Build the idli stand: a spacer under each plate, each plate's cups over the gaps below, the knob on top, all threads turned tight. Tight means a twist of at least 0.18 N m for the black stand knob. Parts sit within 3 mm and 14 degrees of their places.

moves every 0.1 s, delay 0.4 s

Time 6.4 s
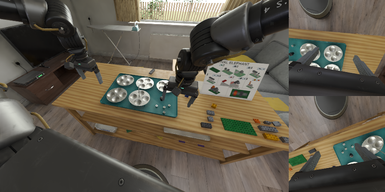C548 R539593324500600500407500536110e570485279 L426587361500600500407500536110e388498316

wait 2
L498499501501501499500
L494498503502502498500
L489497505503502498500
L484497507504503497500e486503489
L481498509506505496500e482504485
L479498510507506495500e478508482
L476499510508507494500e476513481
L473501511509508494500e473517479
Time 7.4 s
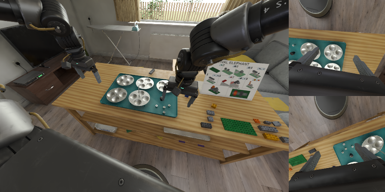C548 R539593324500600500407500536110e570485279 L423587363502600503407501538110e385499314

L472503511510509495500e472521479
L473507513512511495500e472526479
L475511513513512495500e473531481
L478515514513513495500e474536483
L483519515514514496500e478539487
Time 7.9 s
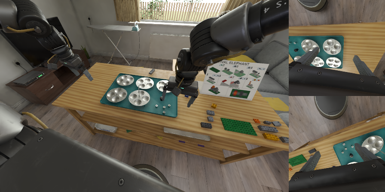C548 R539593324500600500407500536110e570485279 L411586368513598515413505549110e372504304

L488523517515515497500e482541491
L496526518515517498500e485544495
L505527520516518500500e490546501
L513528524517519501500e495547507
L521526526517519503500e500544513
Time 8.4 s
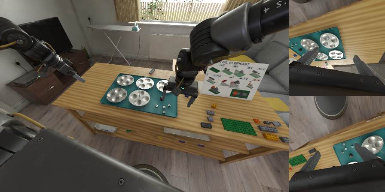C548 R539593324500600500407500536110e570485279 L399593376529590532427499569110e358522295

L528525527518520504500e505541517
L535520528518520505500e509538521
L541517529518520507500e514532526
L544511530519520508500e517524527
L547506529519520509500e520518530
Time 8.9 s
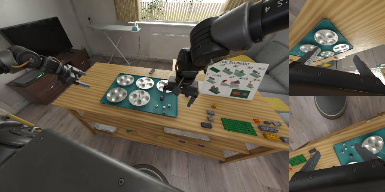C548 R539592324500600500407500536110e570485279 L403607388543578545455475586110e354547297

L547502526518519509500e521515528
L546498525518518510500e522512527
L543495522517516510500e522505527
L540492519515514510500e521501524
L536491517514513509500e520499522
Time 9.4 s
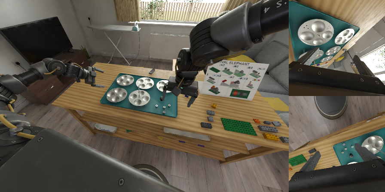C548 R539593324500600500407500536110e570485279 L425616403553567551494443582110e362563311

L530491514513511508500e517499518
L526490512511509507500e515498515
L520492509509507506500e512496512
L514493506507505505500e508496508
L509495504504503503500e506497506
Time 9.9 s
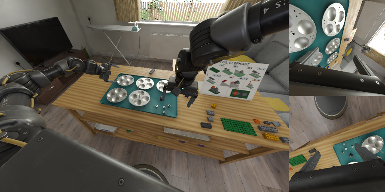C548 R539593324500600500407500536110e570485279 L448614415558561554528423558110e375566325

L505498501
L501499500
L500500499500501500500
hold
L500500500
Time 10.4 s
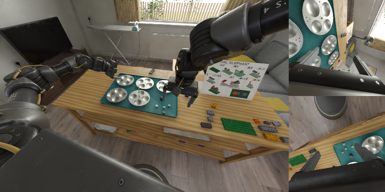C548 R539593324500600500407500536110e570485279 L458610420558559556542419541110e380565331

B501500505
B503500516
B507500533
L497501500500499500500 B510500548
R497500501 L496501501 B512501559
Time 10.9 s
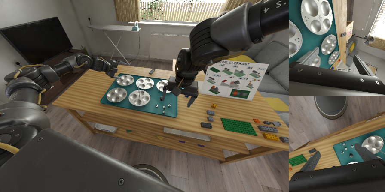C548 R539593324500600500407500536110e570485279 L458610420559559555543419540110e381565331

L497501500 B513501566
B514501567
B514501566
B513501562
L501499500 B510501552
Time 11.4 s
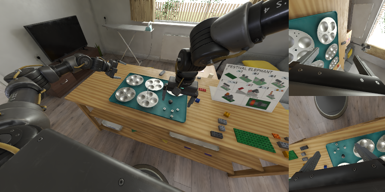C548 R538593324500600500407500536110e570485279 L458610420558559556543419541110e380565331

B508500539
B505500524
L503499499
R503500499 L504499499
hold
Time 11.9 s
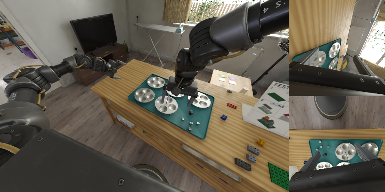C548 R538593324500600500407500536110e570485279 L458610419558559556543419541110e380565330

hold
hold
R501499500500501500460
R509496501502509501460
R518493503504518502460
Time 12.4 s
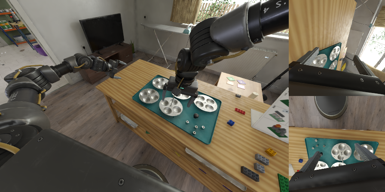C548 R539593324500600500407500536110e569485279 L458610420558559556543419541110e380565331

R526490504505526504460e536499492
R530488505506531505460e546503491
R530491504506532506460e550509491
R529495505506533507473e546511491
R523509504505533508500
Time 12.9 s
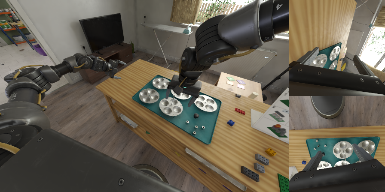C548 R542591325499600503412498548090e575485278 L458610420558559556543419541110e381565331

R517523503504531509500
R513532502503531510500e536534508
R512536502503531511500e535538509
R513538502503532511500e530536507
R513537502503532511500e526534505
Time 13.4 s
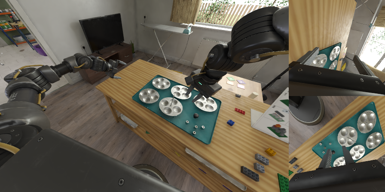C548 R557589328492598517457482588034e599489273 L458610420558559556543419541110e380565331

R511537501503531513500e529542503
R511537502503531514500e532548500
R513538502502530514500e530547497
R513537502501530515500
R512536501501529516500
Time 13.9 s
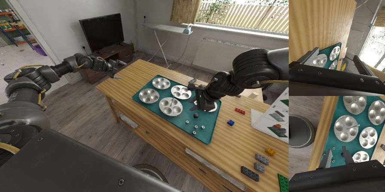C548 R564608329486595529518474595034e615508277 L458610420558559556543419541110e380565331

R511537501502529516500
R511537501502528515500
R511536501501524514500
R507529501501515509500e509530494
R502520501
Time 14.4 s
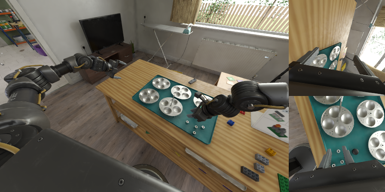C548 R570627330481590540568483571034e630533275 L458610420558559556543419541110e380565331

R499511500
R499503499500500500500
hold
hold
R500505500
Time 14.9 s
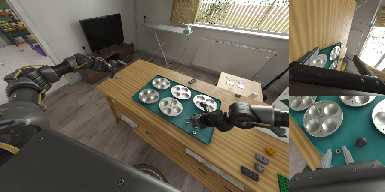C548 R575646330480584550593500537034e636552271 L458610420558559556543419541110e380565331

R500511501
R500514501
R500514501
R500513500
R500511500e501512498
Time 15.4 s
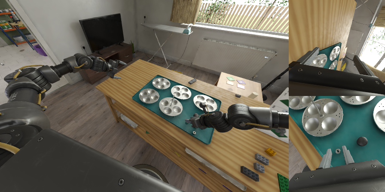C548 R575647330480584550593500537034e637554271 L458610420558559556543419541110e380565331

R500507499e502509497
hold
hold
hold
R500499500500500500466
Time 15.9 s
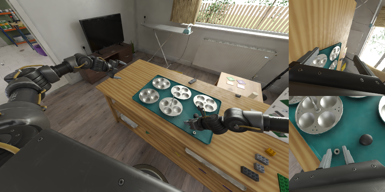C548 R575655331480584550593500537034e636560271 L458610420558559556543419541110e380565331

hold
R500500500
hold
hold
hold
R500495500
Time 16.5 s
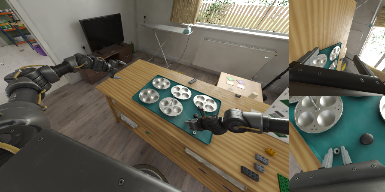C548 R575655331480584550593500537019e636561270 L458610420558559556543419541110e381565331

R500486500
R496475505
R491465513
R485462521
R479461528
R477462531e474468524
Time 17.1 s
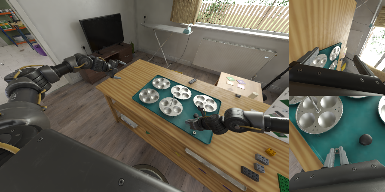C548 R575653330480584550593500537016e637559270 L458610420558559556543419541110e380565331

R477463532
R476462532
R477462532
R478464530
R478466530
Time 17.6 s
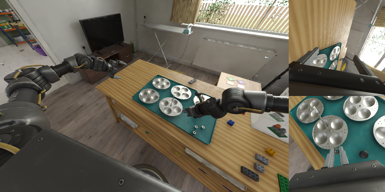C548 R567633342480584550593500537016e628544279 L458610420558559556543419541110e381565331

R483477523501500500500
R491495513
R497505505
R500505501
hold
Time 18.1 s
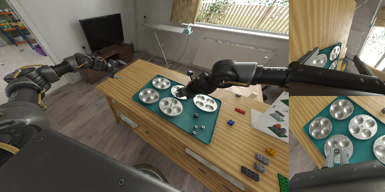C548 R554613360480584550593500537016e613531289 L458609420558559556543419541110e380564331

hold
hold
R500504499
R500509499
R500515499
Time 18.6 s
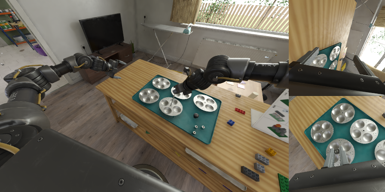C548 R552612364480584551593500537016e610531291 L458609420558559556543419541110e380564331

R500520500e498511504
R499527500
R500533500
R500536500
R501537499
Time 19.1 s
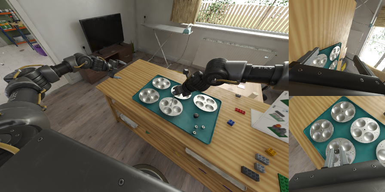C548 R552616363480584551593500537016e610534292 L458609420558559556543419541110e380564331

R501535499
R500532500
R499526500
R500518499
R500509499
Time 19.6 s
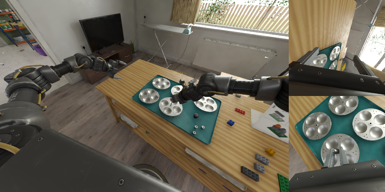C548 R552634363480584551593500537016e609547294 L458610420558559556543419541110e380565331

hold
hold
hold
R500500500500500500524
hold
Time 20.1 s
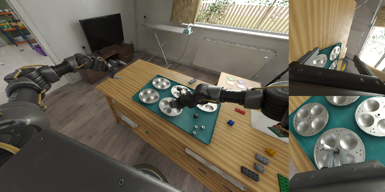C548 R552646363480584551593500537016e608556295 L458610420558559556543419541110e381565331

hold
hold
hold
hold
R502496495
R506490487e509487495
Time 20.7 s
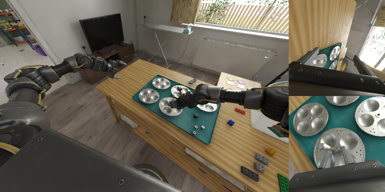C548 R552647363480584551593500537040e608556295 L458610420558559556543419541110e381565331

R508481482500503502500e516483492
R509471479500509506500e521481488
R500471476500517511500e519488488
R484478475500524516500e508497494
R470489473500528520500
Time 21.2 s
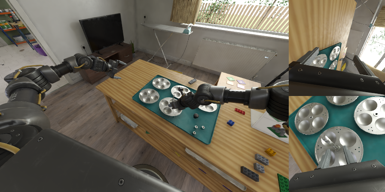C548 R553645360480584551593500537040e610554293 L458610420558559556543419541110e381565330

R462495473500529522500
R461499486500529523500
R462500505501529523500
R463500524501528524500
R464501540501527525500
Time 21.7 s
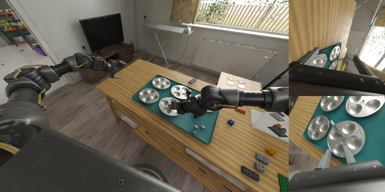C548 R546632346480577560596527498040e616549290 L458609420558559556543419541110e380564331

R465501547501527525500e465526512
R466500548501526524500
R472507540502525524500
R483521525502524524500
R493529512502518519500
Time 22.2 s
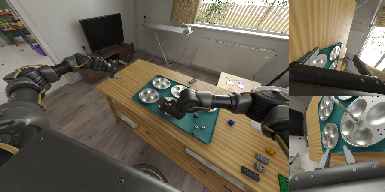C548 R525632356482568571562564455040e602563298 L458609420558559556543419541110e381564331

R499527504502509510500
R501518500
R500508500
R500502500500500500500e499497501
hold
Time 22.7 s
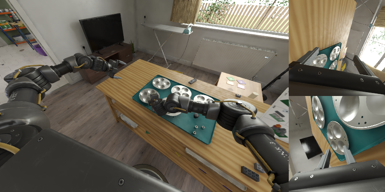C548 R515642371488560579511580441040e587581299 L458610420558559556543419541110e381565331

hold
hold
R500506503
R500512506
R499516507
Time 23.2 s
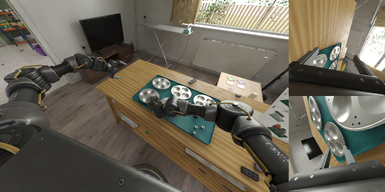C548 R515645371488559580509581442040e586583299 L458610420558559556543419541110e381565331

R499516508
R499511508
R500505507
R500502506
R499500505502500501500
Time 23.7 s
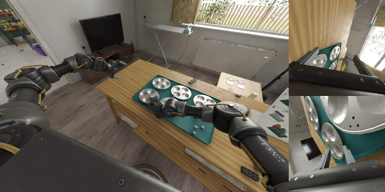C548 R515651374488559580509581442040e584584298 L458610420558559556543419541110e381565331

R498496505508500502500
R499492503514500502500
R500489502517500503500
R500487503518500503500
R500487505515500502500e492504500
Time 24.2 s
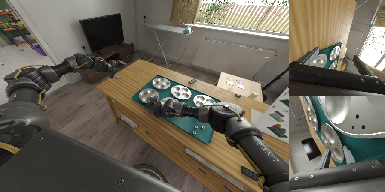C548 R514653378487556582509583444040e581586299 L458610420558559556543419541110e381565331

R499489507511500502500e493510498
R498494510506500502500e494510497
R498497513e494509498
R499499512
R499500511
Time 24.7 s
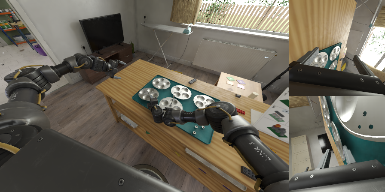C548 R514647380485531594505595470040e578585299 L458610420558559556543419541110e381565331

hold
R499500502
hold
hold
R500500499500500500460
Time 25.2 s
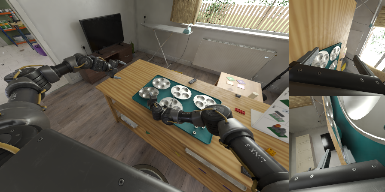C548 R513646386485527595504596473040e576589298 L458610420558559556543419541110e381565331

hold
hold
hold
hold
hold
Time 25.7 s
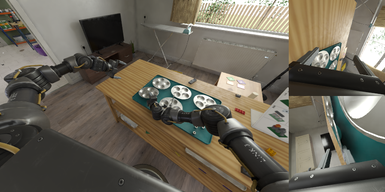C548 R513646386485527595504596473030e575589298 L458610420558559556543419541110e381565331

R500498500
R501492497503500500500e504501499
R502485493505500501500e509503497
R506475489508498502500e516501497
R512466488510496502500e525498496
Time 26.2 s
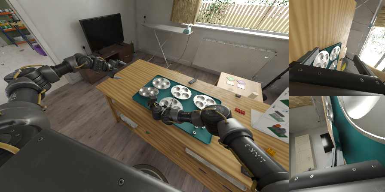C548 R513646386485528595504596473003e575589298 L458610420558559556543419541110e381565331

R520461485507493501500e539487496
R527458483503490501500
R531456481501489500500e559469489
R531456480501488500500e559469483
R532456480501488500500e555463480
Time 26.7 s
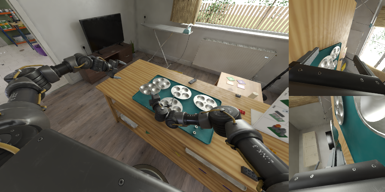C548 R517634381480517597503599483003e583589297 L458610420558559556543419541110e381565331

R533459479500488500500e551458477
R537468476500487501500e551463469
R542479472500486501500e552479459
R546494469500486500500e547492455
R546505469501487500500e540499454
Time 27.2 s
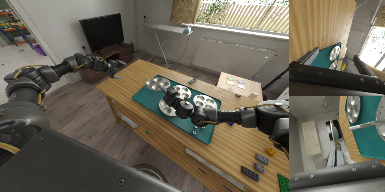C548 R533611370461516591506599486003e612572290 L458610420558559556543419541110e380565331

R542511471500489500500e532507456
R534512476500491500500
R521515485500494500500
R509515494
R502511499
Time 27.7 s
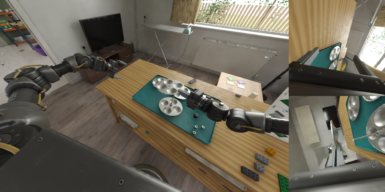C548 R553604356441515580509599488003e637561269 L458609420558559556543419541110e380565331

hold
hold
hold
hold
R500504499
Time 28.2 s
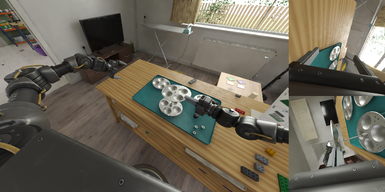C548 R564611349434516574511599488003e644565258 L458610420558559556543419541110e380565331

R499509498
R499510498
R500507499
R500506500
R500505500
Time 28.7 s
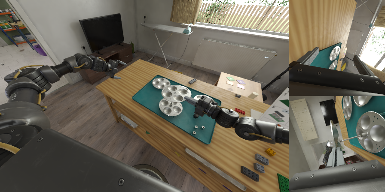C548 R563613349434516574511599488003e644566259 L458610420558559556543419541110e381565331

R500503500
hold
hold
hold
R500507500
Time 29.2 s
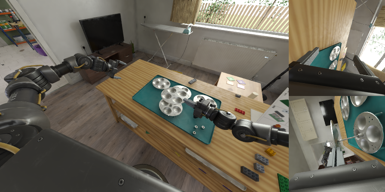C548 R563617349434516574511599488003e643569259 L458610420558559556543419541110e381565331

R500515500
R500522500
R500526500e493517504
R500528500e492517505
R500529499
R500526499
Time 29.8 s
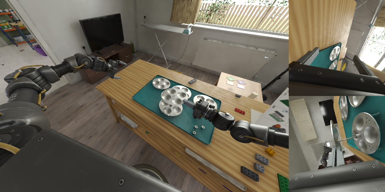C548 R563620349434516574511599488003e642572259 L458610420558559556543419541110e381565331

R501524500
R500518500
R500513499
R500506499
hold
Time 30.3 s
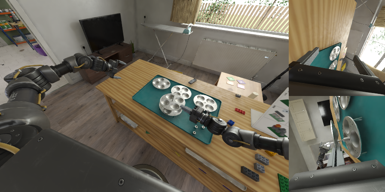C548 R563635349434516574510599488003e638582261 L458610420558559556543419541110e381565331

hold
R500500500500499500521
hold
hold
hold
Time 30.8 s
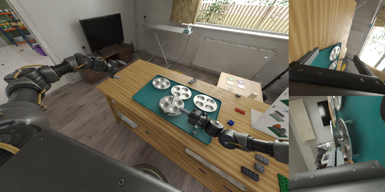C548 R563641349434515574510599489003e636586261 L458610420558559556543419541110e381565331

hold
hold
R501499499
R507498492
R514497485500501499500
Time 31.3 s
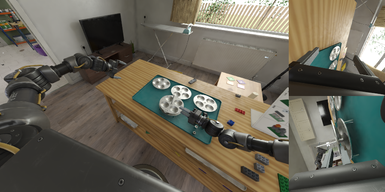C548 R563641349434515573510599489024e636586261 L458610420558559556543419541110e380565331

R519494480501501491500e519485478
R520491478502500482500e523476475
R518489479503500473500e522468478
R515489483503500467500e518463485
R514490485502498464500e513468488
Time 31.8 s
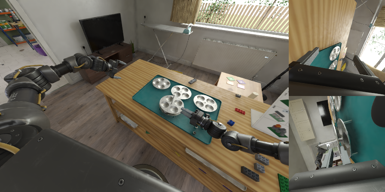C548 R566640345434516574511599489024e638585258 L458610420558559556543419541110e381565331

R514493484501497464500
R514498483499495465500
R514502484496492466500e500474507
R515508484493490467500e496476513
R515513484491489467500e491474524
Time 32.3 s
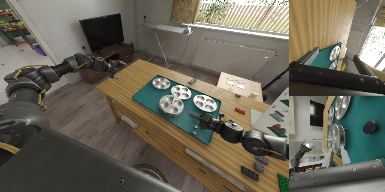C548 R576635335450543575559581493024e648569247 L458610420558559556543419541110e381565331

R515516484490488468500e487479530
R514518485490488471500e483486531
R510520491493493481500
R504519497496497492500
R501514498
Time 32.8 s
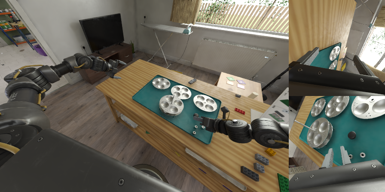C548 R583637326477573564596529502024e648555252 L458610420558559556543419541110e380565331

hold
R500501500500501500500
R499500500
R499500500
hold
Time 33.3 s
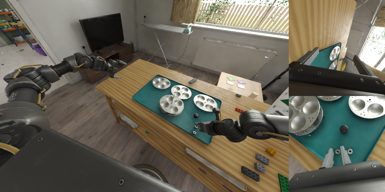C548 R588645321493584554599501512024e643553261 L458609420558559556543419541110e381564331

hold
R500505500500500500510
R499511500
R499515500
R499515501
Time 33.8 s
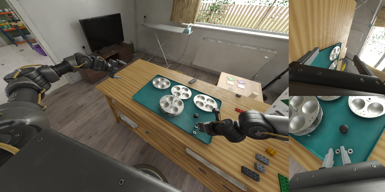C548 R588646321493584554599501512024e643553261 L458609420558559556543419541110e381564331

R499513500
R500511500500500499500
hold
R500502500
hold
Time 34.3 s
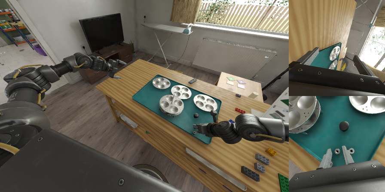C548 R587652322493584554599501512034e643558262 L458609420558559556543419541110e380564331

hold
R500500499500500500466
hold
hold
hold
R500498500
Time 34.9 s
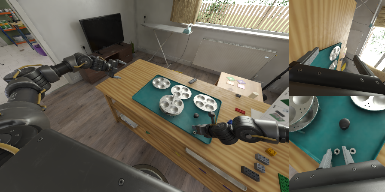C548 R587655322494584554599500512034e642561262 L458609420558559556543419541110e380564331

R500490500
R499481502
R492472509e494476512
R484466518e485470523
R477465527500500500500e477469531
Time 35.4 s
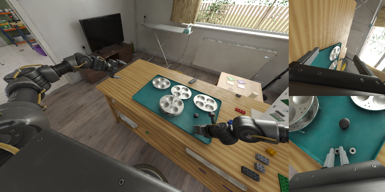C548 R587654321494584554599500512017e642561262 L458609420558559556543419541110e380564331

R473468532e471471534
R471469534e468472532
R471468534e467473529
R472470532e468477525
R471469533e468478522
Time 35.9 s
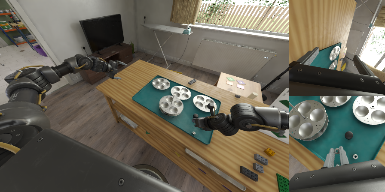C548 R581641329493584554599500512017e637550271 L458610420558559556543419541110e380565331

R471470533e467480520
R471469534e466480518
R473470532
R475474528
R484490518
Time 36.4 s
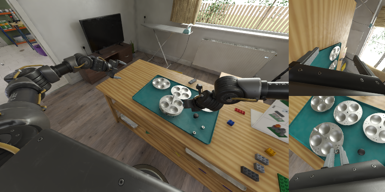C548 R566624347494584554599500512017e619535286 L458610420558559556543419541110e381565331

R492504509
R498507503
hold
hold
hold
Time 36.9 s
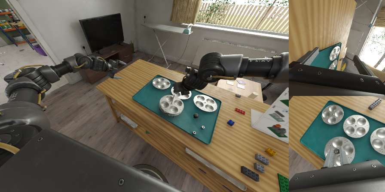C548 R553610363494584554599500512017e604528294 L458610420558559556543419541110e381565331

R500504499
R501510499
R501516500
R501521500
R500529499
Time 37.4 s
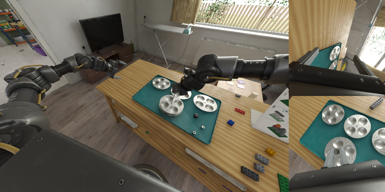C548 R552612364494584554599500512017e603529295 L458610420558559556543419541110e380565331

R500534500
R500536500
R500533500e497522504
R500527499e497517503
R500518499
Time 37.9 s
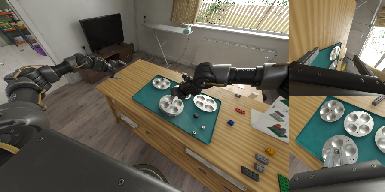C548 R552622363494584554599500512017e603536296 L458610420558559556543419541110e381565331

R500509499
hold
R500499500
hold
hold
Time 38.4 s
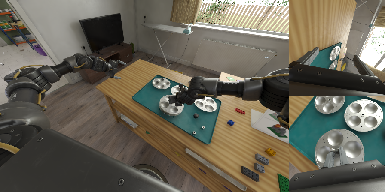C548 R552639363494584554599500512017e602548298 L458610420558559556543419541110e381565331

hold
R500500500500500500523 L500500500500500500460
L500500500500500500460
R500500499 L501499500500500500460
hold
L500500499500500500460
L500500499500500500460
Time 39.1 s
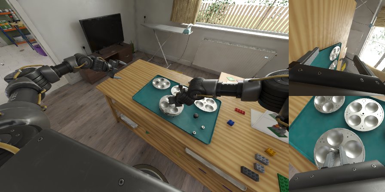C548 R552639363494584554599500512017e602548298 L458610420558559556543419541110e381565331

L500500500500500500473
hold
hold
hold
R501497496 L504501500
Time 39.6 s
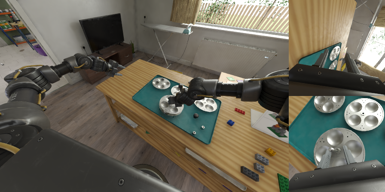C548 R552639363494584554599500512040e602548298 L458610420558559556543419541045e381565331

R502492488 L512505500
R505486480 L524510500
R511481472500501500500 L536515501
R522480467500504500500 L545520501
R534481466500506500500e530479479 L550522501
R543487465500508500500e534484475 L551522501
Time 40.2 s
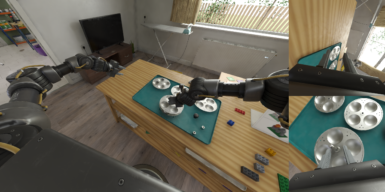C548 R552638361494584554599500512040e604547297 L461611420558559556543419541040e382565332

R546497465499509500500e535493473 L551522501500501500500
R544507466499508500500e532500474 L552523501
R540514470500507500500 L551523501
R532516475500506500500 L552523501
R522512483500504500500 L551523502
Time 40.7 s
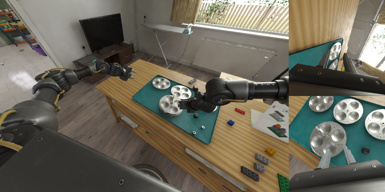C548 R566628344498584555600500504040e618537287 L484621420558559556543419541040e398573340

R512507490500503499500 L548523502
R504503496 L541522501
R500501500499500500500 L528520501
L513518500
R500499500500500500500 L503514499
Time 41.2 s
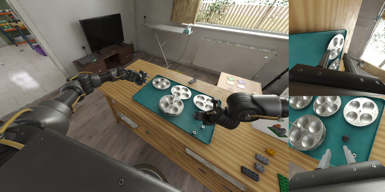C548 R585634329504584555600500492040e632541275 L513634421559559555543419540040e422583346

hold
hold
hold
hold
L502506502
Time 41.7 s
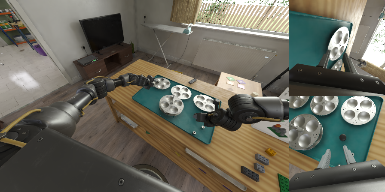C548 R586634328505584554600500490040e633542274 L526645421559559555543419540040e436589346

L504513504
L506517505501501500500
L507517506
L506512505
L506506504
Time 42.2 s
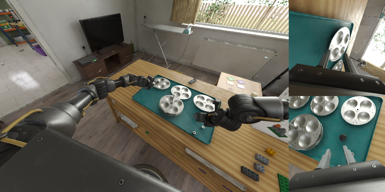C548 R586634328505584554600500490040e633541274 L527647422559559555543419540040e437589346

L505502504
L504500504501500499500
L504496503505500494500
L503491502510500489500
L501488503512500487500
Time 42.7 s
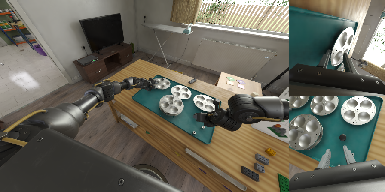C548 R586634328505584554600500490040e633541274 L530653424560559555543419539040e446592344

L502487503512500487500
L504488504510500489500
L506490505508500492500
L508493507
L509498507
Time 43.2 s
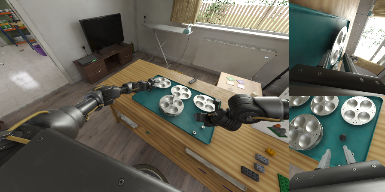C548 R586634328505584554600500490040e633541274 L532649426568540562530408527040e444597342

L505499505
hold
hold
hold
L500500500500500499460
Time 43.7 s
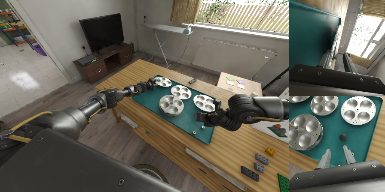C548 R586634328505584554600500490040e633541274 L536646429571528565521404519040e449601339

hold
hold
hold
hold
hold
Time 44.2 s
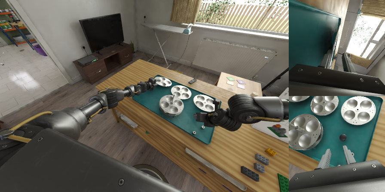C548 R586634328505584554600500490040e633541274 L535646430571527565520404519027e450601339

L499495499502499499500
L496489496503499498500
L494482492504501496500e478499502
L495474489506502493500e475500501
L497468483506504492500e471499500
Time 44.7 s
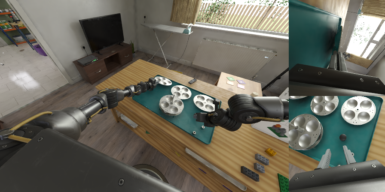C548 R586634328505584554600500490040e633541274 L535646430571528565520404519003e450601339

L498465474504507495500
L499464470503508497500
L500463467502509498500
L500464467501509498500
L500464468501509498500
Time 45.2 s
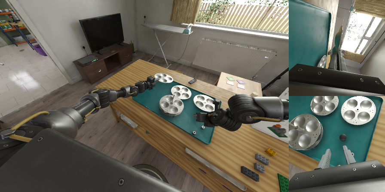C548 R586634328505584554600500490040e633542274 L533634423575516564512401510003e438601339

L501465466501509498500
L501468465501509498500
L501475461501510498500
L501482459502510498500e482492498
L502489456502510498500
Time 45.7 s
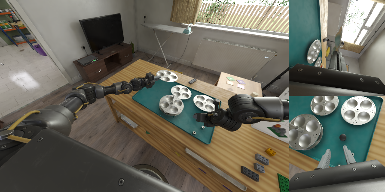C548 R586634328505584554600500490040e633542274 L533614405585512552510401506003e420594341

L503497455501510498500
L503504454500509498500
L502508454501509498500
L502510458501508498500
L502510463500507498500
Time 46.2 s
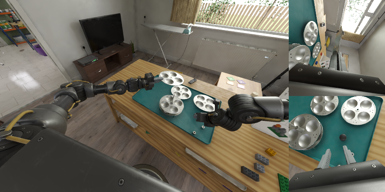C548 R586634328505584554600500490040e633541274 L533604383593508536508400503003e409589340

L502511474500505498500
L501513487501503499500e501505497
L500511496
L500505500
hold
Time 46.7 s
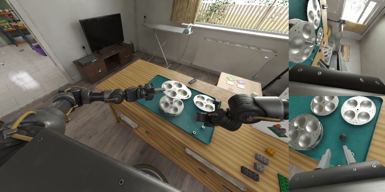C548 R586634328505584554600500490040e633541274 L534609361597506522505400501003e405594336

hold
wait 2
L500505499
L501510499
L501510499
L500508500
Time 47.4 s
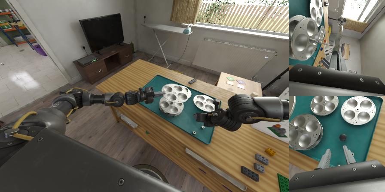C548 R586634328505584554600500490040e633542274 L534613359598505521505400500003e405596335

L500507500
L500505500
hold
hold
L500500499
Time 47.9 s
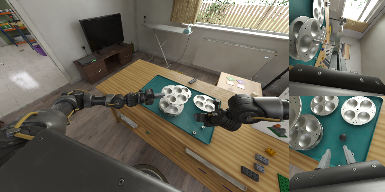C548 R586634328505584554600500490040e633542274 L534617359598505521505400500003e406598334

hold
hold
hold
L500506500
L500514500
L500522500
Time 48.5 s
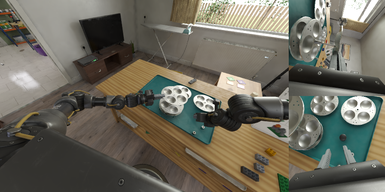C548 R586634328505584554600500490040e633542274 L534619359598505521505400500003e406599333

L500526499
L500525499
L500523499
L500518500
L500512500
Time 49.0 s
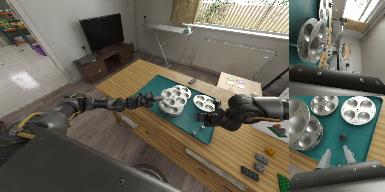C548 R586634328505584554600500490040e633542274 L534626359598505521505400501003e407602332

hold
hold
hold
hold
R500500500500500500494 L500500500500500500521
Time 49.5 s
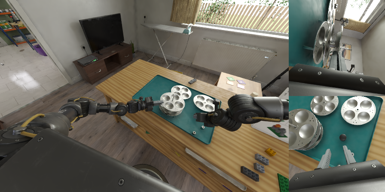C548 R586634328505584554600500490040e633542274 L535636359598505521505400501003e410608329

hold
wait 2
R500500498500501500500 L498500499
R499503493500506500500 L492499498
R497505488500512500500 L484499497
R495507484500516500500 L477499497498497503500
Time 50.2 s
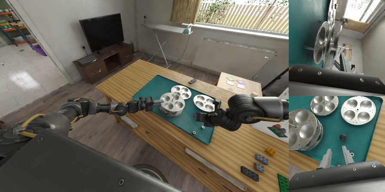C548 R586634328505584554600500490034e633542274 L535636359598505521505400501024e410608329

R494507482500518500500 L473499498495493507500e475487497
R494509480500520499500 L476498501492488511500e478484500
R495510479500521499500 L480498505490484514500e484484502
R495512479500521500500e440500534 L482500506490483516500
R495513481500520500500e442498528 L483500506490483516500
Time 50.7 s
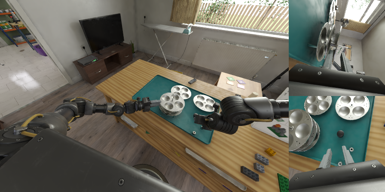C548 R585637323513584553597500475034e626541281 L528636358597507523507400502024e404606327

R497514488500512499500e462504517 L484500505490484515500
R499514495499505499500e485510507 L485499505490484515500
R501509499e496506502 L488499505491485514500
L490500505492487513500
L489500505493489512500
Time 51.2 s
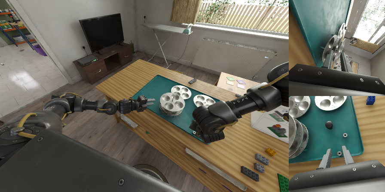C548 R582642312531584545581501442034e599541299 L517635360582536544529407523024e397598329

R499500499 L489500504494490510500
L491500503494491509500
L493501503495492508500
R501500500 L496501503497495506500
L499501501498498503500
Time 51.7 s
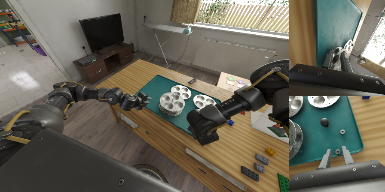C548 R581646311534584543579500438034e594543301 L510634363559560554540420544024e404586339

L499501500
hold
hold
hold
hold
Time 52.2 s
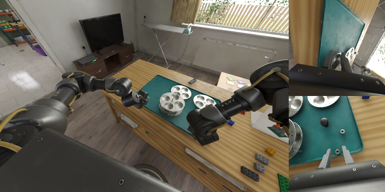C548 R581646311534584542579499438034e594543301 L506634364544570557543429555024e415578346

hold
L500501499
hold
L501500500
hold
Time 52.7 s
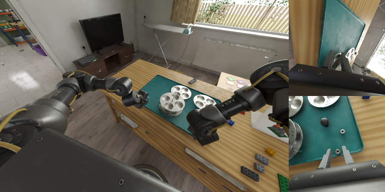C548 R581646311534584542579499438034e594543301 L507634364543571556543429556024e416577346

R500503500
R500508500
R500513500501500500500
R500515500
R500514500
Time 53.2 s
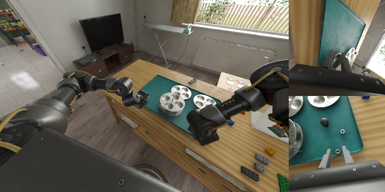C548 R582646311534584542579499438034e594543301 L507634364543571556543429556024e416578346

R500512500500500501500
R500509500
hold
hold
hold
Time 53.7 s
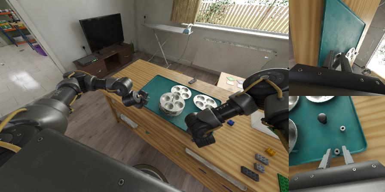C548 R582654311534584543579500438034e595550301 L507634364543571556543429556024e416578346

R500500500500500500466
R500500500
hold
hold
hold
hold
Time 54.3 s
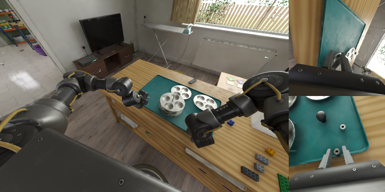C548 R582655311533584543579501438034e596552301 L507634364543571556543429556024e416578346

R500494500
R500485500
R496475506
R489467517
R483465529
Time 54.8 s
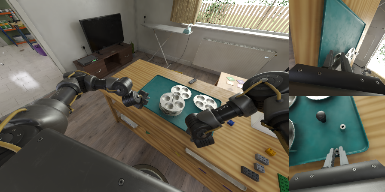C548 R582655311533584543579501438016e596552301 L507634364543571556543429556024e416578346

R479467537e487467499
R478470540
R477470541
R477470541
R477470541
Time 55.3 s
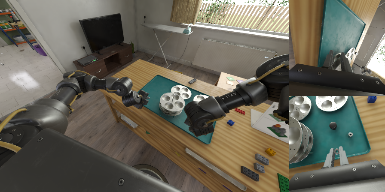C548 R576640321533584543579500438016e594539301 L507634364543571556543429556024e416578347

R477470540
R477470540
R478470539e473487501
R478471538
R483481530501500500500
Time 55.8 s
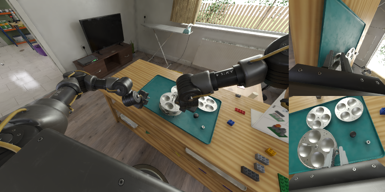C548 R564623343533584543579500438016e585526300 L507634364543571556543429556024e416577347

R490498517
R496507507
R500505502
hold
hold
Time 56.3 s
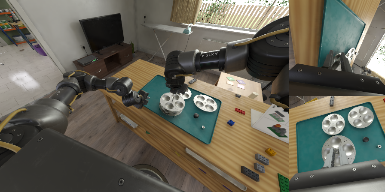C548 R553610362533584543579500438016e573521301 L507634364543571556543429556024e417577347

hold
R500504500
R500510500
R500517500
R500523499
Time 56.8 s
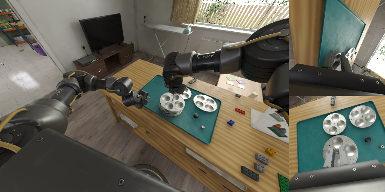C548 R553612363533584543579501438016e571523302 L507634364543571556543429556024e416577347

R500529500
R500533500
R500529500e503527505
R500519500e503522504
R500510499
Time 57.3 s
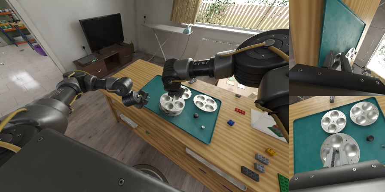C548 R553621363533584543579501438016e570528303 L507634364543571556543429556024e416577347

hold
hold
hold
R500500500500500500524
hold
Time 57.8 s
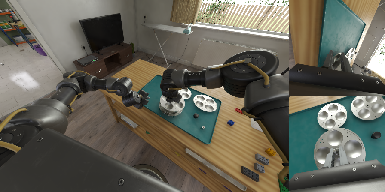C548 R553632363533584543579501438016e571539306 L507635364543571556543429556024e416578346

hold
hold
R500498499
R495494493
R490488487
R487477483502503501500
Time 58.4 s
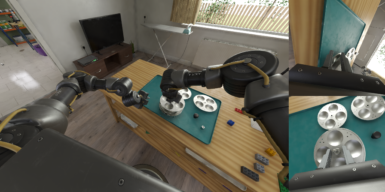C548 R553632363533584543579501438040e571539306 L507635364543571556543429556024e416578346

R488466483505506503500e495469494
R503459488509511506500e505460490
R522458494512515509500e525469489
R541474497513516511500
R555492498513514512500
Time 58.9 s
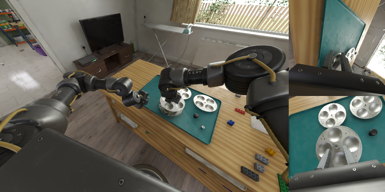C548 R549626358534583544577502437040e570535305 L507635364543571556543429556024e416578346

R562500498512513511500
R562500497511513511500 L500500500
R560500496512513511500
R559500496512513510500e557508470
R561500496512513510500e555509465
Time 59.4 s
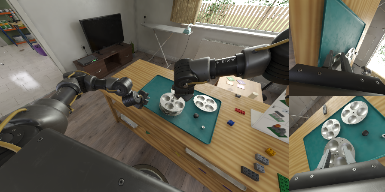C548 R563611355532578554557529423040e587523299 L507634364543571556543429556024e416578346

R559502497512512511500e553514462
R555512497513513513500
R550524497515515515500
R533541498515514516500
R515552499514512516500e521551480
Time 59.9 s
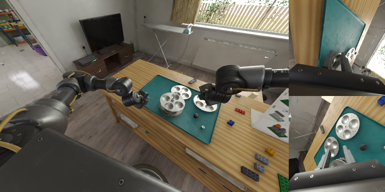C548 R596611353531571563529555422040e619527283 L507634364543571556543429556024e416577346

R504554500512510514500e509546490
R499549500509508511500
R498538499506504507500e501535495
R498524500e498524498
R498512501
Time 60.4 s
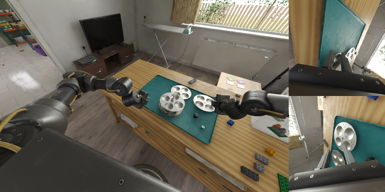C548 R618627351530562572492577437040e640548266 L507634364543571556543429556024e416578347

hold
hold
R498500500500500500500
hold
R500501500
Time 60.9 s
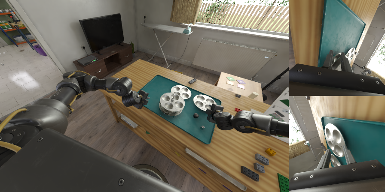C548 R618645351529558576479581446040e641563264 L507634364543571556543429556024e416578346

R500506502
R500512505e497513501
R501516508e497520499
R502517508e495517502
R503512507
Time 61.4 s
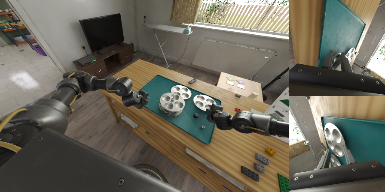C548 R618645351529558576479581446040e640563264 L507634364543571556543429556024e416578346

R502506507
R501502506
R502500506
R502496505506500498500
R501493503511499496500e500509497
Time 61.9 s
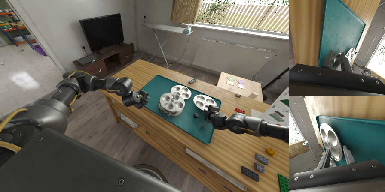C548 R619652355529558576479581445040e638570265 L507635364543571556543429556024e416578346

R500492501514500495500e499515495
R501490501515500495500e496519498
R501489503514500495500e494519499
R502488505512500495500e494518499
R502491506508500496500e495514500
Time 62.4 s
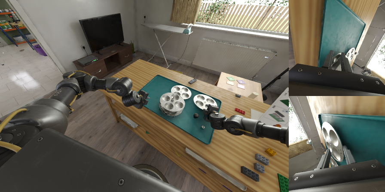C548 R620652358530551580482586452040e637573266 L507635364543571556543429556024e416578346

R503495508505500498500e496510500
R504497509e497508500
R504499509e498506499
hold
hold
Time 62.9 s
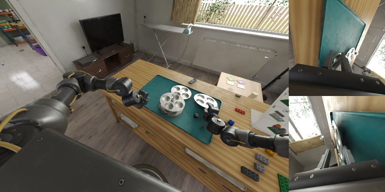C548 R621646360534530589490595472040e635582265 L507634364543571556543429556024e416578346

hold
R500499500500500500460
hold
hold
hold
hold
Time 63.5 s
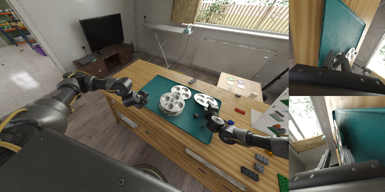C548 R622646363534528590490596474040e634584264 L507635364543571556543429556024e416578346

hold
R499495498502500500500
R498489495504500499500e502506494
R495481492506498498500e505509488
R492471491509494497500e507507485
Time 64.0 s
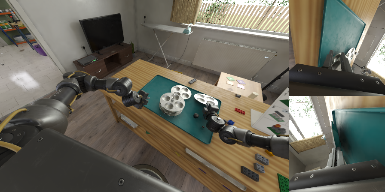C548 R622646363534528590490596474003e634584264 L507635364543571556543429556024e416578346

R487465491509488497500
R482464491506482499500e519486479
R479464491504478500500e522479476
R478464492503477500500e521473477
R477464493502477500500e517470482
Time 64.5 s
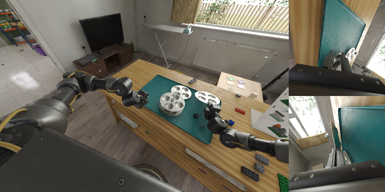C548 R620638360531520593493598481003e637586260 L507635364543571556543429556024e416578346

R477465494502477500500e514470485
R476468495502477501500e510472490
R475473495501477501500e506475496
R473479496501477500500e503483499
R471485497502477500500e500494502
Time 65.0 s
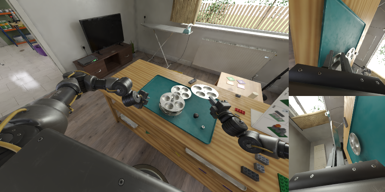C548 R609618356494513599500599487003e647573248 L507634364543571556543429556024e416578346

R469492498502477501500e496502509
R466498499501477502500
R464503500501478501500
R462507500501478501500
R462510500501478502500
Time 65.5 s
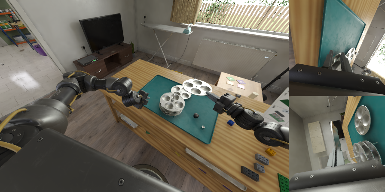C548 R596606354456510589504599491003e650563246 L507634364543571556543429556024e416578346

R464510501501480502500
R472511501501486501500
R485514500501493500500
R495512500
R500505499501499501500
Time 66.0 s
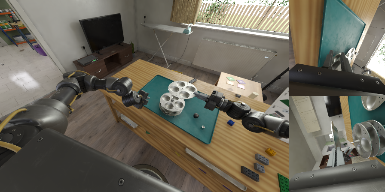C548 R575607353420506560505600496003e643567259 L507634364543571556543429556024e416578346

hold
hold
hold
R500504500
R501509500
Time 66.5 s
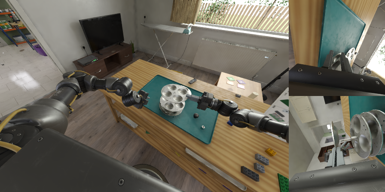C548 R567613354412505547505600498003e638573265 L507634364543571556543429556024e416578346

R502510500
R501507500
R500506499
R500505499
R500503500
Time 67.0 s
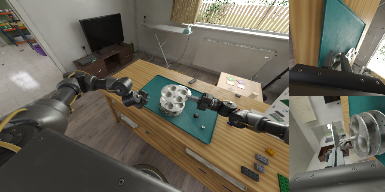C548 R567615354412505547504600498003e637574266 L507634364543571556543429556024e416578346

hold
hold
hold
hold
hold
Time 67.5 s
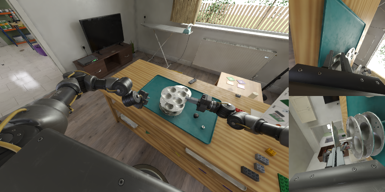C548 R568618354412505547505600498003e636577266 L507634364543571556543429556024e416578346

R499499499
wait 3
R500506500
R500512500
R499517499
R499519500e492511504
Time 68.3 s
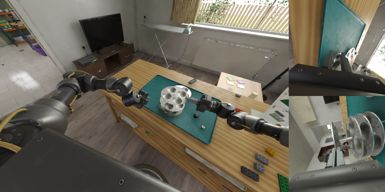C548 R568618354412505548505600498003e636577266 L507634364543571556543429556024e416578346

R500516500
R500510500
hold
hold
hold
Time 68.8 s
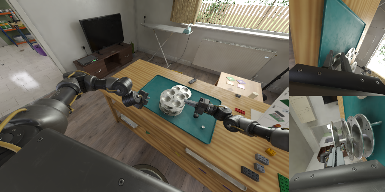C548 R568625354412505548504600498003e634582267 L507634364543571556543429556024e416578346

R500500500500500500521
hold
hold
hold
hold
hold
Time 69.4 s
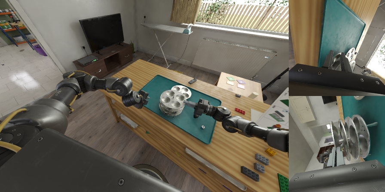C548 R568628354412505547505600498003e633583267 L507634364543571556543429556024e416578346

R504499497
R512499493
R519497488501501496500
R524495483503503490500
R524492481506506482500
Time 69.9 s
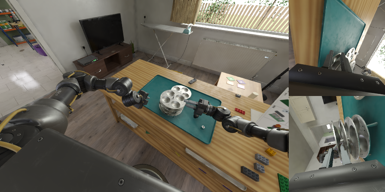C548 R568628354412505547504600498024e632584267 L507634364543571556543429556024e416578346

R520491480509508476500e529455470
R518490478510508471500e527461463
R517492477509507469500e522470462
R517496478508505469500e516477467
R517503479505503468500e511484473
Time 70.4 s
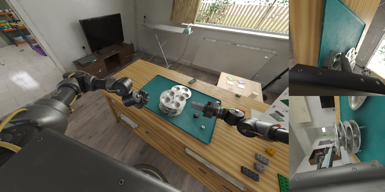C548 R579625346418518554524597503024e641572260 L507634364543571556543429556024e416578346

R517510480502501467500e506483485
R516518480498499468500e501482498
R515524481495498468500e498488507
R515528482493497468500e495492517
R515529482492497470500e491492523
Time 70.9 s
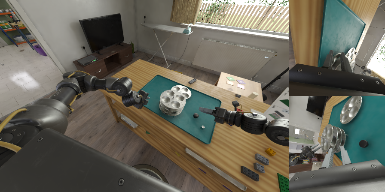C548 R588624334446551566574566510024e652557241 L507635364543571556543429556024e416578346

R515530483492497471500e488500526
R511527487494498478500e491508523
R505523494497500489500e493510516
R501517498
hold
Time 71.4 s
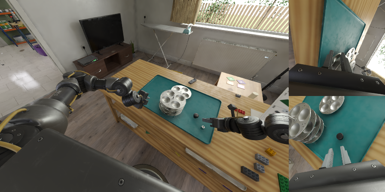C548 R597638323482580558598515511024e651551245 L507634364543571556543429556024e416578346

hold
hold
hold
hold
hold
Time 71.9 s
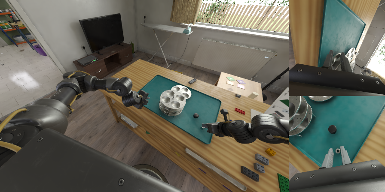C548 R599646320494584554599500511024e648555252 L507635364543571556543429556024e416578346

R500501501
hold
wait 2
R500505500500499500510
R500510500
R500514500
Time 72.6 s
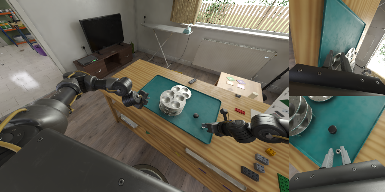C548 R599647321494584554599500511024e648555252 L507635364543571556543429556024e416578346

R500515500
R500513500
R500510500
R500506500
hold
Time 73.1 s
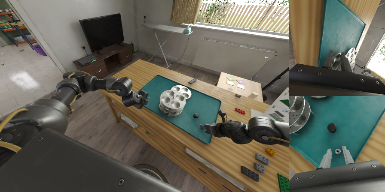C548 R599651321493584554599500512034e648558252 L507635364543571556543429556024e416578346

hold
hold
R500500500500500500466
hold
hold
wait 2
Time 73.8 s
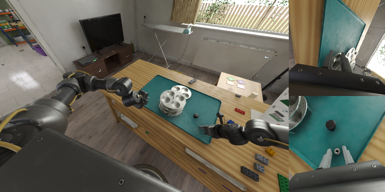C548 R599655321493584554599500512034e647561252 L507635364543571556543429556024e416578346

hold
R500494500
R500484500
R496472503
R489461509e496471513
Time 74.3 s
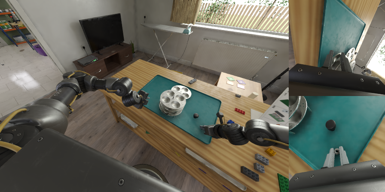C548 R599655321493584554599500512017e647561252 L507635364543571556543429556024e416578346

R482454515e489464522
R478452520e483461528
R476453522e480461527
R475453522e477461526
R475453522
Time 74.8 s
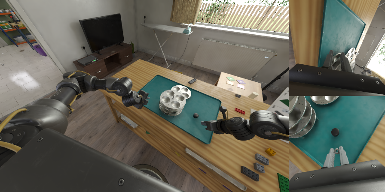C548 R595641324493584554599500512017e647553254 L507634364543571556543429556024e416578347

R474454523
R471460526
R466469530
R461482534e460485532
R458496537e456495535
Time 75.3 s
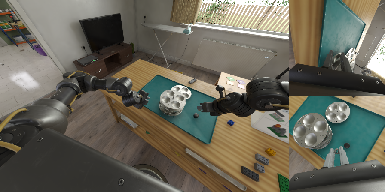C548 R583615336493584554599500512017e636532268 L507634364543571556543429556024e416578346

R459506537501500500500e457505534
R461511534
R470513526
R483516514
R495514505
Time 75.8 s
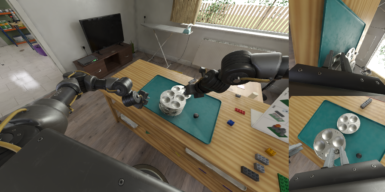C548 R563605354493584553599500512017e617522283 L507634364543571556543429556024e416578346

R500507501
hold
hold
hold
R500503500
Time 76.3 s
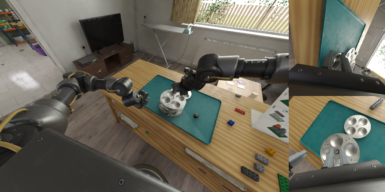C548 R552612363493584554599500512017e603528294 L507635364543571556543429556024e416578346

R500507500
R500510499
R500512499
R500517500
R500521500
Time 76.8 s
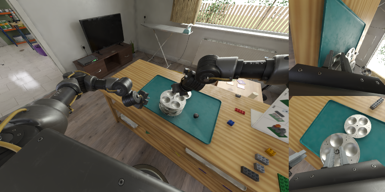C548 R552613363493584554599500512017e603529294 L507635364543571556543429556024e416578346

R501518500
R500512500
R500506500
hold
hold
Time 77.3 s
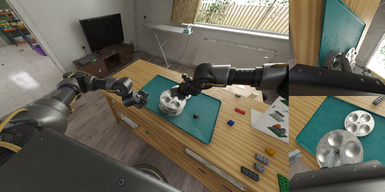C548 R552621363493584554599500512017e603535296 L507635364543571556543429556024e416578346

hold
R500499499500500500523
hold
hold
R500500500
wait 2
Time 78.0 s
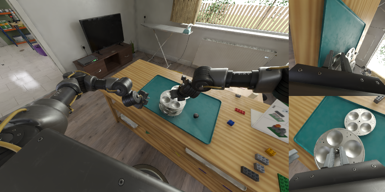C548 R552624363493584554599500512017e603538296 L507635364543571556543429556024e416578346

R500497496
R501492488
R506486484501503502500e510485492
R514480485502508506500e519486487
R521480496502515512500e526494484
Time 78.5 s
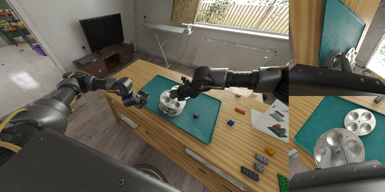C548 R552624363493584554599500512040e603538296 L507635364543571556543429556024e416578346

R527484512503521517500
R530490522504524520500
R529496524505525521500
R528504522504525522500
R526512520504524523500
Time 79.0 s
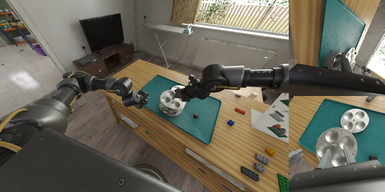C548 R556617357493582557600506504040e612533291 L507635364543571556543429556024e416578346

R524521519504523523500
R523529518504522524500
R521533517505522524500e512543488
R521535516505522524500e507542489
R519534516504521523500e502544490
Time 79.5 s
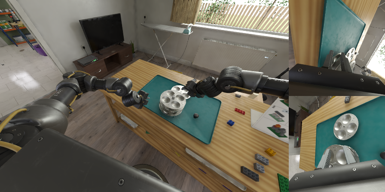C548 R572616369490573567578548460040e624545284 L507635364543571556543429556024e416578346

R518534515504519522500e498542492
R513531511504514516500
R505524505502507508500
R500515501
R499506500
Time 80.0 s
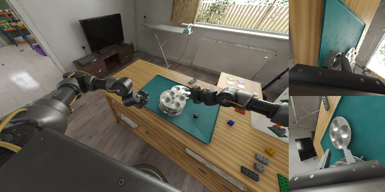C548 R584634379489563577527576441040e629568278 L507635364543571556543429556024e416578346

hold
hold
hold
R499506503
R499512506
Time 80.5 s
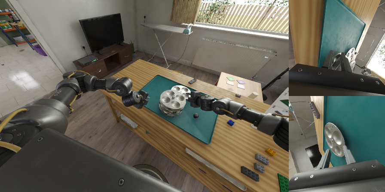C548 R588645382490559580507581442040e627578276 L507634364543571556543429556024e416578346

R498516508
R498516508
R499512507
R499506507
R499502506
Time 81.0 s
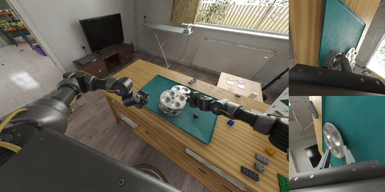C548 R588648384491559580507581442040e625580277 L507634364543571556543429556024e416578346

R499500506501500501500
R499497505507500501500
R500493503512500501500
R501491501515500502500
R500490501515500502500
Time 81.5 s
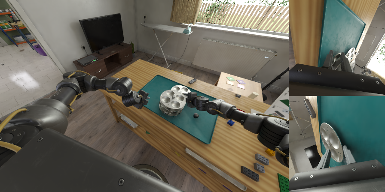C548 R587653388490559580507581442040e620584280 L507634364543571556543429556024e416578346

R499489503514500502500
R499488505513500502500
R499492506509500501500
R499495508505500501500
R498498510
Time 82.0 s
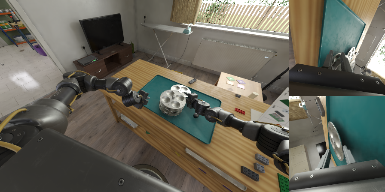C548 R587649389489539592505592462040e620590276 L507634364543571556543429556024e416578346

R498499510501500500500e491499508
R499499506
hold
hold
hold
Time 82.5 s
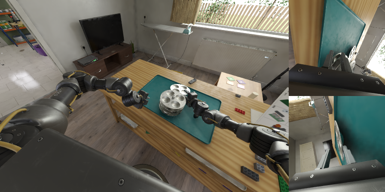C548 R587646394488528595503596472040e617595277 L507634364543571556543429556024e416578346

hold
R500500500500500500460
hold
hold
hold
hold
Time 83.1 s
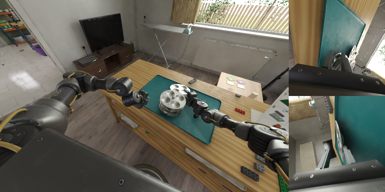C548 R586645395488527595503596473040e616594278 L507634364543571556543429556024e416578346

hold
R500498499
R501493496502500500500
R501486493505500500500
R500477492508499501500
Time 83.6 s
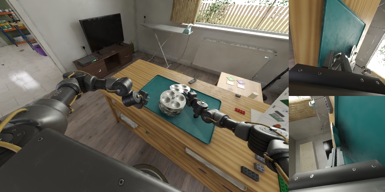C548 R586646395488527595503596473003e616594278 L507634364543571556543429556024e416578346

R500469492510498502500
R499461492508496502500
R498455490505494501500e523475493
R496453488503493500500
R494455484502492500500
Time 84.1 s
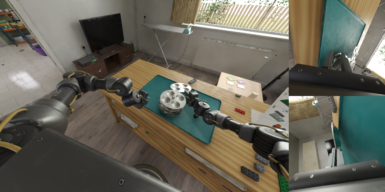C548 R587640392488522597503598479003e619594275 L507634364543571556543429556024e416578346

R490462477502492501500
R486470471503491501500
R481481465503491501500
R479491462503492501500e513497483
R477497459502493501500
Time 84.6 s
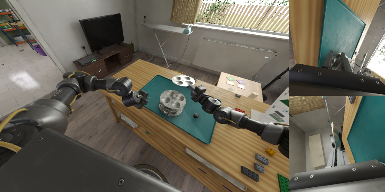C548 R585619387479513597503599487003e631582270 L507635364543571556543429556024e416578346

R477500460502493501500
R477502460502492501500
R477502461502492501500e506507485
R479502464502493501500e505506487
R483503470502494501500e503507489
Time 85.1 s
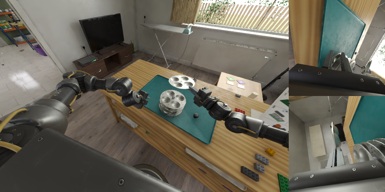C548 R575608367463509592503600491003e640577260 L507635364543571556543429556024e416578346

R490508483502496501500e500508494
R496512494
R499509499
hold
hold
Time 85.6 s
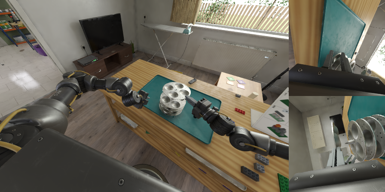C548 R563609347451506587503600495003e644581251 L507634364543571556543429556024e416578346

hold
hold
R500504500
R501509501
R501509501
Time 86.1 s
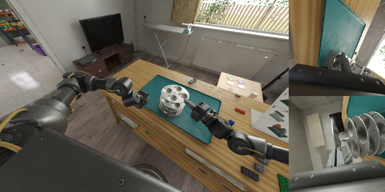C548 R562613345450505586503600496003e643583251 L507635364543571556543429556024e416578346

R501507500
R500506499
R500505500
R500502500
hold
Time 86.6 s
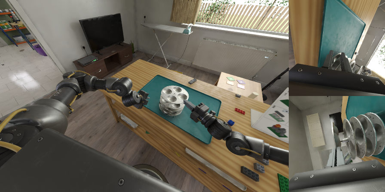C548 R563616346450505586503600496003e642585251 L507635364543571556543429556024e416578346

hold
hold
R499503499501501501500
R499506499502502501500
R499507499502502501500
R498506499502502501500
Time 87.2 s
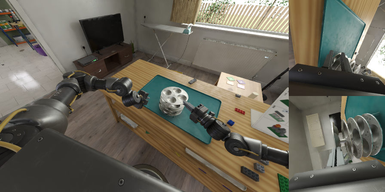C548 R563618346450505586503600496003e641586251 L507635364543571556543429556024e416578346

hold
hold
hold
hold
R500500500500500500521
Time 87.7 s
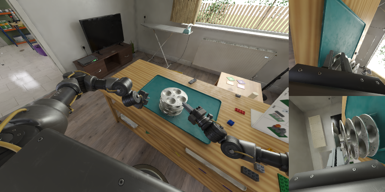C548 R562621345453502588501600498003e640591251 L507635364543571556543429556024e416578346

hold
hold
hold
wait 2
R501500498
R505500491
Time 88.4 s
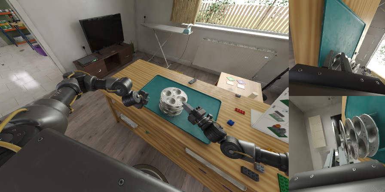C548 R562621345453502588501600498020e639591251 L507635364543571556543429556024e416578346

R510500484498501500500
R515503483491503499500
R519507486483506498500e516476488
R519510494477508497500e514467498
R518513500473510497500e510460509
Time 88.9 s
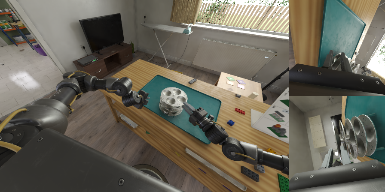C548 R564621343453503588501600498024e640591249 L507635364543571556543429556024e416578346

R517512503473510497500
R516512503475510496500
R516511503475510496500
R516511502475509497500
R517512503474510497500
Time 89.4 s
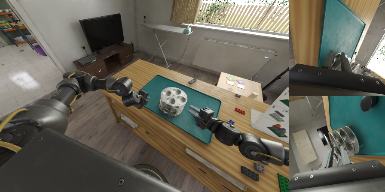C548 R573626339466538586502592461024e647577246 L507634364543571556543429556024e416578346

R518513503472511496500e474458541
R519513503470511496500e469462543
R519514503469511496500
R518514502470511496500
R517514502471511496500
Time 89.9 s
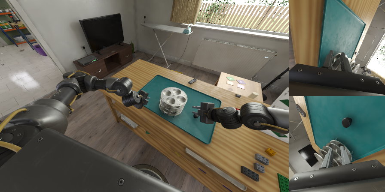C548 R582632340483574565495565424024e643555261 L507634364543571556543429556024e416578346

R515515502473511497500
R512516502477509498500
R506516501485505499500
R502516500494502499500
R501510499
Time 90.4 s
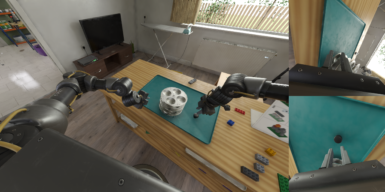C548 R593639342498598518479518404024e626543281 L507635364543571556543429556024e416578346

hold
R500500500
hold
R499501500500500500528
R499506500
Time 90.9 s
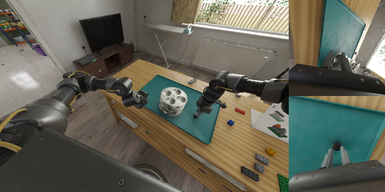C548 R596646342500600500473500404024e615548291 L507635364543571556543429556024e416578346

R500511500
R500514500
R499516500
R499515500
R499512500
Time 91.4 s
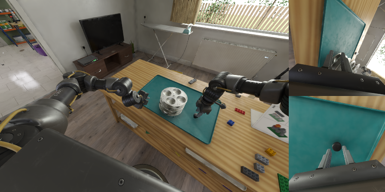C548 R595648342500600500473500404042e615549291 L507635364543571556543429556024e416578346

R500507500
R501502500500500500500
hold
hold
R500499500500500500460
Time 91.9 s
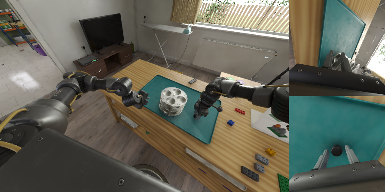C548 R595656342500600500473500404052e613555292 L507635364543571556543429556024e416578346

R500499500500500500460
R500500500500500500460
R500500500500500500462
hold
hold
R500498500
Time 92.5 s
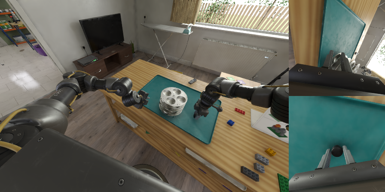C548 R595656342500600500473500404033e613555292 L507635364543571556543429556024e416578346

R500489500
R499477500500498500500e502480499
R493464503500486500500
R487455505499472500500
R481452508499461500500
R478453510500453500500
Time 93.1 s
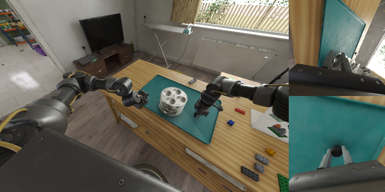C548 R595652342500600500473500404032e613554292 L507635364543571556543429556024e416578346

R478455510500451500500
R478454510500449500500
R478455509500450500500
R477456511500449500500
R475463512499450500500
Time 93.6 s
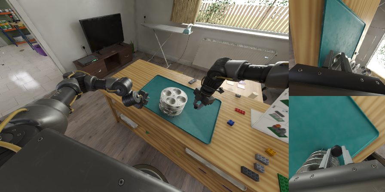C548 R587628346500600500538500408032e608535293 L507635364543571556543429556024e416578346

R472472513500450500500e469485505
R467488515500449500500e468498509
R463505517500450500500e463510514
R460513519500449500500e460519516
R461515518500453500500e462523514
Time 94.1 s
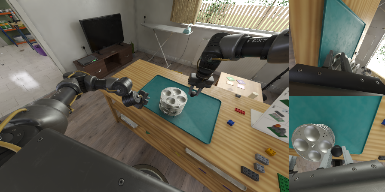C548 R573606353500600500598500478032e593516294 L507634364543571556543429556024e416578346

R473516512500467500500e475521510
R487517505501483500500e490518507
R497511502
R501504500500499501500
hold
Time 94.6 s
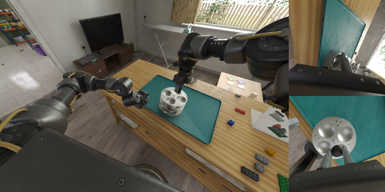C548 R554609361500600499578500563032e573521301 L507635364543571556543429556024e416578346

hold
hold
hold
R501502499
R501505499
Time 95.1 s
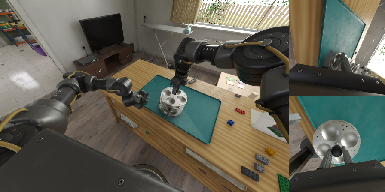C548 R552613363500600500572500570032e570527303 L507635364543571556543429556024e416578346

R500507499
R500507499
R500506499
R500505500
R500503500
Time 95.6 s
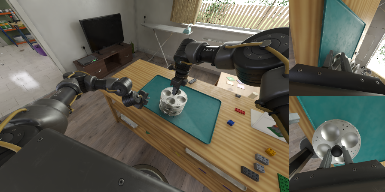C548 R552615362500600500572500570032e570527303 L507635364543571556543429556024e416578346

hold
hold
R499501500500523499500
R499501500500546499500
R500501500500554500500
R500501500500555500500
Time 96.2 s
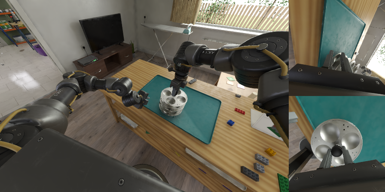C548 R552617362500600500572500570032e571529304 L507635364543571556543429556024e416578346

R500501500500555499500e500506501
R500501500500556499500e499501500
R500501500500555500500e500500500
R500501500500555499500e499501500
R500501500500554499500e499501500
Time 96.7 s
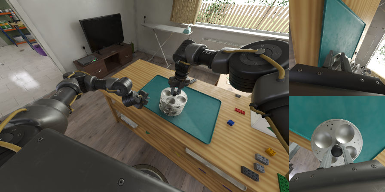C548 R552617362500600500600500503032e571534305 L507635364543571556543429556024e416578346

R500501500500555500500e500500500
R500501500500555500500e498502501
R500501500500555500500e500500500
R500501500500555500500e499500500
R500501500500556500500e500501500
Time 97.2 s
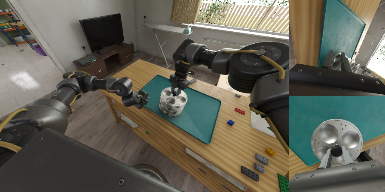C548 R552617362500600500553500415032e572534305 L507634364543571556543429556024e416578346

R500501500500555500500e500500500
R500501500500554500500e500500500
R500501499500554500500e500500500
R500501499500555500500e501501500
R500501499500555500500e501501500
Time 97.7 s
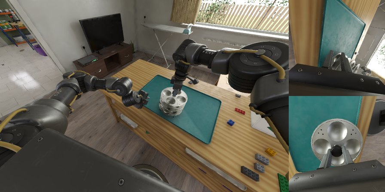C548 R552617362500600500453500412032e572534305 L507634364543571556543429556024e416578346

R500501499500551500500e500500500
R500501499500531500500
R500501499500511500500
hold
hold
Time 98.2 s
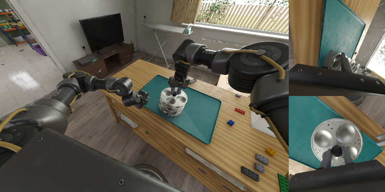C548 R552617362500600500400500495032e572534305 L507634364543571556543429556024e416578346

R500501499500500500512
hold
hold
hold
R500499500500496500500
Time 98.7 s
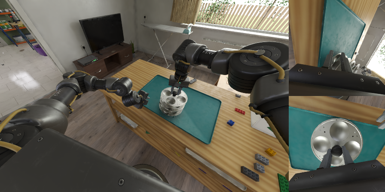C548 R552617362500600500403500523032e572534305 L507635364543571556543429556024e416578346

R500499500500477500500
R500500500500456500500
R500500500500446500500
R500500500500445500500
R500499500500446500500
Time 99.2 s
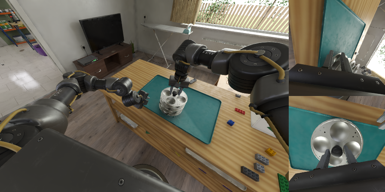C548 R552617362500600500402500521044e572534305 L507634364543571556543429556024e416578346

R500500500500446500500e499496499
R500500500500445500500e501501500
R500500500500445500500e500503501
R501499500500445500500e501500500
R500500499500446500500e499498500
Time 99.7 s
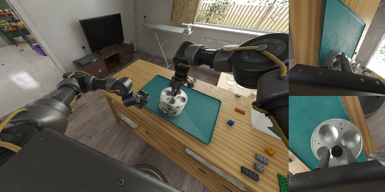C548 R552617362500600500426500433044e571529304 L507634364543571556543429556024e416578346

R500500500500446500500e499499500
R500500500500445500500e500501500
R500500500500445500500e500501500
R501500500500444500500e500500500
R500499500500445500500e499499500
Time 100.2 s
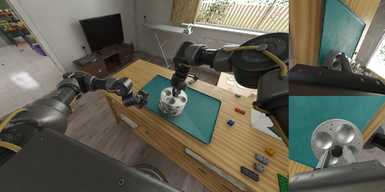C548 R552617362500600500509500400044e571529304 L507635364543571556543429556024e416578346

R500499500500446500500e500500500
R500500500500445500500e501501500
R500500500500444500500e501499499
R500500500500445500500e500498499
R500500500500446500500e500500500
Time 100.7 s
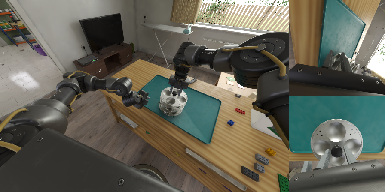C548 R552617362500600500595500467044e570529304 L507634364543571556543429556024e416578346

R500500499500445500500e502501500
R500500499500445500500e501500500
R500500500500444500500e500499500
R500500500500445500500e500499500
R500500500500446500500
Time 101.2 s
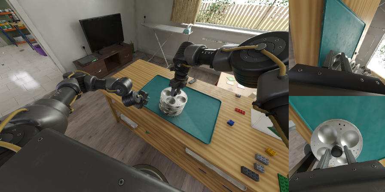C548 R552617362500600500576500565044e570529304 L507634364543571556543429556024e416578346

R500499500500449500500
R500499499500468500500
R500500499500489500500
hold
hold
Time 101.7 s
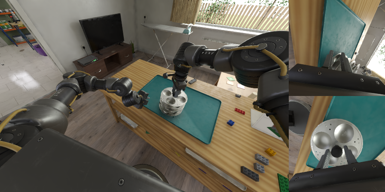C548 R552618362500600500482500598044e570528303 L507635364543571556543429556024e416578346

R500500500500500500460
R500499500500500500460
R500499500500500500460
R500500500
R500500500500500500490
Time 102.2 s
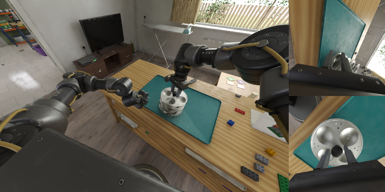C548 R552618362500600500455500589044e570526303 L507635364543571556543429556024e416578346

R500500500500500500490
R500500500500513500490
R500500500500535500500
R500500500500550500500
R500500500500554500500
R500500500500555500500
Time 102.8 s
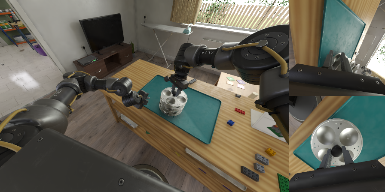C548 R552617362500600500455500589032e569526303 L507635364543571556543429556024e416578346

R500500500500555500500
R500501500500555500500
R500501500500555500500e503505500
R500501500501556500500e501499500
R500501500500555500500
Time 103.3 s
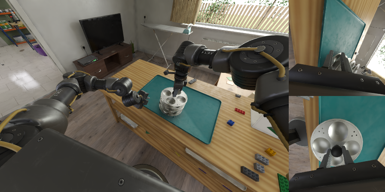C548 R552617362500600500538500592032e571532304 L507635364543571556543429556024e416578346

R500501500500555500500e501502500
R500501500500555500500e502498499
R500501500500555500500e500500500
R500501500500555500500e501500500
R500501500500555500500e501500500
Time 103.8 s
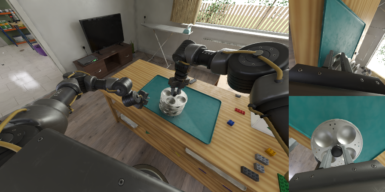C548 R552617362500600500599500513032e571535305 L507635364543571556543429556024e416578346

R500501500500554500500e500500500
R500501500500554499500e502501499
R500501500500555499500e499501500
R500501500500555500500e501501500
R500501500500555500500e500500500
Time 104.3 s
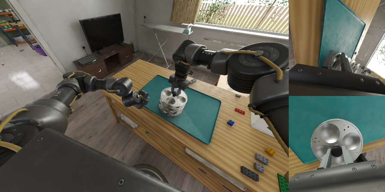C548 R552618362500600500561500421032e571535305 L507635364543571556543429556024e416578346

R500501500500554500500e500499500
R500501500500555500500e500500500
R500501500500556500500e501501500
R500501500500555500500e500500500
R500501500500555500500e500500500
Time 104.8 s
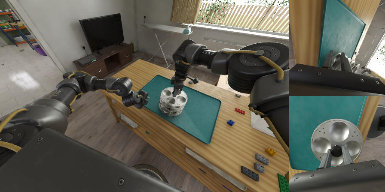C548 R552617362500600500463500407032e572534305 L507634364543571556543429556024e416578346

R500501500500555500500
R500501500500543500500e500505501
R500501500500521500500
hold
hold
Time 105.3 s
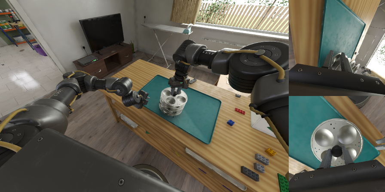C548 R552617362500600500401500485032e572534305 L507634364543571556543429556024e416578346

R500501500500500500512
hold
hold
hold
R500500500500496500500
R500499499500477500500
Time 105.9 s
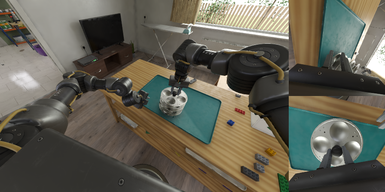C548 R552617362500600500403500524032e572535305 L507634364543571556543429556024e416578346

R500499499500456500500
R500499500500447500500
R500500500500445500500
R500500500500445500500
R500499500500445500500
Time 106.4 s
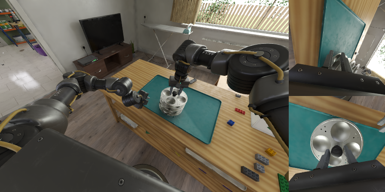C548 R552618362500600500400500509044e572535305 L507634364543571556543429556024e416578346

R500500499500445500500e498497500
R500500500500445500500e500503501
R501500500500445500500e501504501
R501500500500445500500
R500500500500445500500e500497499
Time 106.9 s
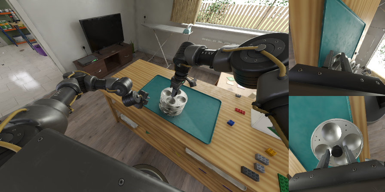C548 R552618362500600500441500419044e570529304 L507634364543571556543429556024e416578346

R500499500500446500500e501501500
R500500500500446500500e501502500
R500500500500445500500e500500500
R500500500500445500500e500499500
R500499500500445500500e501501500
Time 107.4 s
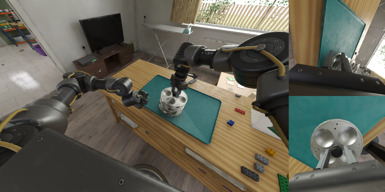C548 R552618362500600500540500408044e570529304 L507635364543571556543429556024e416578346

R500500500500445500500e500501500
R501500500500445500500e500499500
R500500500500446500500e500500500
R500499500500445500500e500500500
R500500499500445500500e501500500
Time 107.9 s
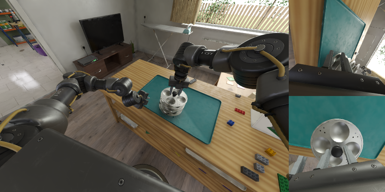C548 R552618362500600500599500488044e570530304 L507635364543571556543429556024e416578346

R500500499500445500500e500498500
R500500500500445500500e500499500
R500499500500445500500e500499500
R500500500500445500500
R500500500500449500500
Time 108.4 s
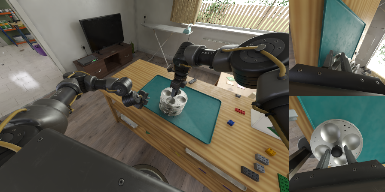C548 R552618362500600500561500579044e571529304 L507634364543571556543429556024e416578346

R500500499499468500500
hold
R500500500500499500500
hold
R500499500500500500460
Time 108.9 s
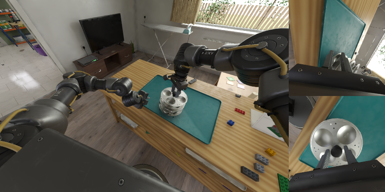C548 R552618362500600501464500593044e570527303 L507635364543571556543429556024e416578346

R500499500500500500460
R500500500500500500460
R500500500500500500490
R500500500500504500490
R500500500500523500490
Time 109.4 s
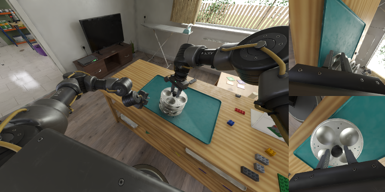C548 R552618362500600500455500589043e569526303 L507635364543571556543429556024e416578346

R500500500500544500500
R500500500501553500500
R500500500501555500500
R500501500501555500500
R500500500501555500500
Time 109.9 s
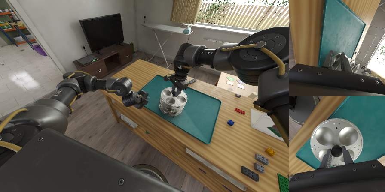C548 R552618362500600500469500595032e569527303 L507635364543571556543429556024e416578346

R500501500501554500500e503508501
R500501500501554500500e503503500
R500501500501555500500e502500500
R500501500500555499500e499500500
R500501500500555499500e499500500
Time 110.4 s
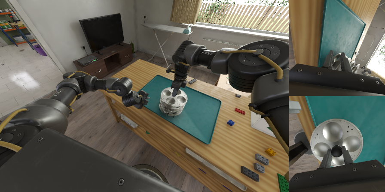C548 R552618362500600500557500582031e571534305 L507635364543571556543429556024e416578346

R500501500500555499500e500502500
R500501500500555499500e498500500
R500501500500555499500e498500500
R500501500500555499500e499501500
R500501500500554500500e500499500
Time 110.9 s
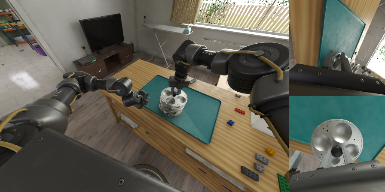C548 R552618362500600500598500482031e572535305 L507635364543571556543429556024e416578346

R500501500500556500500e500500500
R500501500500555500500e497501501
R500501500500555500500e500501500
R500501500500556500500e500501500
R500501500500555500500e500500500
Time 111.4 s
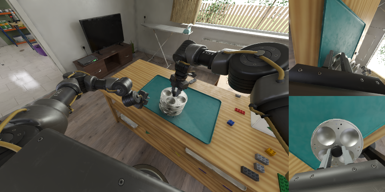C548 R552618362500600500535500406031e572534305 L507634364543571556543429556024e416578346

R500501500500554500500e500501500
R500501500500555500500e500501500
R500501500500555500500e500501500
R500501500500555500500e500500500
R500501500500551500500
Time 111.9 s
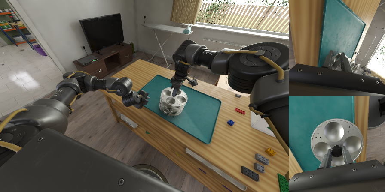C548 R552618362500600500437500423031e572534305 L507634364543571556543429556024e416578346

R500501500500532500500
Re500500500
R500501500500502500500
hold
hold
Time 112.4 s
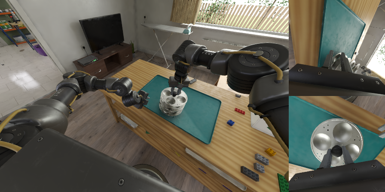C548 R552618362500600500401500513031e571535305 L507635364543571556543429556024e416578346

R500501500500499500513
hold
hold
hold
R500499499500496500500
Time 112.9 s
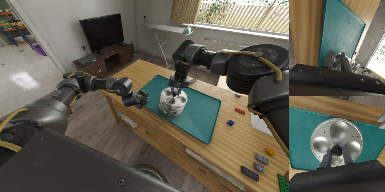C548 R552618362500600500403500524031e571535305 L507635364543571556543429556024e416578346

R500499499500477500500
R500499500500457500500
R500500500500447500500
R500500500500445500500
R500500500500445500500
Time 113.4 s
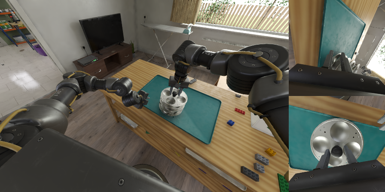C548 R552618362500600500401500516044e571535305 L507635364543571556543429556024e416578346

R500499500500446500500e498495499
R500500500500446500500e500500500
R501500500500445500500e501500500
R501500500500446500500e500500500
R500500499500446500500e500500500
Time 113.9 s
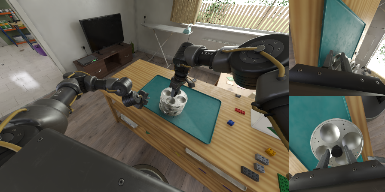C548 R552618362500600500433500426044e571530304 L507635364543571556543429556024e416578346

R500499500500445500500e500500500
R500499500500445500500e500499500
R500500500500445500500e499502501
R500500500500445500500
R500500500500444500500e499498500
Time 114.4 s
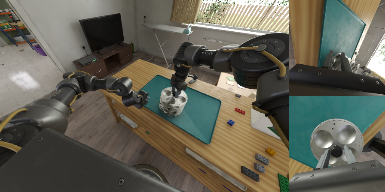C548 R552618362500600500520500402044e571530304 L507634364543571556543429556024e416578346

R500499499500445500500e501500500
R500500499500445500500e502502500
R500500500500445500500e500500500
R501500500500444500500e500499500
R500500500500444500500e500500500
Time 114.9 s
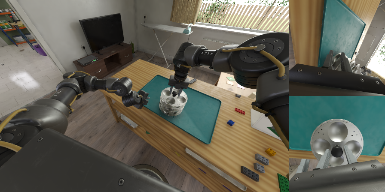C548 R552618362500600500597500478044e570529304 L507635364543571556543429556024e416578346

R500500500500445500500e500500500
R500500500500445500500e500500500
R500500500500444500500e500500500
R500500500500445500500e500500500
R500499500500446500500
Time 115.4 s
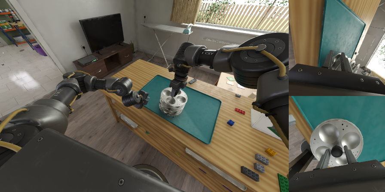C548 R552618362500600500569500572044e571529304 L507634364543571556543429556024e416578346

R500499500500450500500e498494499
R500500499500468500500
hold
hold
R501499500500500500500
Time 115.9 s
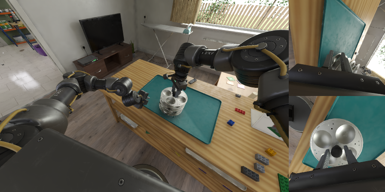C548 R552618362500600500482500598044e570528303 L507634364543571556543429556024e416578346

R500499500
R500500500500500500460
R500500500500500500460
R500500500500500500460
R500500500500500500467
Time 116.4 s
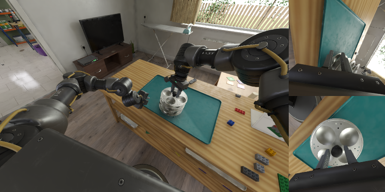C548 R552618362500600500455500589044e570528303 L507635364543571556543429556024e416578346

R500500500500504500500
R500500500500523500500
R500500500500544500500
R500500500500554500500
R500500500500555500500
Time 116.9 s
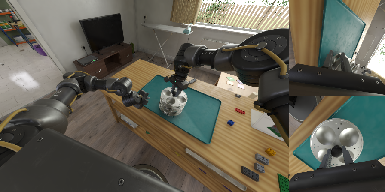C548 R552618362500600500455500589032e570528303 L507635364543571556543429556024e416578346

R500500500500554500500
R500500500500555500500
R500500500500555500500e501503500
R500500500500555500500e501498499
R500500500500555500500e500501500
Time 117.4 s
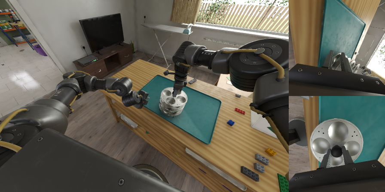C548 R552618362500600500538500592031e571532304 L507635364543571556543429556024e416578346

R500500500500555500500e500500500
R500500500500554500500e500500500
R500500500500555500500e500501500
R500500500500556500500e502498499
R500500500500555500500
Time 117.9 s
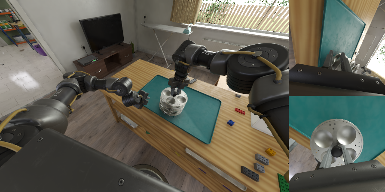C548 R552618362500600500599500514031e571535305 L507634364543571556543429556024e416578346

R500500500500555500500e501500500
R500500500500555500500
R500500500500554499500e499501500
R500500500500554499500e500497499
R500500500500555500500e501497499
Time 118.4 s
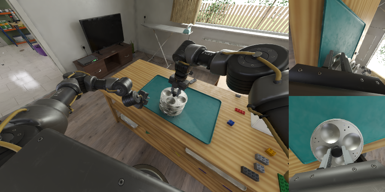C548 R552618362500600500561500421031e571535305 L507635364543571556543429556024e416578346

R500500500500555500500e500500500
R500500500500556500500e500499500
R500500500500556500500e500499500
R500500500500555500500e500500500
R500500500500556500500e501501500
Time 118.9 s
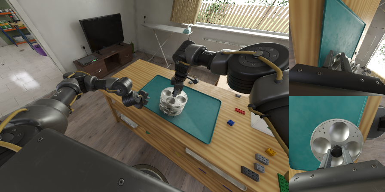C548 R552618362500600500464500407031e571535305 L507634364543571556543429556024e416578346

R500500500500555500500e501501500
R500500500500551500500
R500500500500533500500
hold
hold
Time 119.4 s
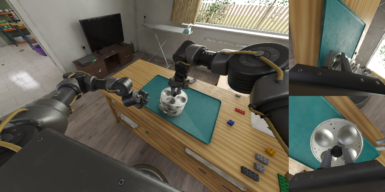C548 R552618362500600500401500484031e572535305 L507634364543571556543429556024e416578346

hold
R500500500500500500513
hold
hold
hold
R500500499500487500500e499493499
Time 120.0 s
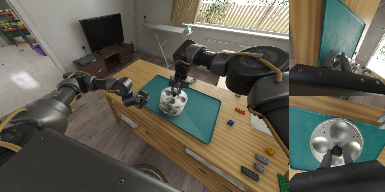C548 R552618362500600500403500523031e572537305 L507634364543571556543429556024e416578346

R500500499500465500500
R500499499500450500500
R499500500500446500500
R500500500500446500500
R500500500500446500500e498494499
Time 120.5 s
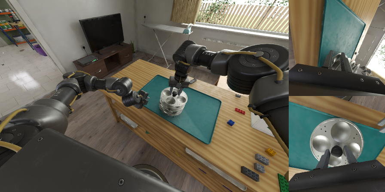C548 R552618362500600500400500508044e572535305 L507634364543571556543429556024e416578346

R501499500500445500500e499498500
R500500500500444500500e500500500
R500500499500445500500e500500500
R500500499500445500500e500500500
R500500500500446500500e501498499
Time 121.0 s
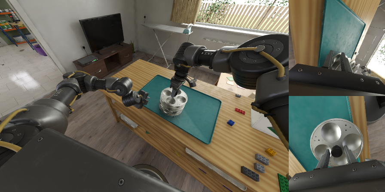C548 R552618362500600500441500420044e571530304 L507634364543571556543429556024e416578346

R500500500500445500500e500500500
R500500500500445500500e500501500
R501500500500445500500e500500500
R501500500500444500500e500500500
R500499500500446500500e501501500
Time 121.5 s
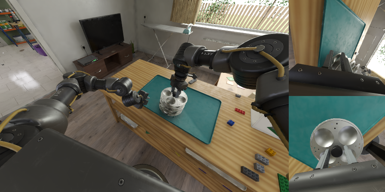C548 R552619362500600500540500408044e570530304 L507635364543571556543429556024e416578346

R500499500500445500500
R500500500500444500500e500499500
R500500500500445500500e502502500
R500500500500446500500e502501500
R500500500500445500500e500499500
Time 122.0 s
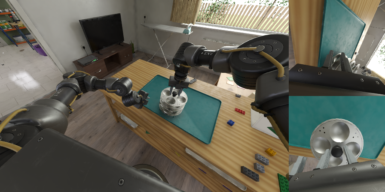C548 R552618362500600500599500487044e570530304 L507634364543571556543429556024e416578346

R500500500500445500500e500499500
R500500499500444500500e500500500
R500499499500446500500e501500500
R500499500499445500500e499501500
R500500500500445500500
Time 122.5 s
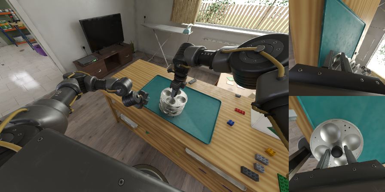C548 R552619362500600500560500580044e570530304 L507635364543571556543429556024e416578346

R500501500500458500500
R500499500500480500500
hold
hold
R501500499500500500500
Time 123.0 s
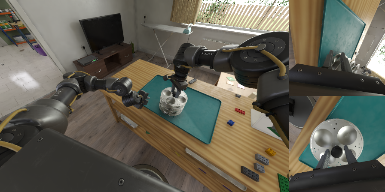C548 R552619362500600500464500593044e570529304 L507635364543571556543429556024e416578346

hold
R500500500
R500500500500500500460
R500500500500500500460
R500500500500500500460
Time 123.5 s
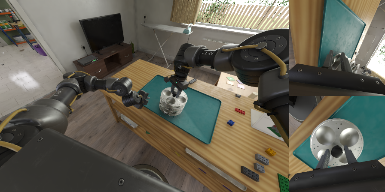C548 R552618362500600500455500589044e570528303 L507635364543571556543429556024e416578346

R500500500500500500465
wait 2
R500501500500504500500
R500503500500512500500
R500505500500525500500
R500505500500539500500
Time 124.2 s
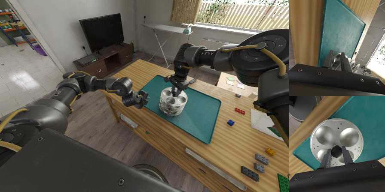C548 R552618362500600500455500589032e570528303 L507634364543571556543429556024e416578346

R500505500500548500500
R500505500500552500500
R500505499500552500500
R500505499500552500500
R500505499500553500500e503508501
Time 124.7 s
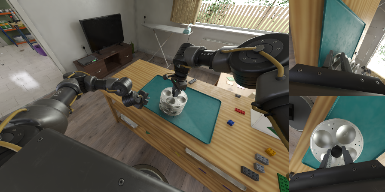C548 R552619363500600500489500599032e571530304 L507634364543571556543429556024e416578347

R500505499500553500500e502502500
R500505499500552500500e502502500
R500505499500552500500e502502500
R500505499500552500500e502502500
R500505499500552500500e502502500
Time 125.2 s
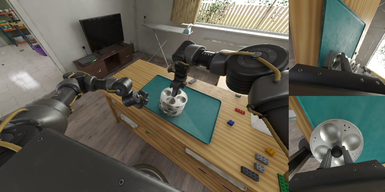C548 R552619362500600500577500564032e571536305 L507635364543571556543429556024e416578346

R499505499500553500500e499503501
R499505499500553500500e500504501
R499505499500552500500e500505501
R499505499500552500500e502503500
R499505499500553500500e501501500
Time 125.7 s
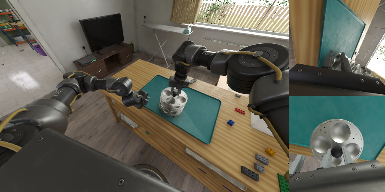C548 R552618362500600500596500473032e572535305 L507634364543571556543429556024e416578346

R499505500500553500500e501502500
R499505500500552500500e502504500
R499505500500552500500e502503500
R499505500500552500500e502502500
R499505500500552500500e502503500
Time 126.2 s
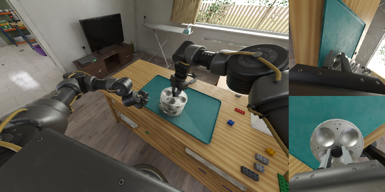C548 R552619362500600500531500405032e571535305 L507635364543571556543429556024e416578346

R500505500500553500500e502502500
R500505500500552500500e503503500
R500505500501553500500e504502500
R500505500500553500500e502502500
R500505500500542500500e500504501
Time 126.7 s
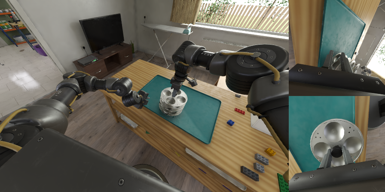C548 R552619362500600500438500422032e571536305 L507634364543571556543429556024e416578346

R500505500500521500500
hold
hold
hold
R500505500500502500520
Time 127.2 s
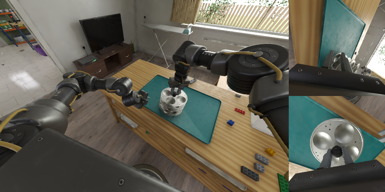C548 R552619363500600500400500500032e572536305 L507634364543571556543429556024e416578347

hold
hold
hold
R500494499
R500485499
R500475497e500478496
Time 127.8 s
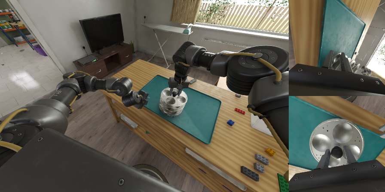C548 R552620362500600500400500505050e572537305 L507635364543571556543429556024e416578346

R501467491e507468492
R503462483e517462487
R504462474e523462485
R505468468e529468483
R506477465e530473482
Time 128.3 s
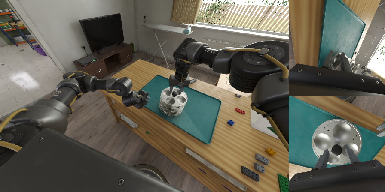C548 R552614362500600500400500506052e572532304 L507635364543571556543429556024e416578346

R506489463e529479482 Le500497501
R505501463e529490486
R505508468e525499490
R504509476
R502507486
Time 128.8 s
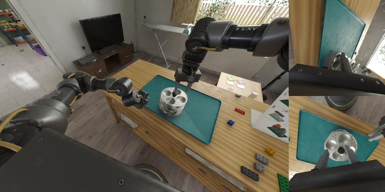C548 R554596348500600501400500506052e586513295 L507634364543571556543429556024e416578346

R501503494
hold
hold
hold
hold
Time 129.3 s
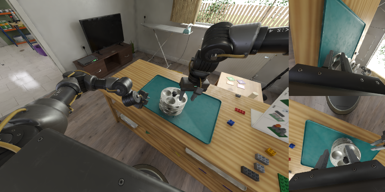C548 R556598333500600501400500506052e597511290 L507634364543571556543429556024e416577347

hold
hold
hold
hold
R500500500
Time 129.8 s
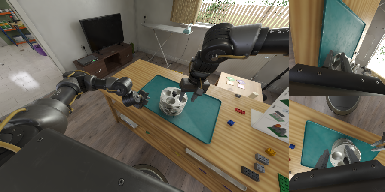C548 R556598332500600500400500506052e598511290 L507634364543571556543429556024e416577347

hold
hold
hold
hold
hold
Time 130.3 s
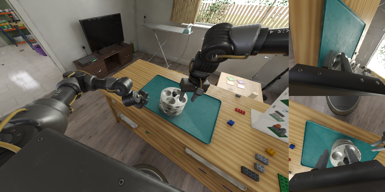C548 R556598332500600500400500506052e598511290 L507634364543571556543429556024e416577347

done
